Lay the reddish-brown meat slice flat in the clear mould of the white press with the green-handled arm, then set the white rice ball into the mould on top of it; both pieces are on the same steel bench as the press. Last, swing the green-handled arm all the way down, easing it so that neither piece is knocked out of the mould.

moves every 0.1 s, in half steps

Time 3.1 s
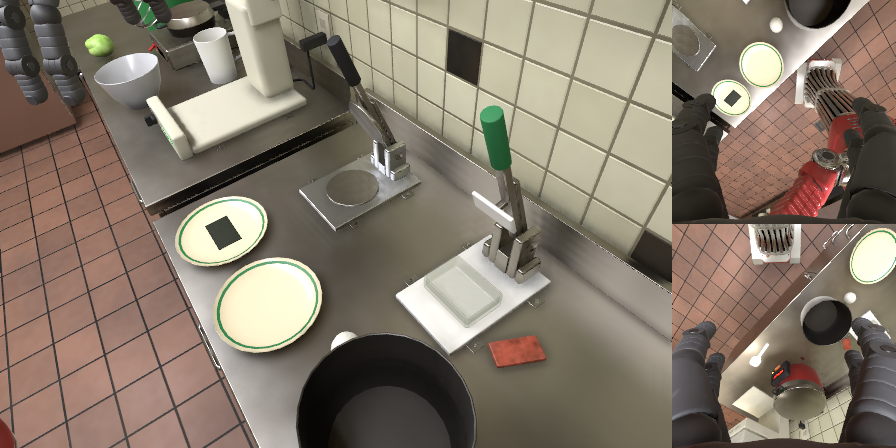C546 R441533266500600500522500598126t518426647i518574647m482574647r482426647e384515224 L443537347500600500478500403126t518574647i518426647m482426647r482574647e380517380

R497498501 L498498499
R497500501 L497500501
R500504500e501508498 L499506502e500508500
R500512500e502518501 L499514502e502518501
R500524500e503528499 L500522500e503526499
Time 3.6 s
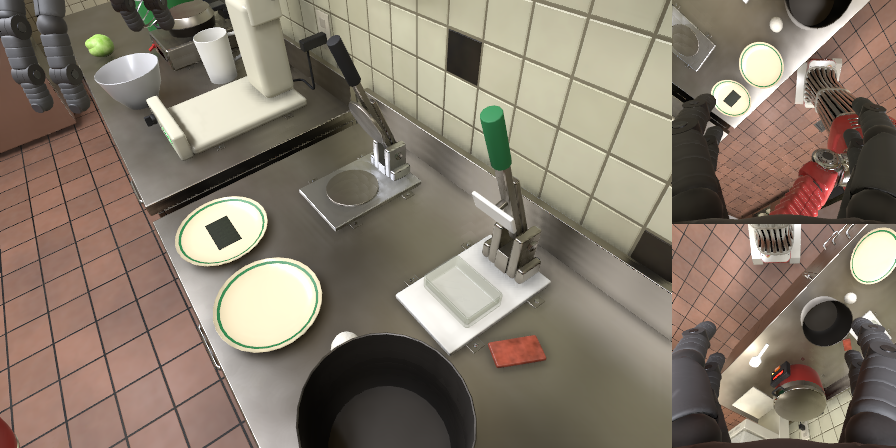C546 R441536266500600500522500598126t518426647i518574647m482574647r482426647e384516223 L443539347500600500478500403126t518574647i518426647m482426647r482574647e380519380

R500530500e502534497 L500530500e501534498
R498536499e503540495 L498536499e500540500
R498542499e502542492 L498542499e501544503
R498552499e503542486 L498552499e500548504
R499552502e503542486 L500552500e500546504
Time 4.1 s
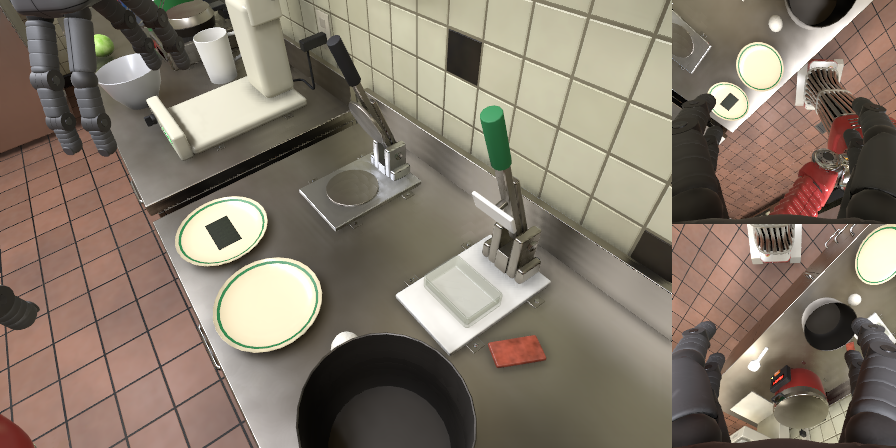C546 R441548266500600500522500598126t518426647i518574647m482574647r482426647e385526221 L444551347500600500478500403126t518574647i518426647m482426647r482574647e380529380

R499550502e505544487 L500550500e501548503
R500542500e507544492 L500542500e502544501
R498540499e506544494 L499540502e500544500
R498540499e506544494 L497540501e501544498
R500544500e507546495 L498542499e503544499
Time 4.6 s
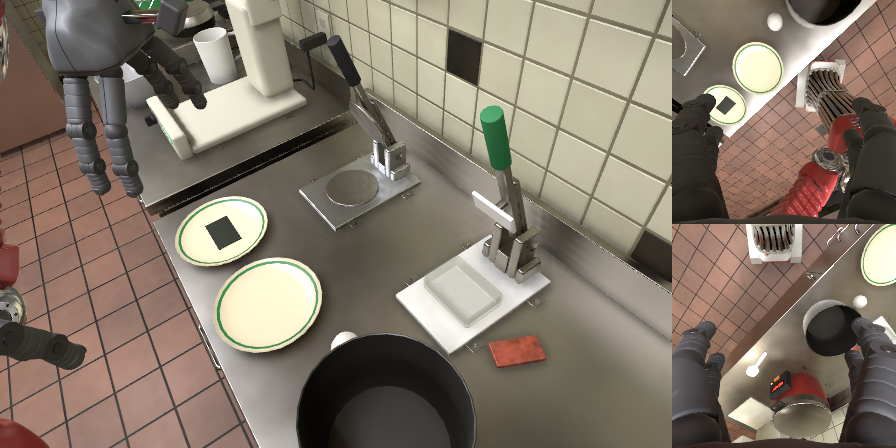C546 R442560266500600500522500598126t518426647i518574647m482574647r482426647e386538219 L444563347500600500478500403126t518574647i518426647m482426647r482574647e380541381

R500546500e508546493 L500544500e503546499
R500544500e507546492 L500544500e502546501
R498542499e508546493 L498542499e501546498
R497542501e508546493 L498542499e501544498
R497544501e509546491 L499544502e500546500
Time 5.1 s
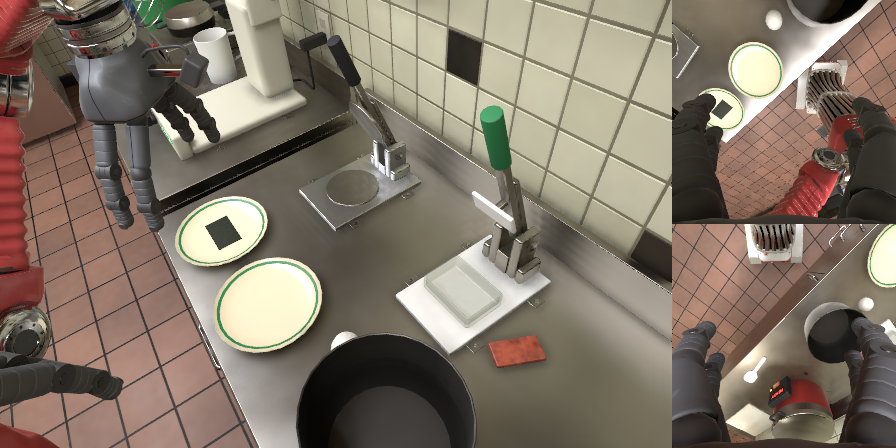C546 R442572266500600500522500598126t518426647i518574647m482574647r482426647e388550217 L444575347500600500478500403126t518574647i518426647m482426647r482574647e380553381

R500542500e508546493 L499544502e503544499
R500544500e509546491 L500544500e503546499
R500542500e510546494 L498540499e504544497
R498544499501500503500e511546492 L498542499e503546499
R500544500e510546490 L497544501e502546501
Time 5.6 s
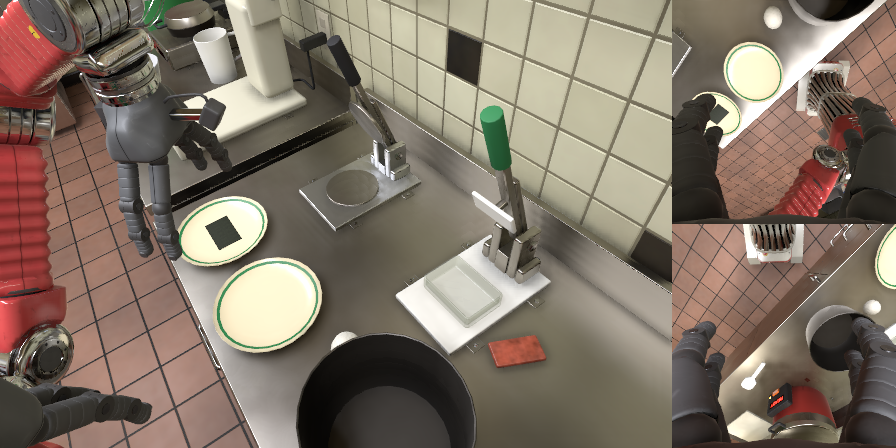C546 R442584266499600500522500598126t518426647i518574647m482574647r482426647e391562215 L444587347500600500478500403126t518574647i518426647m482426647r482574647e380565381

R499540502500500500500e509544491 L499542502e501542498
R497540501e509542491 L500542500e502542497
R497542501e510546490 L498542499e502544497
R498540499e509544491 L498540499e501544498
R500542500e510544490 L499542502e501544498
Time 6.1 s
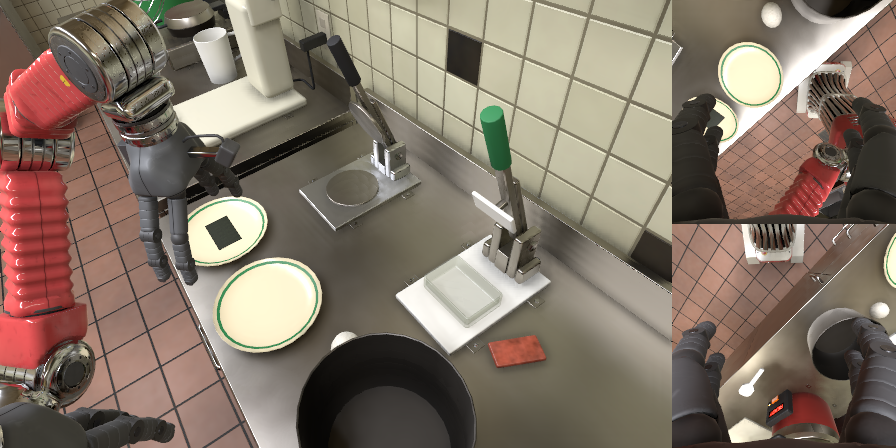C546 R442595266499600500522500598126t518426647i518574647m482574647r482426647e393573213 L444598347500600500478500403126t518574647i518426647m482426647r482574647e380577380

R497542501e510544490 L497542501e501544498
R497542501e512546491 L497542501e501544498
R497542501e512546491 L497542501e501544498
R500540500e510544490 L497540501e501542498
R497538501e509542491 L496538500e499542497
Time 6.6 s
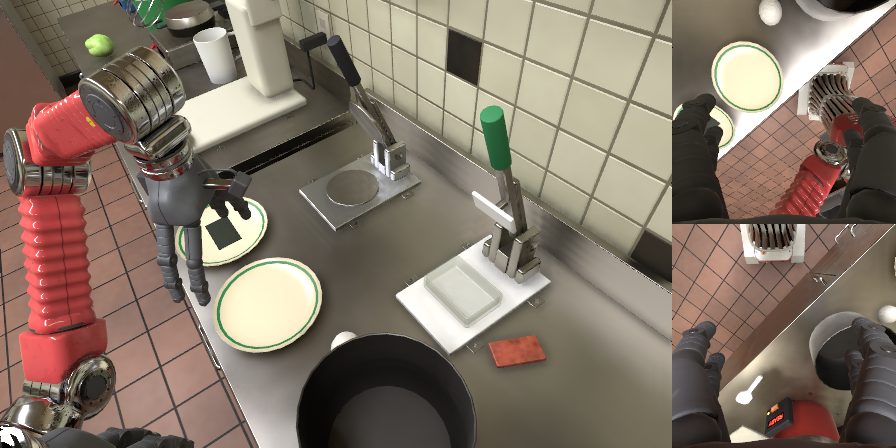C546 R442606266499600500522500598126t518426647i518574647m482574647r482426647e396585210 L444610347500600500478500403126t518574647i518426647m482426647r482574647e380588380

R496534500e508542493 L496536500e500542496
R496530500e508542498 L497530501e501540494
R497524501e507536499 L497524501e501534494
R496514503e503522499 L497514501e498522495
R495506502e501510498 L495506502e498512499
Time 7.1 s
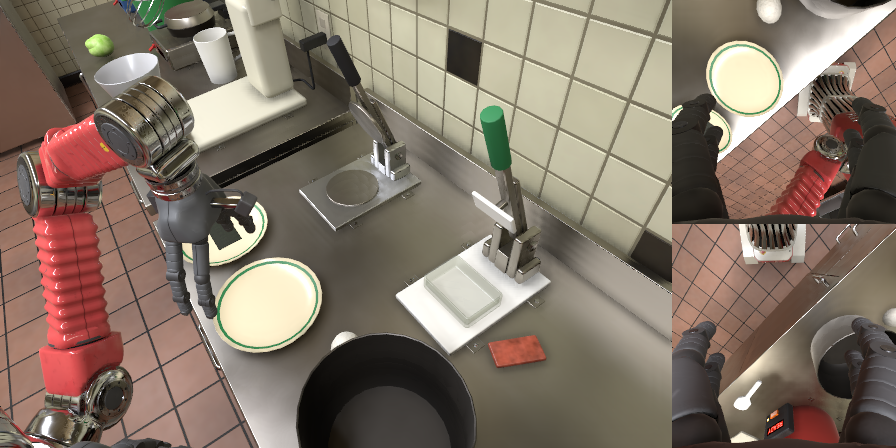C546 R442613266499600500522500598126t518426647i518574647m482574647r482426647e398594210 L444617347500600500478500402126t518574647i518426647m482426647r482574647e380597379

R495500502e499502497 L495500502e497504501
Re500500496
hold
hold
hold
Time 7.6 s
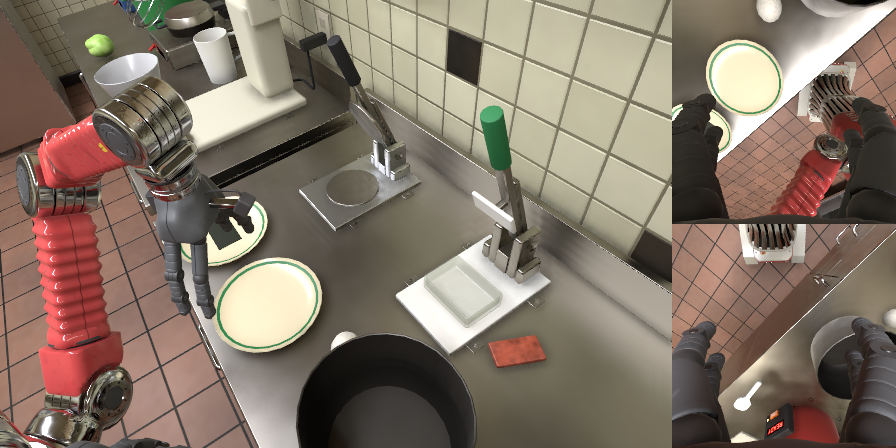C546 R441613266499600500522500598126t518426647i518574647m482574647r482426647e398594210 L443617347500600500478500403126t518574647i518426647m482426647r482574647e379598379

L521508500499498497500t500496500i500504500m500504500r500496500
L545520498499496493500t500493500i500507500m500507500r500493500
L575536496499494490500t500490500i500510500m500510500r500490500
L597544494500492488500t500490500i500510500m500510500r500490500
L611548493499490486500t500491500i500511500m500511500r500489500
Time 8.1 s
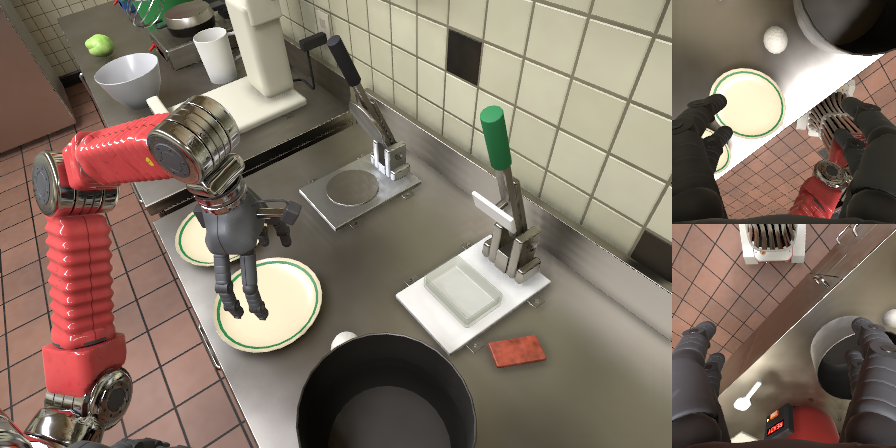C546 R441613266499600500522500598126t518426647i518574647m482574647r482426647e398594210 L461625346507600499483501402108t518562647i518438647m482438647r482562647e387598378

L616546494500490484500t500493500i500511500m500511500r500489500e568516497
L620546494499490481500t500495500i500511500m500511500r500489500e574518495
L620542494499490481500t500495500i500511500m500511500r500489500e576524494
L621536492499488481500t500494500i500511500m500511500r500489500e577522486
L624534491499488481500t500493500i500511500m500511500r500489500e583528482
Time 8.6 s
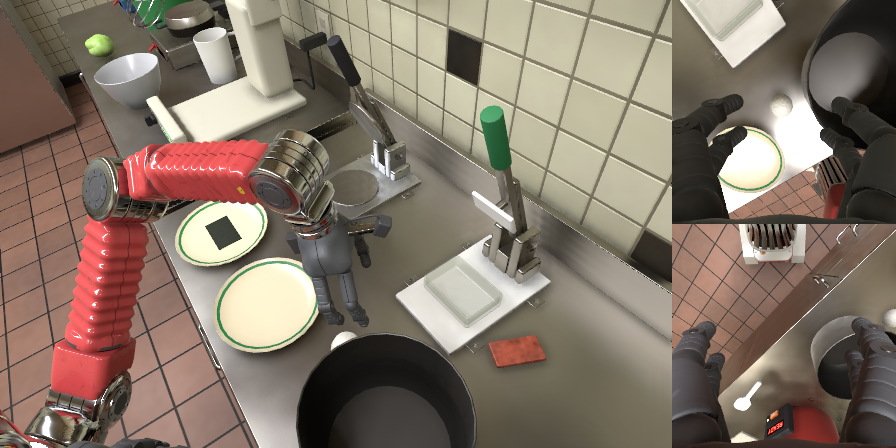C546 R441613266499600500522500598126t518426647i518574647m482574647r482426647e398594210 L492636345521598501493502400082t518552647i518454647m482454647r482546647e406602376

L624530491499490481500t500492500i500510500m500510500r500490500e583528475
L624526491498490483500t500491500i500505500m500505500r500495500e584530469
L625520489498490483500t500491500i500504500m500504500r500496500e583530457
L625518489499490481500t500491500e584534453
L627524490499490481500t500499500i500508499m500508499r500492499e582540447
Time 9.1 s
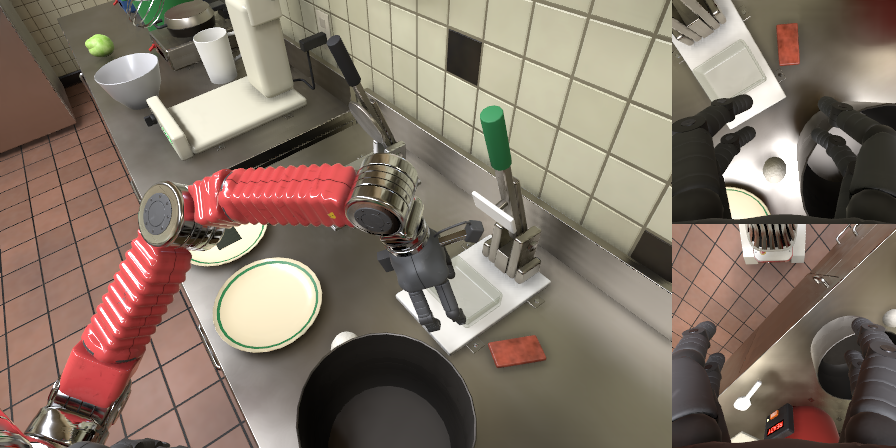C546 R441613266499600500522500598126t518426647i518574647m482574647r482426647e398594210 L525643343534594502502502400061t518539647i518462647m482462647r482538647e428610366

L621532492499490481500t500492499i500518497m500518497r500482497e579544445
L614550493501490482500t500498500i500499500m500499500r500501500e572550449
L606568495500490484500i500495501m500495501r500505501
L588582499499490486500t500501500
L569588499499492486500r500504500
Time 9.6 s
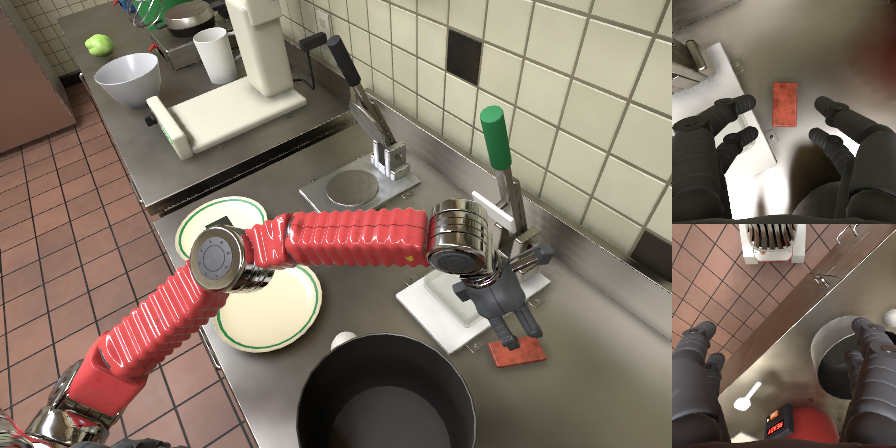C546 R441613266499600500522500598126t518426647i518574647m482574647r482426647e398594210 L553660343545589505511500401056t518537647i518464647m482464647r482536647e446623354

L543576501500496488500
L524552502499498493500
L509526500
hold
hold
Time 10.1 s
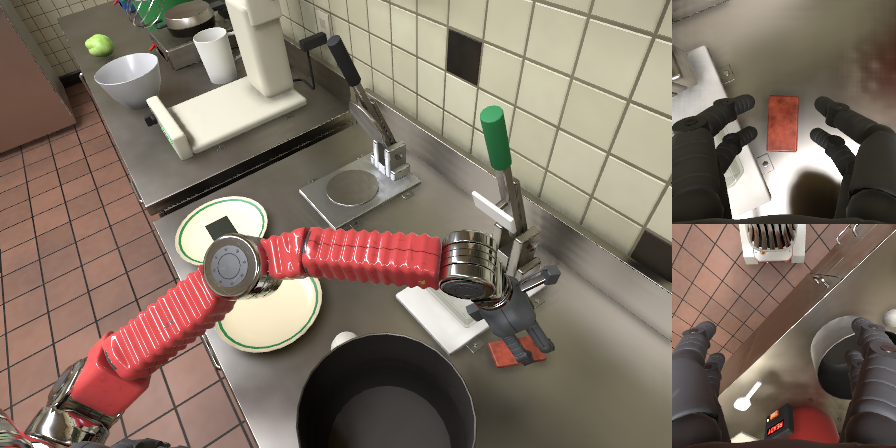C546 R441613266499600500522500598126t518426647i518574647m482574647r482426647e398594210 L558670343549587506513500401057t518537647i518464647m482464647r482537646e449628354

hold
hold
hold
L497494501
L497492501
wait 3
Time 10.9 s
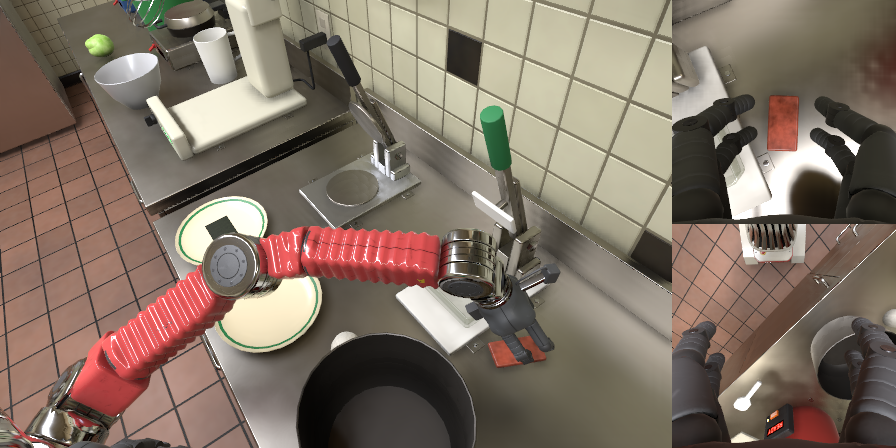C546 R441613266499600500522500598126t518426647i518574647m482574647r482426647e398594210 L558669343549587506512500401057t518537647i518464647m482464647r482537646e449628354

L504514500
L511534501
L515548502500502500500
L517550503
L514544503
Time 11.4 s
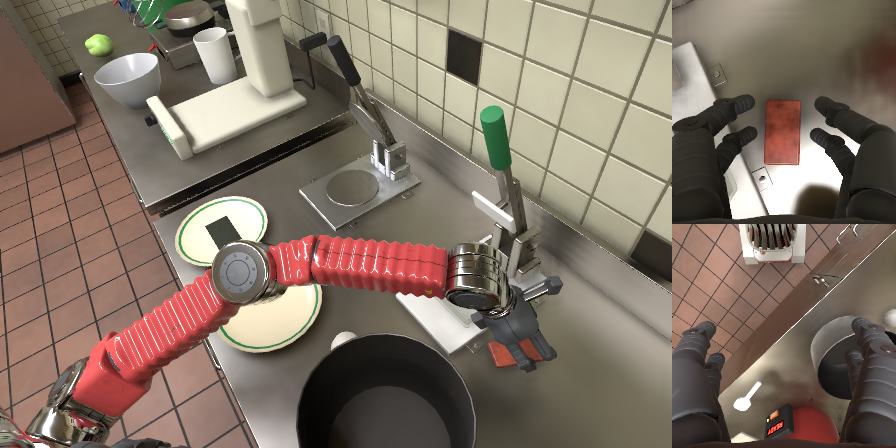C546 R441613266499600500522500598126t518426647i518574647m482574647r482426647e398594210 L561679343549587505512500401057t518537647i518464647m482464647r482537646e451632354

L511536501t500498500i500502500m500502500r500498500
L504526500t500495500i500505500m500505500r500495500
L500516500t500491500i500509500m500509500r500491500
L497508501t500490500i500511500m500511500r500489500
Lt500498499i500503499m500504499r500497499
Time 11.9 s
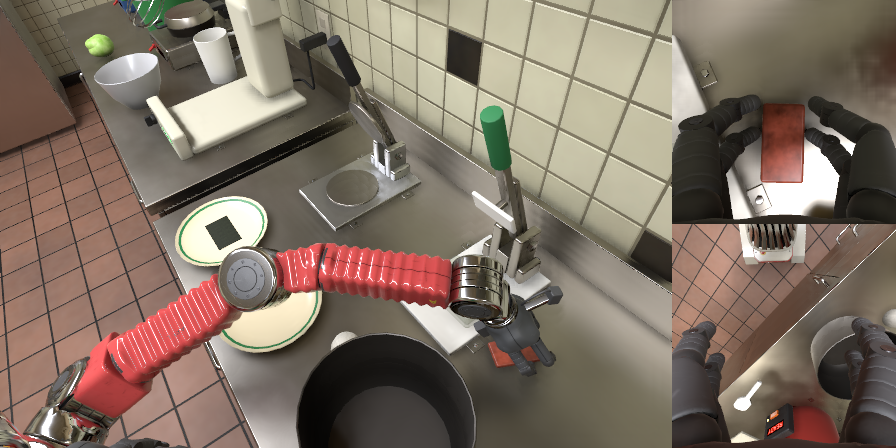C546 R441613266499600500522500598126t518426647i518574647m482574647r482426647e398594210 L562684343549587506512500401041t518529647i518471647m482468647r482530647e452635353

R500498500 Lt500496499i500507498m500510498r500493498
L500508500t500497499i500506498m500511498r500492498
L500506500500500500500t500495499i500507498
Li500504499r500492499
L498506499
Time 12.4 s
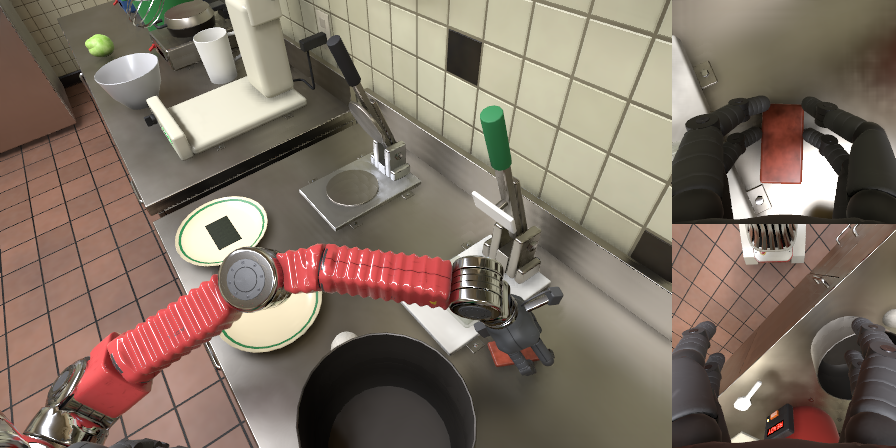C546 R441613266499600500522500598126t518426647i518574647m482574647r482426647e398594210 L562684343549587506512500401028t518523645i518479645m482469646r482528646e452635353

Lm500510498
hold
hold
hold
hold
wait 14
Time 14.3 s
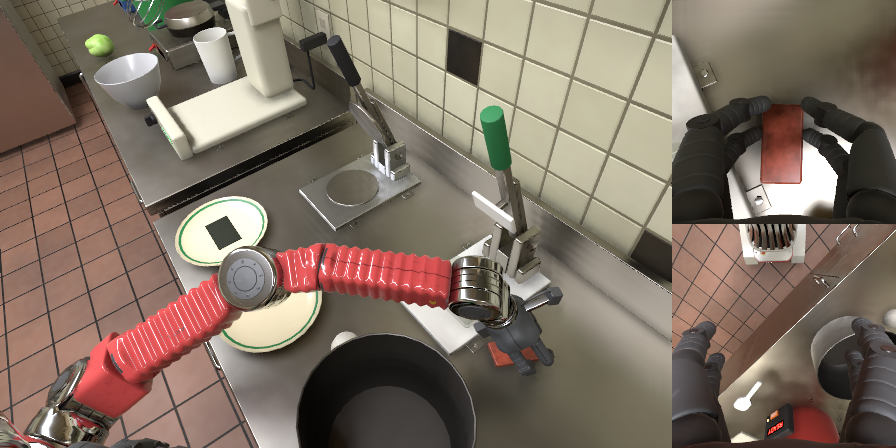C546 R441613266499600500522500598126t518426647i518574647m482574647r482426647e398594210 L562684343549587506512500401027t518523645i518480645m482470646r482528646e452635354

hold
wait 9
L497494501
L497480501
L493462501
L489448499
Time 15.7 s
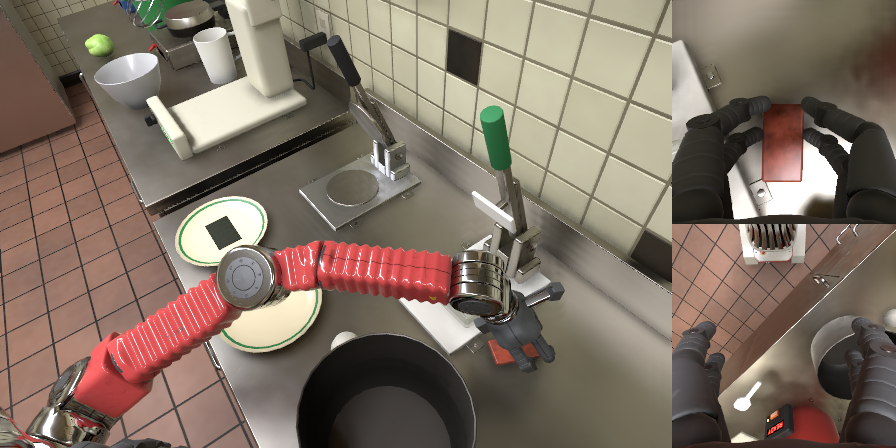C546 R441613266499600500522500598126t518426647i518574647m482574647r482426647e398594210 L562680343549587506512500401027t518523645i518480645m482471646r482529646e452633353

L487446499
L487454499e494488503
L491470500
hold
hold
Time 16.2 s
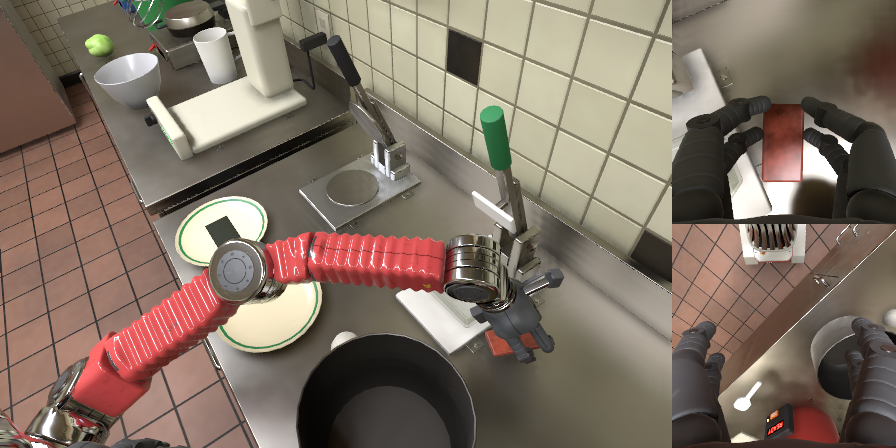C546 R441613266499600500522500598126t518426647i518574647m482574647r482426647e398594210 L560673343549587506512500401027t518523645i518480645m482471646r482529646e450630353

hold
hold
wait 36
L490482513497510494500
L481470526493522487500
L468456542491534479500
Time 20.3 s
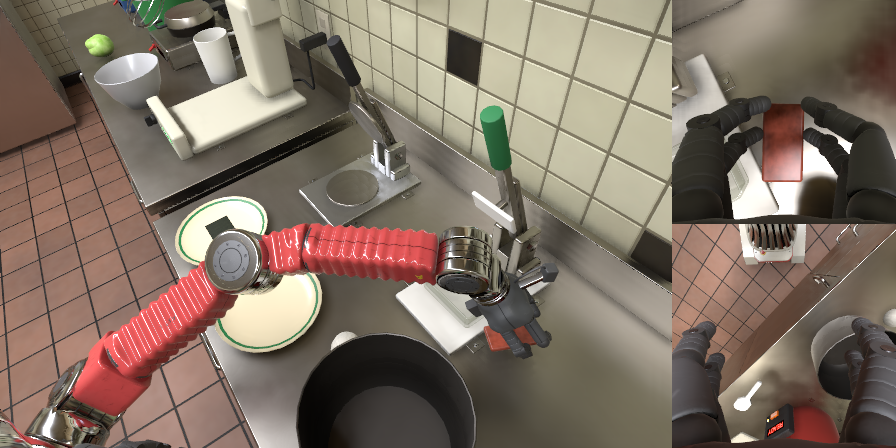C546 R441613266499600500522500598126t518426647i518574647m482574647r482426647e398594210 L558670345553585501505498400027t518523645i518480645m482471646r482529646e447629360

L460452547489542475500
L460454551486546472500
L461462554484548471500
L461472554486546472500
L459476553486548472500
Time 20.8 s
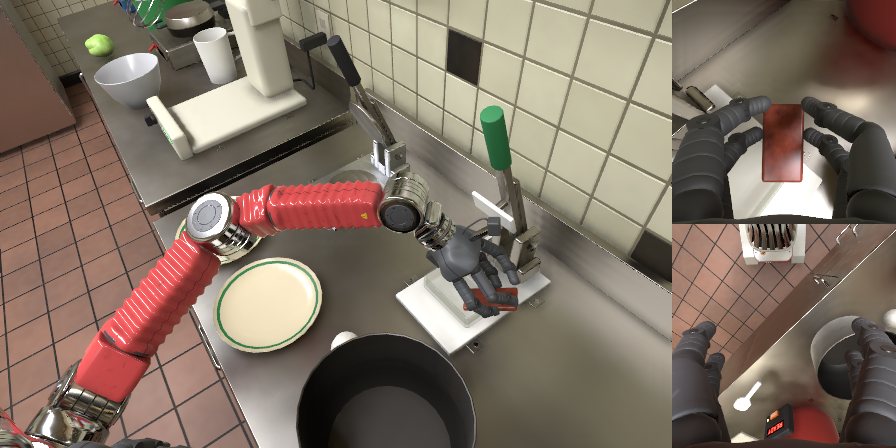C546 R441613266499600500522500598126t518426647i518574647m482574647r482426647e398594210 L549660357566568469465491407027t518523645i518480645m482471646r482529646e430637386

L459482553486548472500
L461490554486548472500
L464498553487546470500
L466500550487544470500
L470502541490538476500
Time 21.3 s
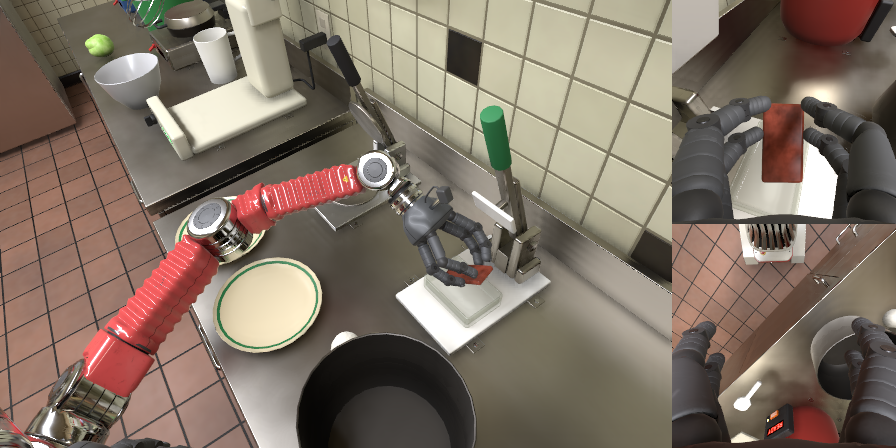C546 R441613266499600500522500598126t518426647i518574647m482574647r482426647e398594210 L539658369561546435429496430027t518523645i518480645m482471646r482529646e424650396

L475502532492530482500
L488498514497518489500
hold
L498496499
hold
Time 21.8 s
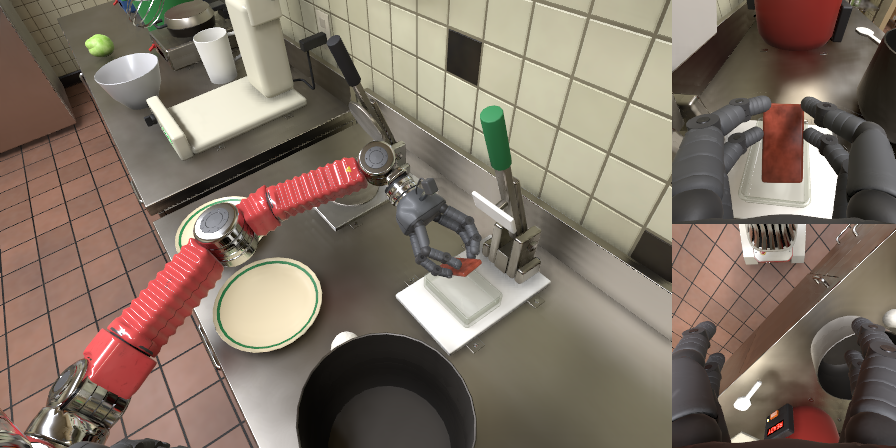C546 R441613266499600500522500598126t518426647i518574647m482574647r482426647e398594210 L536658373555538426419500441027t518523645i518480645m482471646r482529646e426652395

hold
hold
hold
hold
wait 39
L503518504498500499500
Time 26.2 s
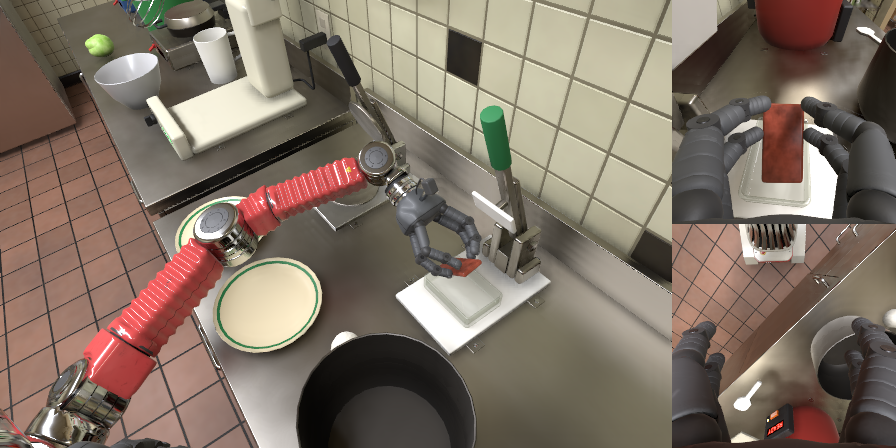C546 R441613266499600500522500598126t518426647i518574647m482574647r482426647e398594210 L536658373555538426419500441027t518523645i518480645m482471646r482529646e426652395

L505538507497500498500
L505550507
L500544504
L497534501
L497524501
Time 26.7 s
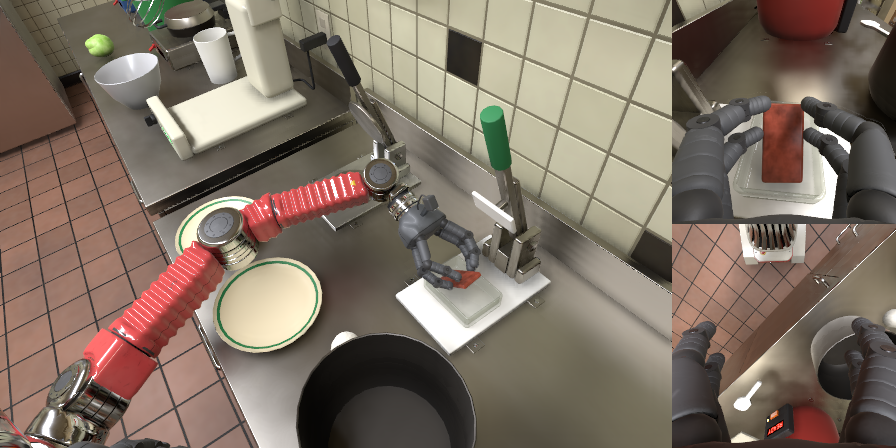C546 R441613266499600500522500598126t518426647i518574647m482574647r482426647e398594210 L537670374555537425420500441027t518523645i518480645m482471646r482529646e426656396

L498510499t500503501i500497501m500505499r500495499
L498502499t500508501i500491502m500499500r500501500
Lt500511501i500487502m500495500r500505500
Li500488501m500495501r500506500
hold
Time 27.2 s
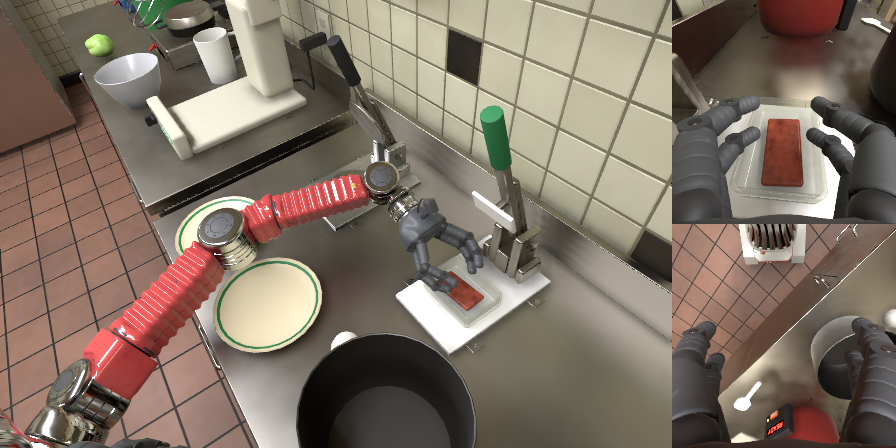C546 R441613266499600500522500598126t518426647i518574647m482574647r482426647e398594210 L537671374555537425420500441050t518534646i518468646m482466647r482533646e426657397

hold
Lr500501500
hold
hold
L496474500
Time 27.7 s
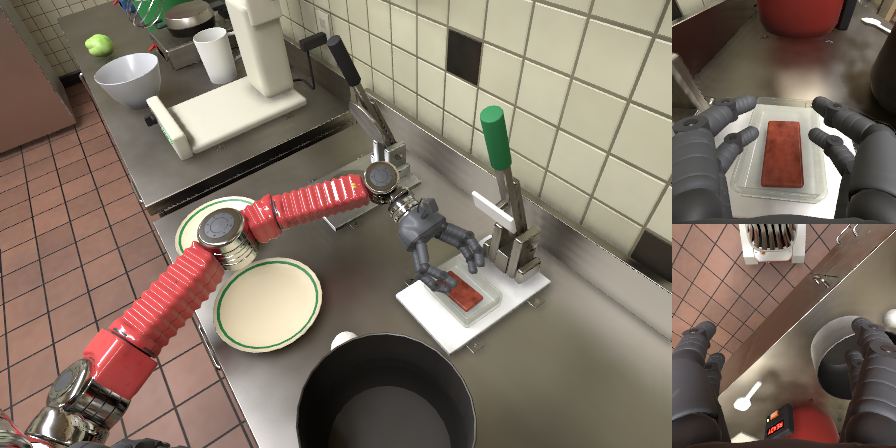C546 R441613266499600500522500598126t518426647i518574647m482574647r482426647e398594210 L537671374555537425420500441053t518534646i518465646m482465647r482535646e426657397

L489452496
L469434482499496502500
L446426470496490507500t500502500i500498500m500498499r500502500
L440422469491478516500t500506500i500494500m500495499r500505500
L446426474488466525500t500509500i500491500m500491499r500509500
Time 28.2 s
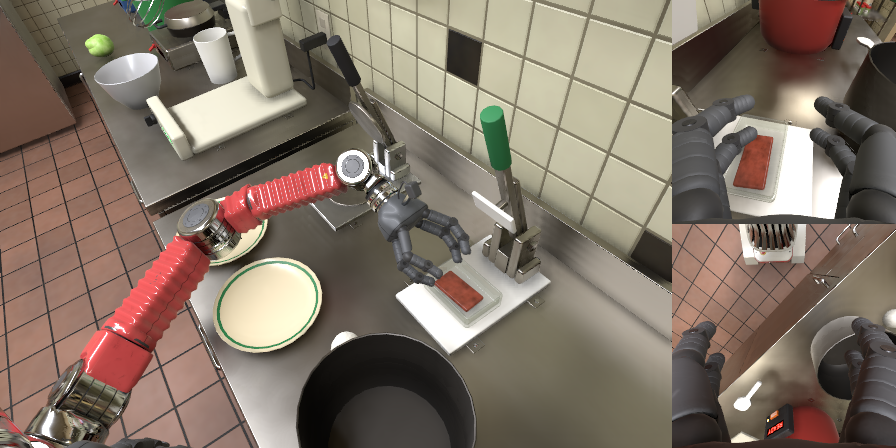C546 R441613266499600500522500598126t518426647i518574647m482574647r482426647e398594210 L527654368560538430427492432059t518538646i518462646m482463646r482537646e415655403

L454432479485458531500m500492500
L458434481482454533500
L461438483482454533500e486504508
L461444483482452536500e495496502
L462454486481450538500e499482497
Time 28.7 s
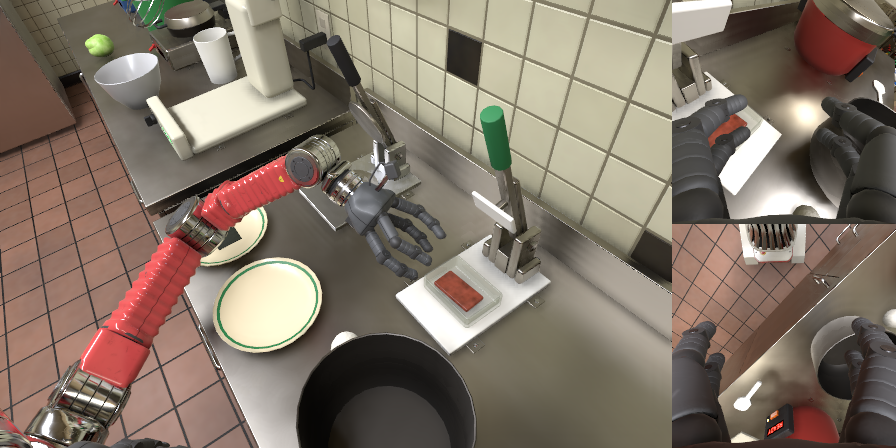C546 R441613266499600500522500598126t518426647i518574647m482574647r482426647e398594210 L518640364572549451466464413071t518543646i518457646m482456646r482544646e408656406

L460458482480448539500
L458466481479444541500
L459476479479444541500
L460486482480446539500
L460494482480446539500
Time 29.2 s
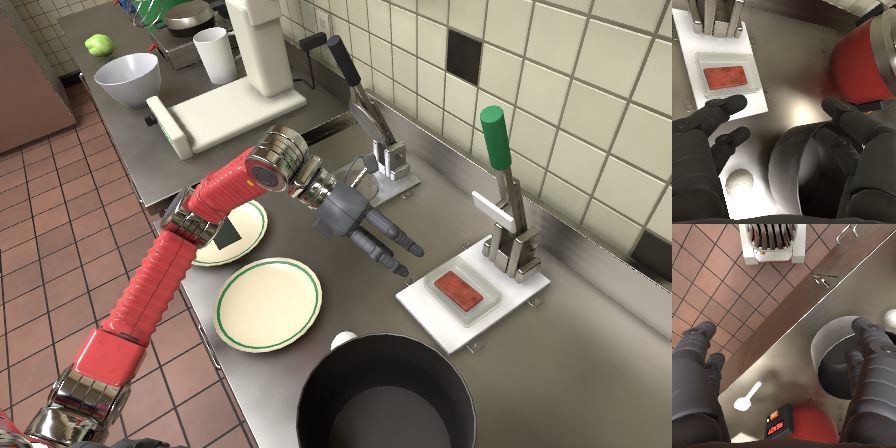C546 R441613266499600500522500598126t518426647i518574647m482574647r482426647e398594210 L507634360569568475524446419071t518543646i518456646m482456646r482544646e409647404

L460500482479444541500
L461508480479444541500
L461514480479446541500
L461526483482446540500
L461534483479446541500e517480482
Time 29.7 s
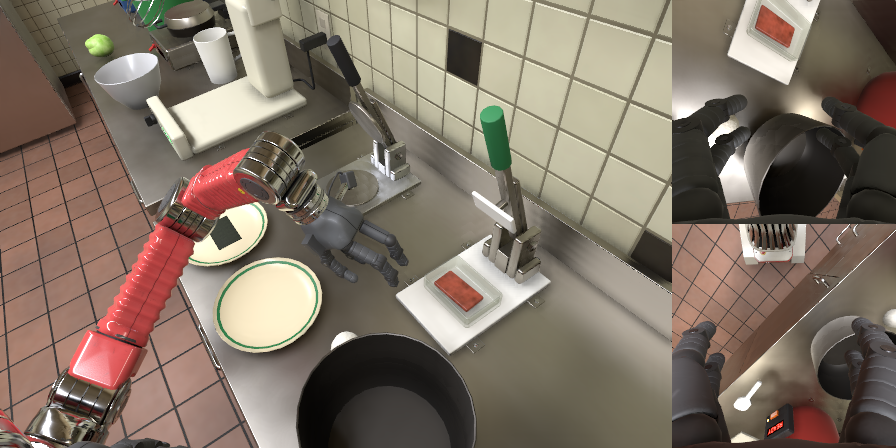C546 R441613266499600500522500598126t518426647i518574647m482574647r482426647e398594210 L497639355549587491575453454071t518543646i518456646m482456646r482544646e413636399

L461544483479446541500e517490486
L463550484480446539500e517500491
L460560485482444540500e511506497
L462566486480446539500
L464572487480448539500
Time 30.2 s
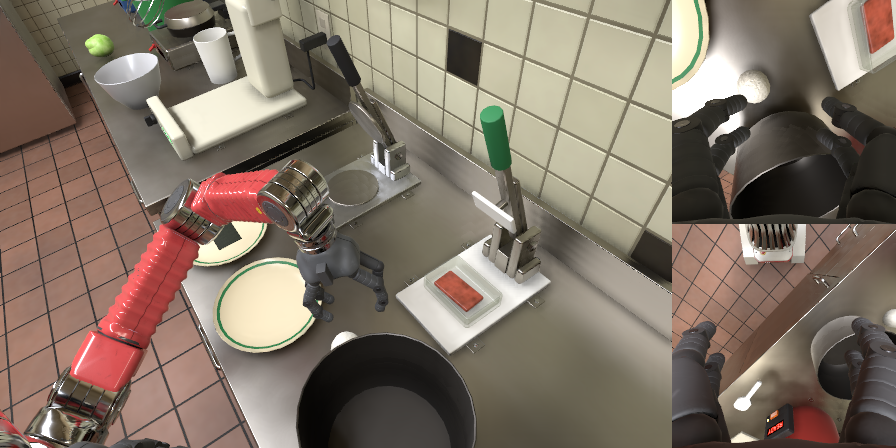C546 R441613266499600500522500598126t518426647i518574647m482574647r482426647e398594210 L487655351520598491598480504071t518543646i518456646m482456646r482544646e416637397

L466570488482452536500
L472556489486462529500
L482536492489474519500
L490518497494486510500
hold
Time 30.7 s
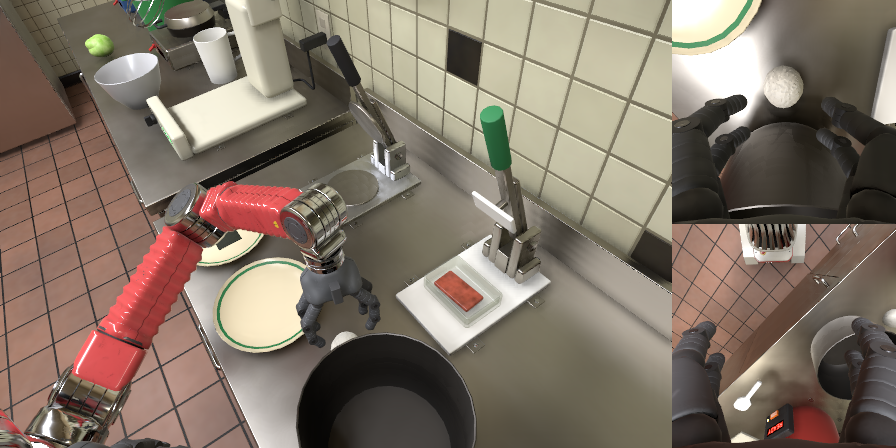C546 R441613266499600500522500598126t518426647i518574647m482574647r482426647e398594210 L482667349504599485595500530071t518543646i518456646m482456646r482544646e416641399

hold
hold
L497516501
L497536501
L497552501
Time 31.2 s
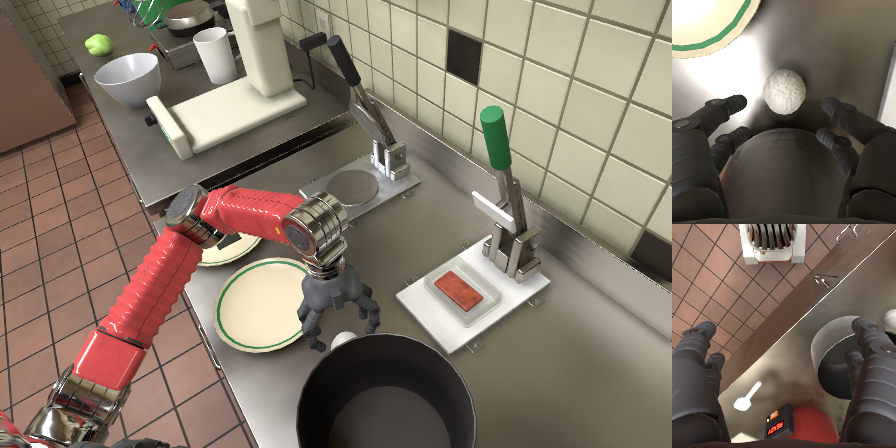C546 R441613266499600500522500598126t518426647i518574647m482574647r482426647e398594210 L481672349504599485595500530071t518543646i518456646m482456646r482544646e415643399

L497556501
L497552501
L497544501t500498500i500502500m500502500r500498500
L500534500t500494500i500505500m500505500r500494500
L498526499t500491500i500509500m500509500r500491500
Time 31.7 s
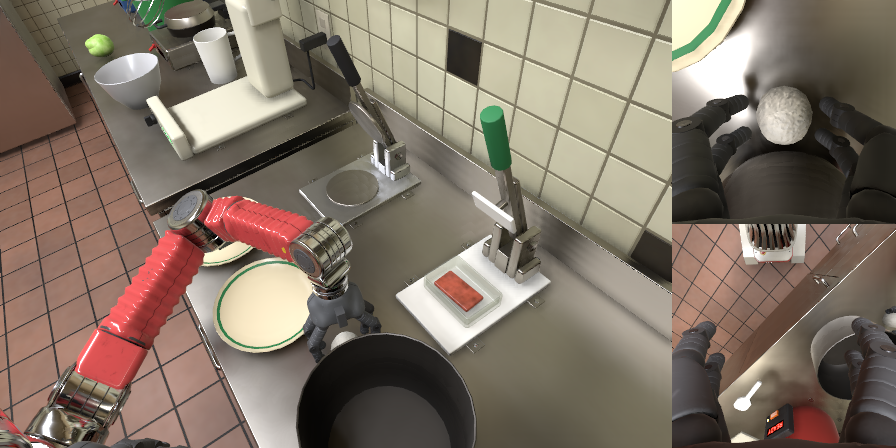C546 R441613266499600500522500598126t518426647i518574647m482574647r482426647e398594210 L481684349504599485595500530065t518540646i518459646m482459646r482541646e414648402

L499512502t500489500i500511500m500511500r500489500
L497502501t500489500i500512500m500512500r500489500
Lt500498500i500503500m500503500r500497500
Lt500496500i500507499m500507499r500492499
Lt500497499m500508498r500492498
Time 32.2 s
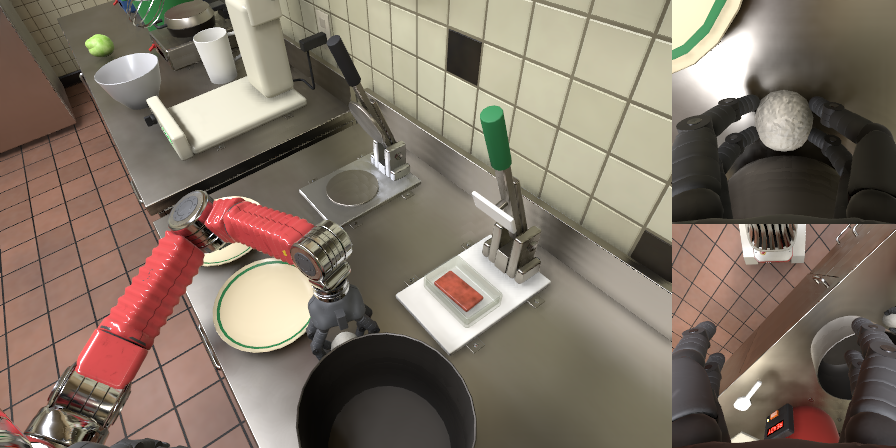C546 R441613266499600500522500598126t518426647i518574647m482574647r482426647e398594210 L481685349504599485595500530045t518531646i518469646m482468646r482532646e413649402

Lt500494499i500508498m500510498r500490498
L499494502
L499476502
L500454500e506488494
L504424500501494498500e511478488
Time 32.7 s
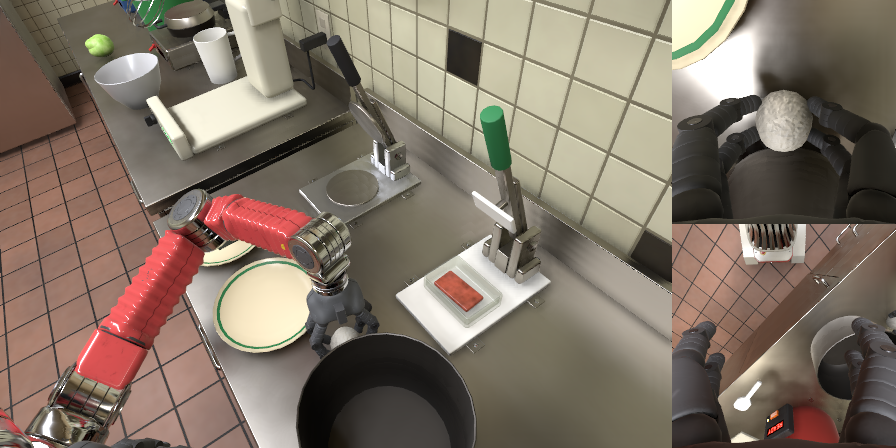C546 R441613266499600500522500598126t518426647i518574647m482574647r482426647e398594210 L481679349505599485595500530042t518529646i518471646m482469646r482531646e414647402

L515408506501486498500i500506499e516462479
L537406516499466497500
L558416523500446496500
L571436528501434494500
L577450529501430494500
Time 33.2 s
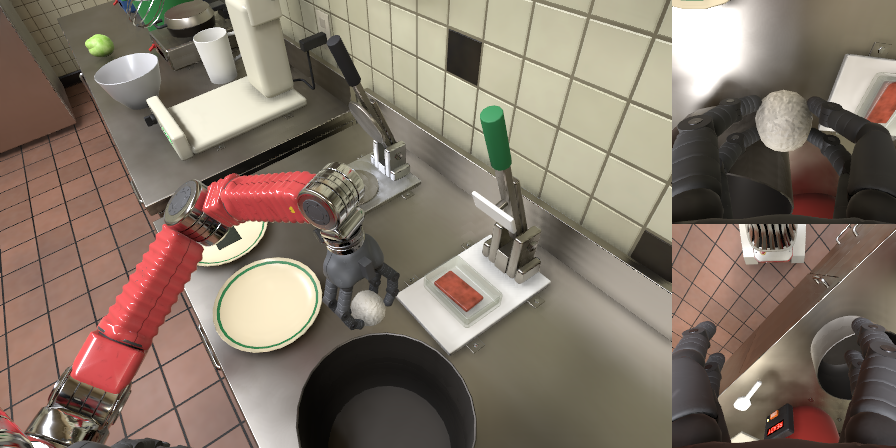C546 R441613266499600500522500598126t518426647i518574647m482574647r482426647e398594210 L495659354513599489576497565042t518529646i518471646m482469646r482531646e419635394

L575468530499430493500
L578478532499428493500e530472462
L577492529501430494500e536482460
L577500529501428494500
L577510529501430494500
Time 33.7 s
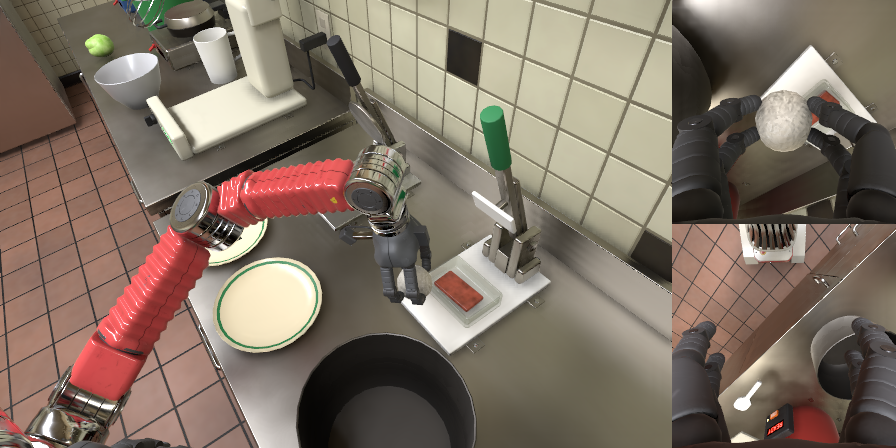C546 R441613266499600500522500598126t518426647i518574647m482574647r482426647e398594210 L515657363521598500522495598042t518529646i518471646m482469646r482531646e428628384

L575520530501432494500
L574530527501434494500
L570534526501438494500
L555528521501450494500
L534518512501468494500
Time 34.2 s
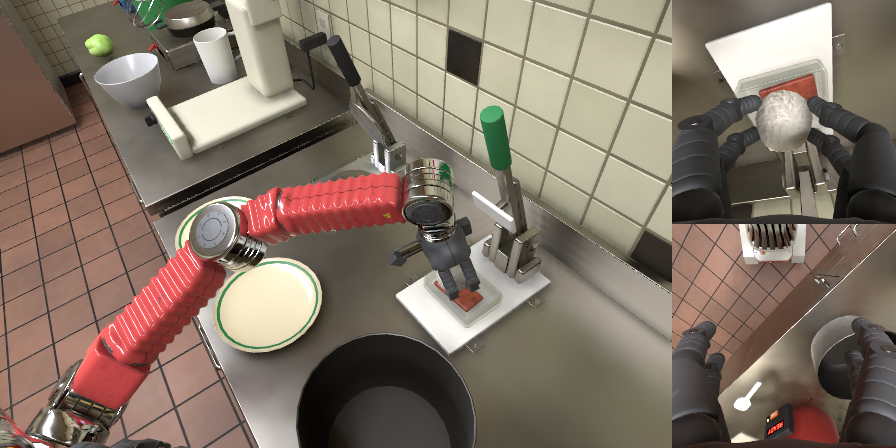C546 R441613266499600500522500598126t518426647i518574647m482574647r482426647e398594210 L533664370522597512470495595042t518529646i518471646m482469646r482531646e440628370

L514508508502484497500
hold
L500498500
hold
L500498500
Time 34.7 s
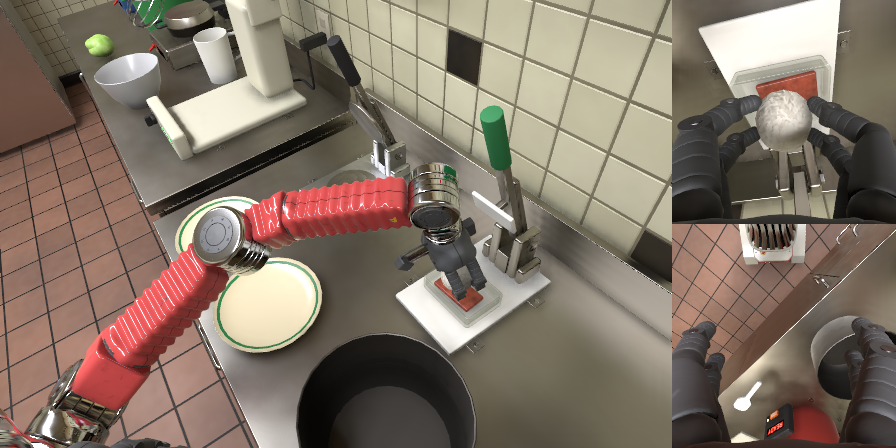C546 R441613266499600500522500598126t518426647i518574647m482574647r482426647e398594210 L534665370522597514466494594042t518529646i518471646m482469646r482531646e442628368

L506508506
L514522512
L516534513
L511536509e510526508
L504534505e504522514
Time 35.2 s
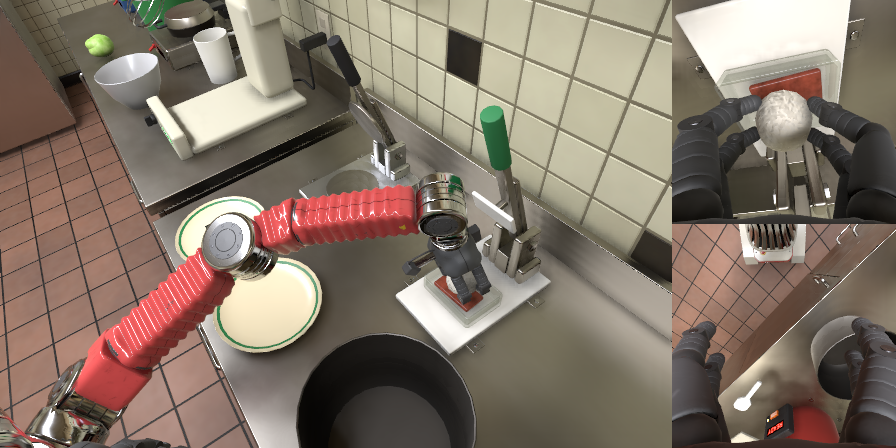C546 R441613266499600500522500598126t518426647i518574647m482574647r482426647e398594210 L537673372522597514466494594042t518529646i518471646m482469646r482531646e444632368

L499530502
L497522501
L498516499t500497499i500504499m500506499r500493499
L497506501t500499500i500502500m500502500r500498500
Lt500501500i500499500m500499500r500501500
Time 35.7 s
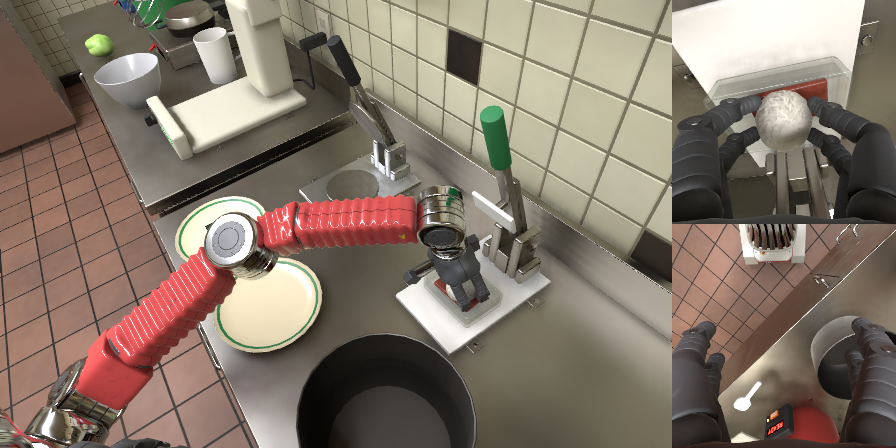C546 R441613266499600500522500598126t518426647i518574647m482574647r482426647e398594210 L537678373522597514466494594043t518529646i518470646m482468646r482532646e443634370

L497496501
Lt500501500i500499500m500499500r500501500
Lt500501500i500499500m500499500r500501500
Lt500503500i500497500m500497500r500503500
Lt500504500i500496500
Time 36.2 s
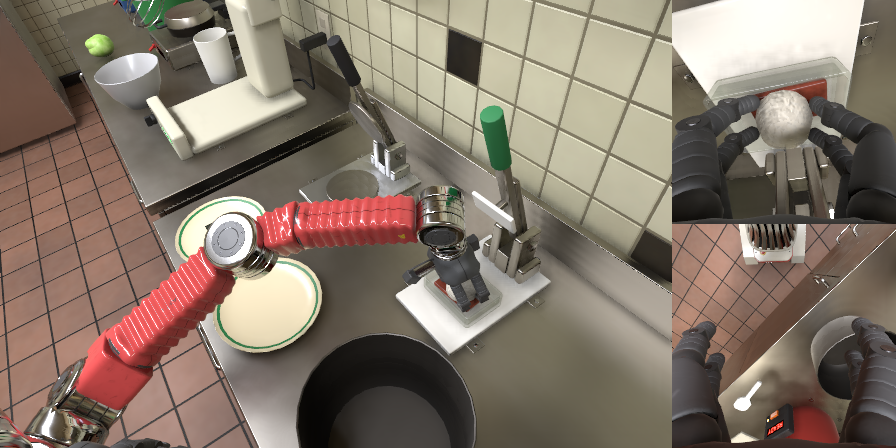C546 R441613266499600500522500598126t518426647i518574647m482574647r482426647e398594210 L537678373522597514466494594048t518532646i518468646m482466646r482534646e443634370

hold
Lt500503500i500497500m500499500
hold
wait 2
L494472499
L490444497t500499500i500501500m500501500r500499500
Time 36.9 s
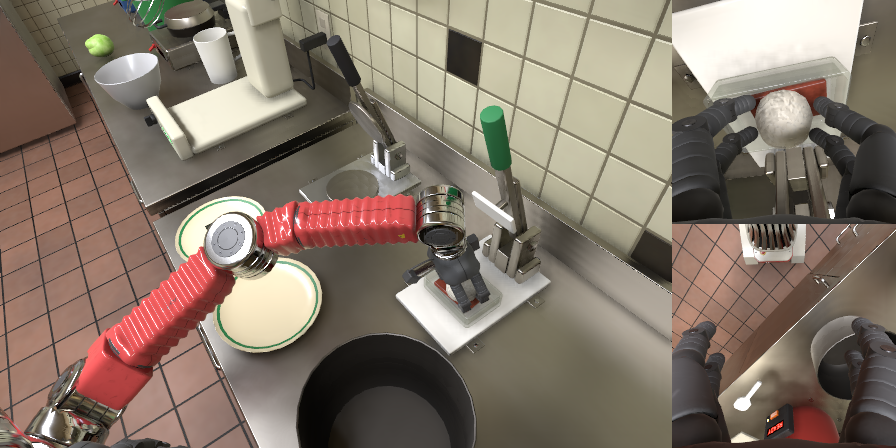C546 R441613266499600500522500598126t518426647i518574647m482574647r482426647e398594210 L537677373522597514466494594055t518536646i518465646m482465646r482535646e443634370

L479422488502498492500i500502500m500502500r500497500
L469414482504498484500t500494500i500508500m500509499r500491499
L455404477507498474500t500498500i500502500m500502500r500498500e440464551
L448396474509500468500t500495499i500506499m500507499r500494499
L451382473512500461500t500501501i500498501m500497501r500503501
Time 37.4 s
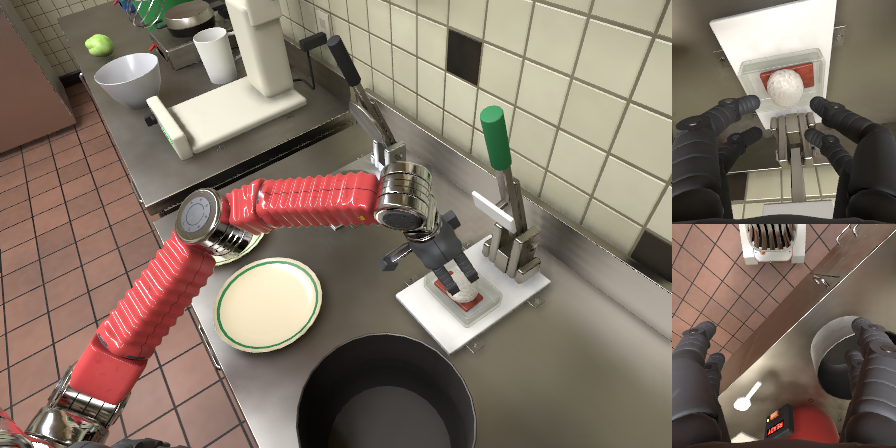C546 R441613266499600500522500598126t518426647i518574647m482574647r482426647e398594210 L529654368538591519464496593046t518532646i518469646m482469646r482530646e431625378

L460372482514498458500t500501501
L474364490514498455500t500502501i500497501e450472520
L485364498515498453500e462476511
L494362503515498453500e468476505
L498362503515498453500t500499500i500501500m500501500r500499500e473474499
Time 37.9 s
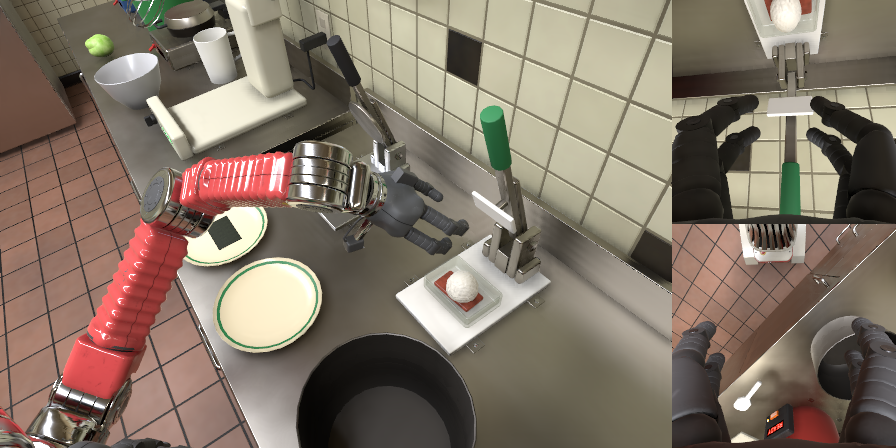C546 R441613266499600500522500598126t518426647i518574647m482574647r482426647e398594210 L524620366569566531461498592049t518533647i518467647m482467647r482533647e419617383

L514378512513498459500t500495500i500505500m500505500r500495500e488480493
L536410525511498467500t500497499i500504499m500504499r500496499
L563446535508498477500t500499500i500501500m500501500r500499500
L574470539506500485500t500497500i500502500m500502500r500498500
L568488538503500490500t500495500i500504500m500505500r500495500
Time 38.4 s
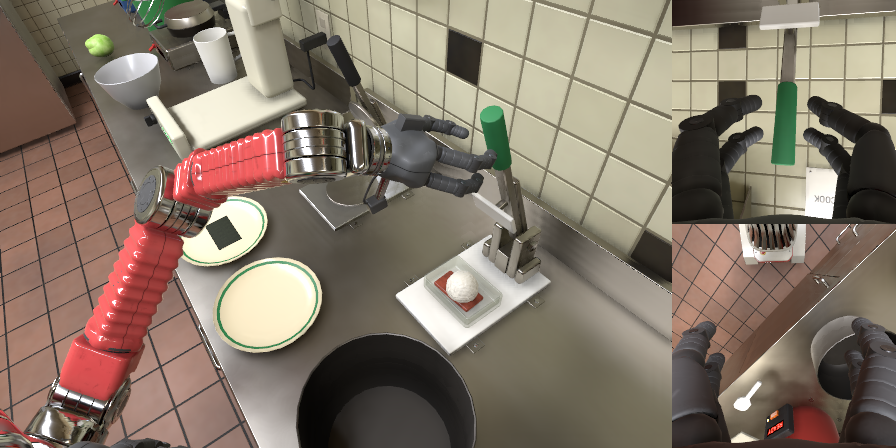C546 R441613266499600500522500598126t518426647i518574647m482574647r482426647e398594209 L536599372583543537460500591043t518529647i518471647m482470647r482530647e421613378

L554498530i500505500m500505500r500495500
L540506522t500495500i500505500m500505500r500495500
L533510514t500495500i500505500m500505500r500495500
L520508509t500495500i500505500m500505500r500495500
L509504505t500495500i500505500m500505500r500495500
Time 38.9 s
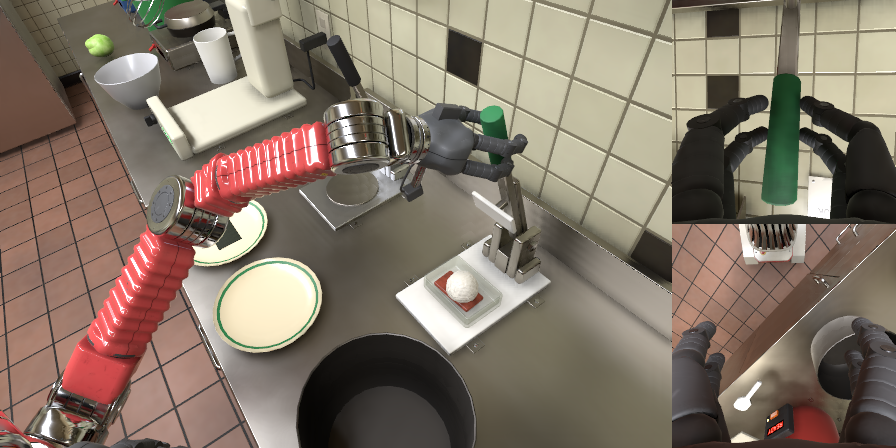C546 R441613266499600500522500598126t518426647i518574647m482574647r482426647e398594210 L547601378583541537460500591028t518522647i518478647m482478647r482522647e427615373

Lt500500499i500505500m500505500r500495500
Li500499500m500505500r500495500
Li500500499m500505500r500495500
Li500499500m500505500r500495500
Lt500501501m500505500r500495500
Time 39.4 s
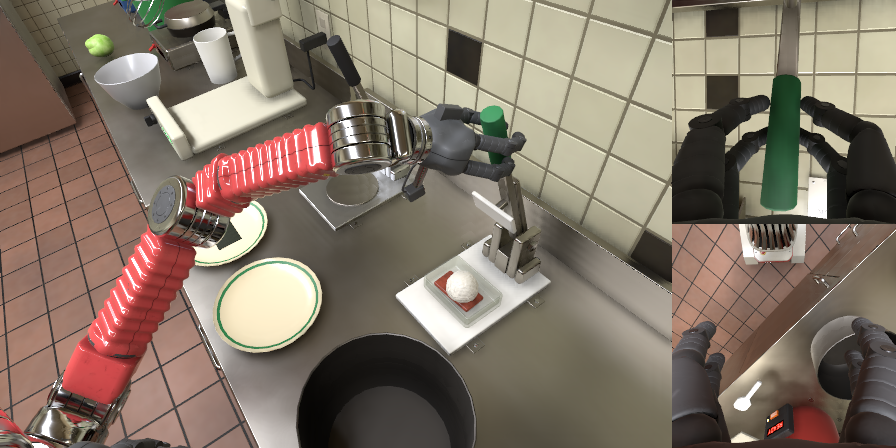C546 R441613266499600500522500598126t518426647i518574647m482574647r482426647e398594210 L547601378584541537460500591028t518523646i518478646m482485647r482515647e427615373

Lm500505500r500495500
Lm500505500r500495500
Lm500505500r500495500
Lm500505500r500495500
Lm500505500r500495500
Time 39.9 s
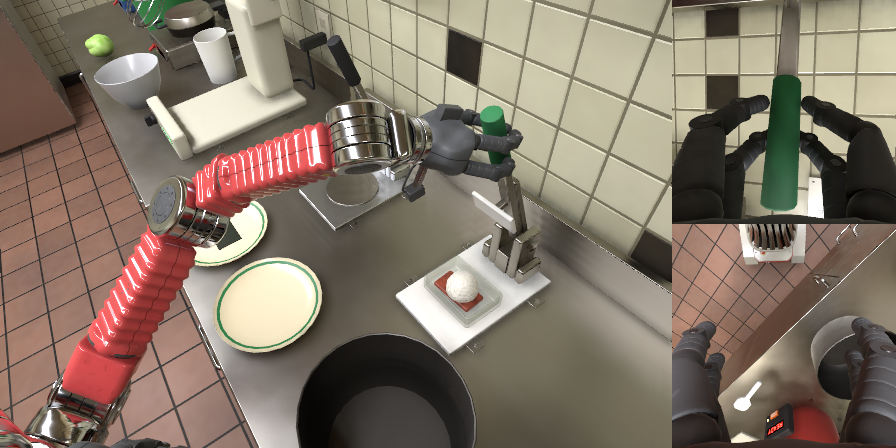C546 R441613266499600500522500598126t518426647i518574647m482574647r482426647e398594210 L547601378584541537460500591029t518524647i518478647m482492647r482508647e427615373

Lt500494498i500507498m500505497r500495497
Lt500498500i500501500m500502500r500498500
L490498497t500499500m500503500r500497500
L483500493499498502500t500495499i500507498m500508497r500492497
L480502491498498503500t500490496i500514495m500515492r500485492
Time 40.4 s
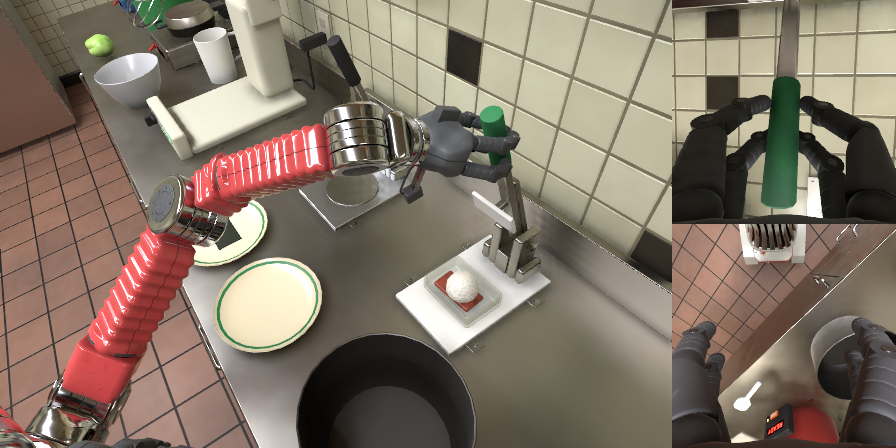C546 R441613266499600500522500598126t518426647i518574647m482574647r482426647e398594210 L546601378583542537459500591024t518521647i518481646m482492648r482507648e426615374

L477506487497498505500t500487495i500519493m500521489r500480489
L463512480493496508500i500517493
L449520472490494510500i500516494m500519490
L434534463488494514500e476504526
L423548457484494516500m500519490e475510532
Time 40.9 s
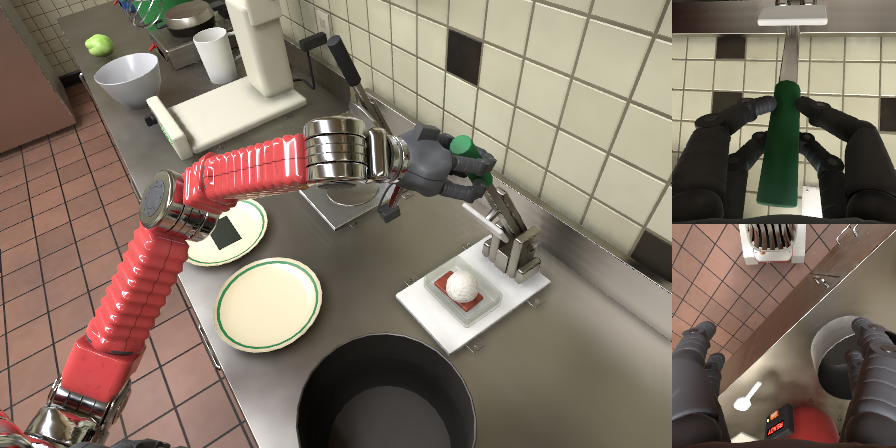C546 R441613266499600500522500598126t518426647i518574647m482574647r482426647e398594210 L535607371578551537455504589014t519517645i518486645m482494647r482505646e423614377

L421560456480494519500t500491497m500520490r500481491
L425570458476494519500
L429580463476496519500t500493498i500511495r500481490
L436588467473500519500i500511496m500521490r500480490
L444596473473504519500t499495499r500482491
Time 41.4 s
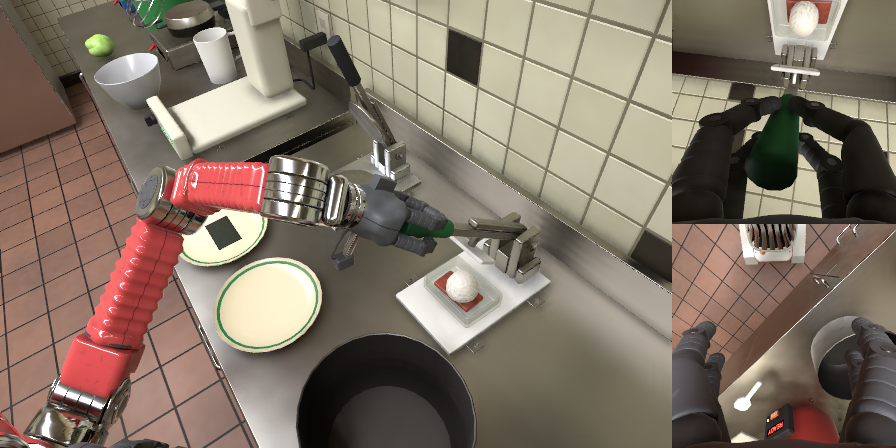C546 R441613266499600500522500598126t518426647i518574647m482574647r482426647e398594210 L518624360570567527452515586007t519512644i518489645m482493647r482503645e416618386

L451602477470506520500t499495498i500511495m500522489r500481491e489556549
L460604482472508521500i500514493r500482492e493564546
L467602486473512519500i500517491m500524488r500486495
L477592492476514519500r500489498
L484580496481512517500t499491496i500521490r500492499
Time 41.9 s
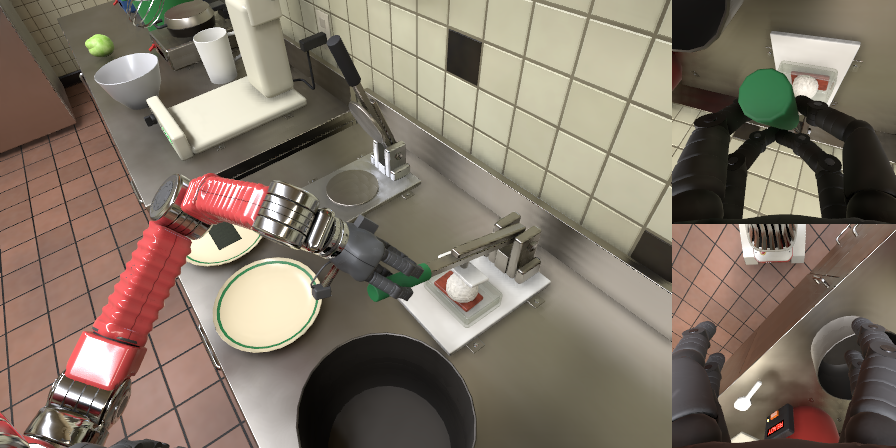C546 R441613266499600500522500598126t518426647i518574647m482574647r482426647e398594210 L509646356564576507457528586020t519516646i518480648m482490649r482498642e413633397

L488570500484512516500r500494500
L490564501487512516500r500496501
L494554503490510513500t499487495i500524489r500497502
L496546503491508511500
L497538505494506510500t500486494i500526488r500499502
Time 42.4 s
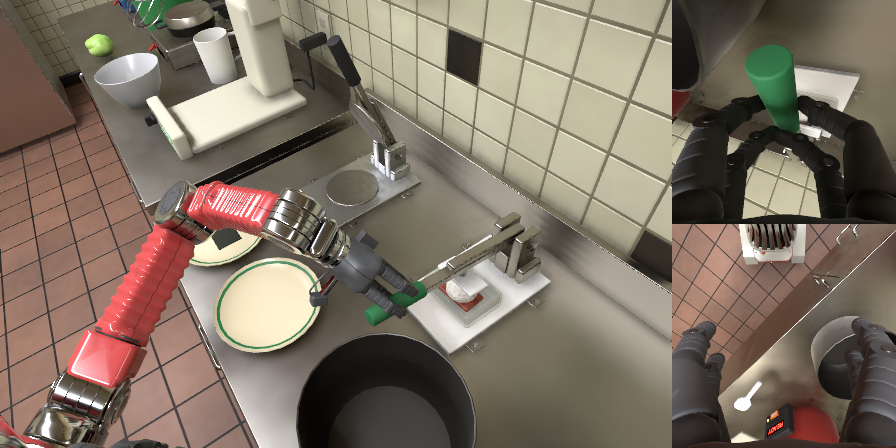C546 R441613266499600500522500598126t518426647i518574647m482574647r482426647e398594210 L507656355560580496462533586024t519518647i518478648m482489649r482497642e411641401

L497538505494506510500
L499538506495506509500
L499538506495506509500
L499534506
hold
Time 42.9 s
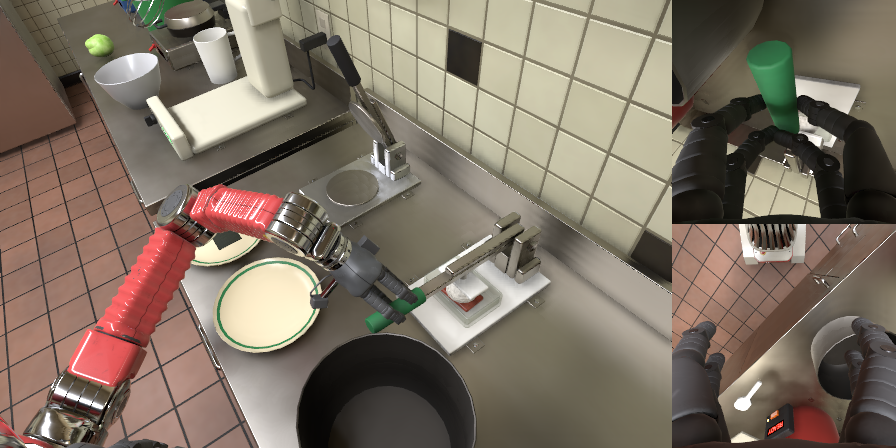C546 R441613266499600500522500598126t518426647i518574647m482574647r482426647e398594210 L507660355559580492464535587024t519518647i518477648m482488649r482497642e410644403

Lt499488495i500525490r500488496
hold
hold
L500526504
L501530503500504509500
L501532503
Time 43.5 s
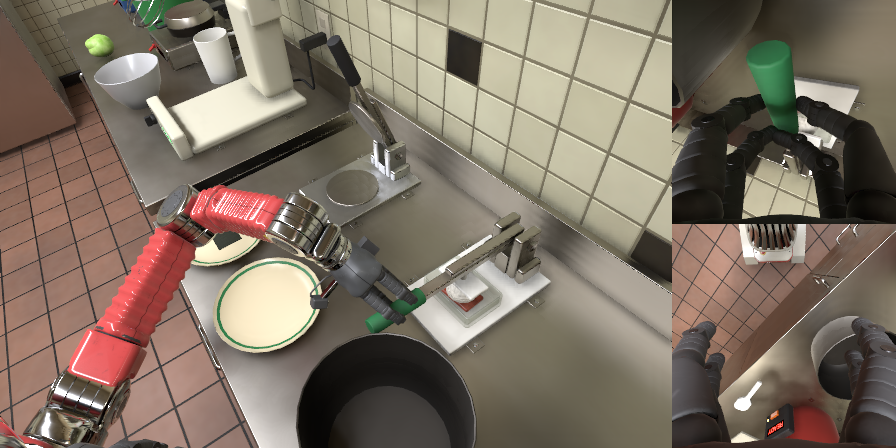C546 R441613266499600500522500598126t518426647i518574647m482574647r482426647e398594210 L507661355559580492464535587025t518517646i518477649m482488650r482496642e410645403

hold
hold
hold
L501518503t500493498i500516495m500518493r500494498
L501514503t500499499i500503499m500503499r500499499
L501508503t500501500i500499500m500499500r500501500
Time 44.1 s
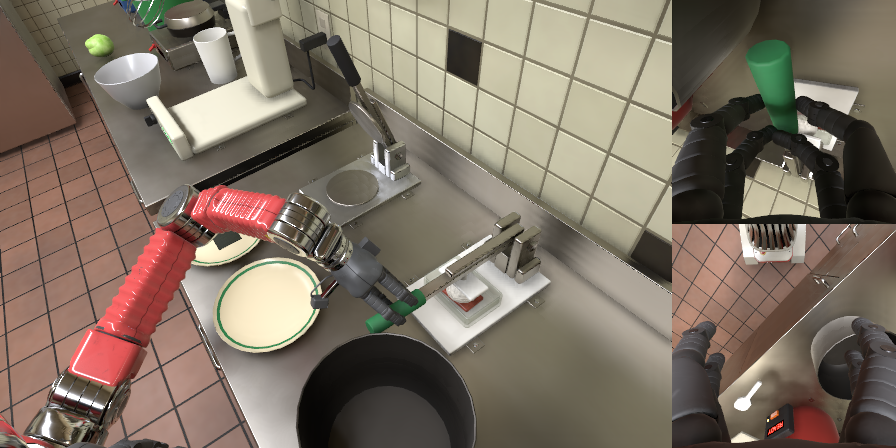C546 R441613266499600500522500598126t518426647i518574647m482574647r482426647e398594210 L507662355558581491464535587026t518517646i518475649m482485650r482495641e410645403

L501502503
L499494502t500502500i500500499m500501499r500503501
L497482501m500501499
L492460498t500504500i500497499m500498499r500507502
L488436493t500508500i500496499m500494498r500515504
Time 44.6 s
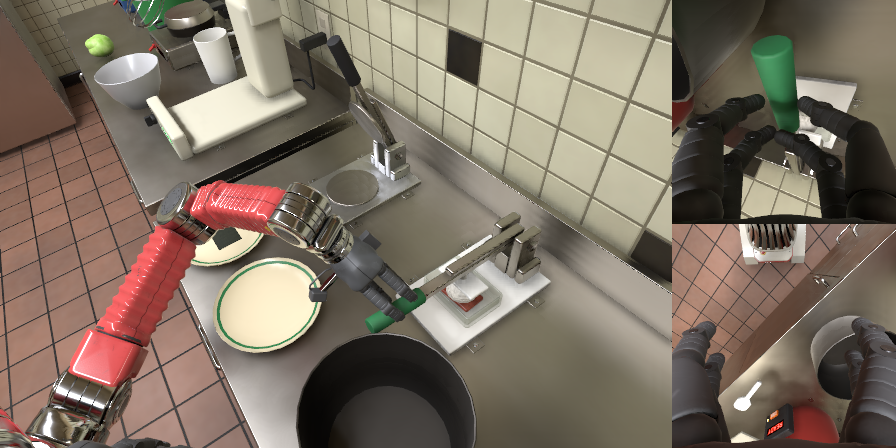C546 R441613266499600500522500598126t518426647i518574647m482574647r482426647e398594210 L506657355556582491464534587032t518521646i518473648m482484649r482499642e410642402

L484420491t500511501i500495499m500489498r500523505e506466485
L483412490t500512501i500494499m500486498r500527504
L479406488t500510500i500494499m500487499r500523502
L476400486t500505500i500496499m500492499
L479414488i500499499
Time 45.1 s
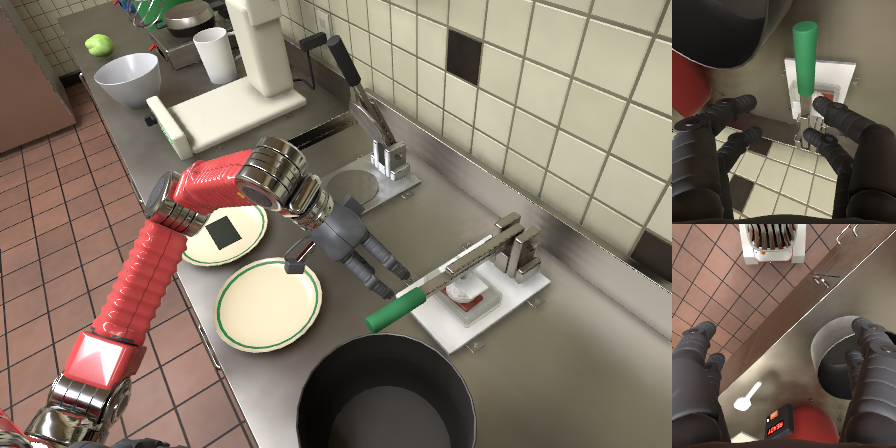C546 R441613266499600500522500598126t518426647i518574647m482574647r482426647e398594210 L501633352556582491464534587054t518535647i518465647m482469647r482530646e411630396

L486440492t500499500i500502500r500503500
L492472498t500498500
L497490498t500497500i500502500
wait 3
L499498502
hold
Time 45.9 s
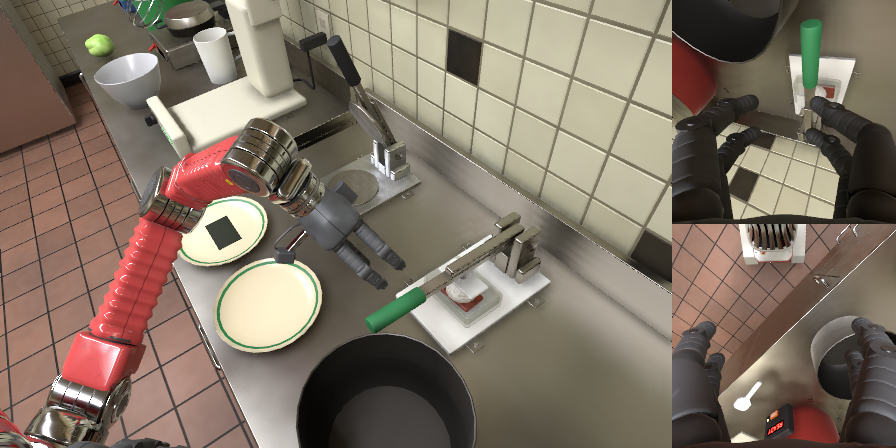C546 R441613266499600500522500598126t518426647i518574647m482574647r482426647e398594210 L500628351556582491464534587048t518532647i518468647m482468647r482531646e411626394

L501500503
hold
L499498502
hold
hold
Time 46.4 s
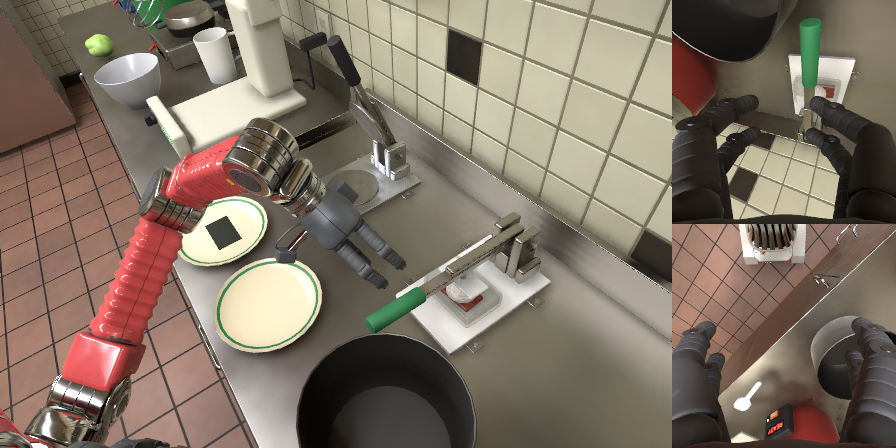C546 R441613266499600500522500598126t518426647i518574647m482574647r482426647e398594210 L500628351556582491464534587048t518532647i518468647m482468647r482531646e411626394

hold
hold
hold
hold
hold
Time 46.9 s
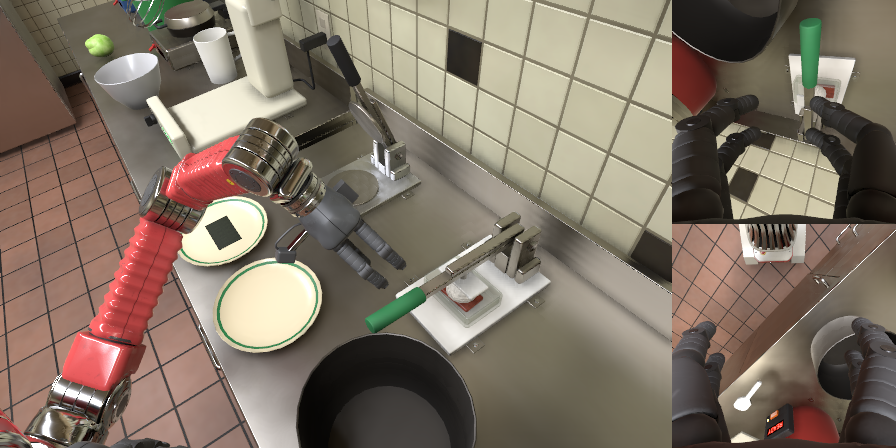C546 R441613266499600500522500598126t518426647i518574647m482574647r482426647e398594210 L500628351556582491464534587048t518532647i518468647m482468647r482531646e411626394

done
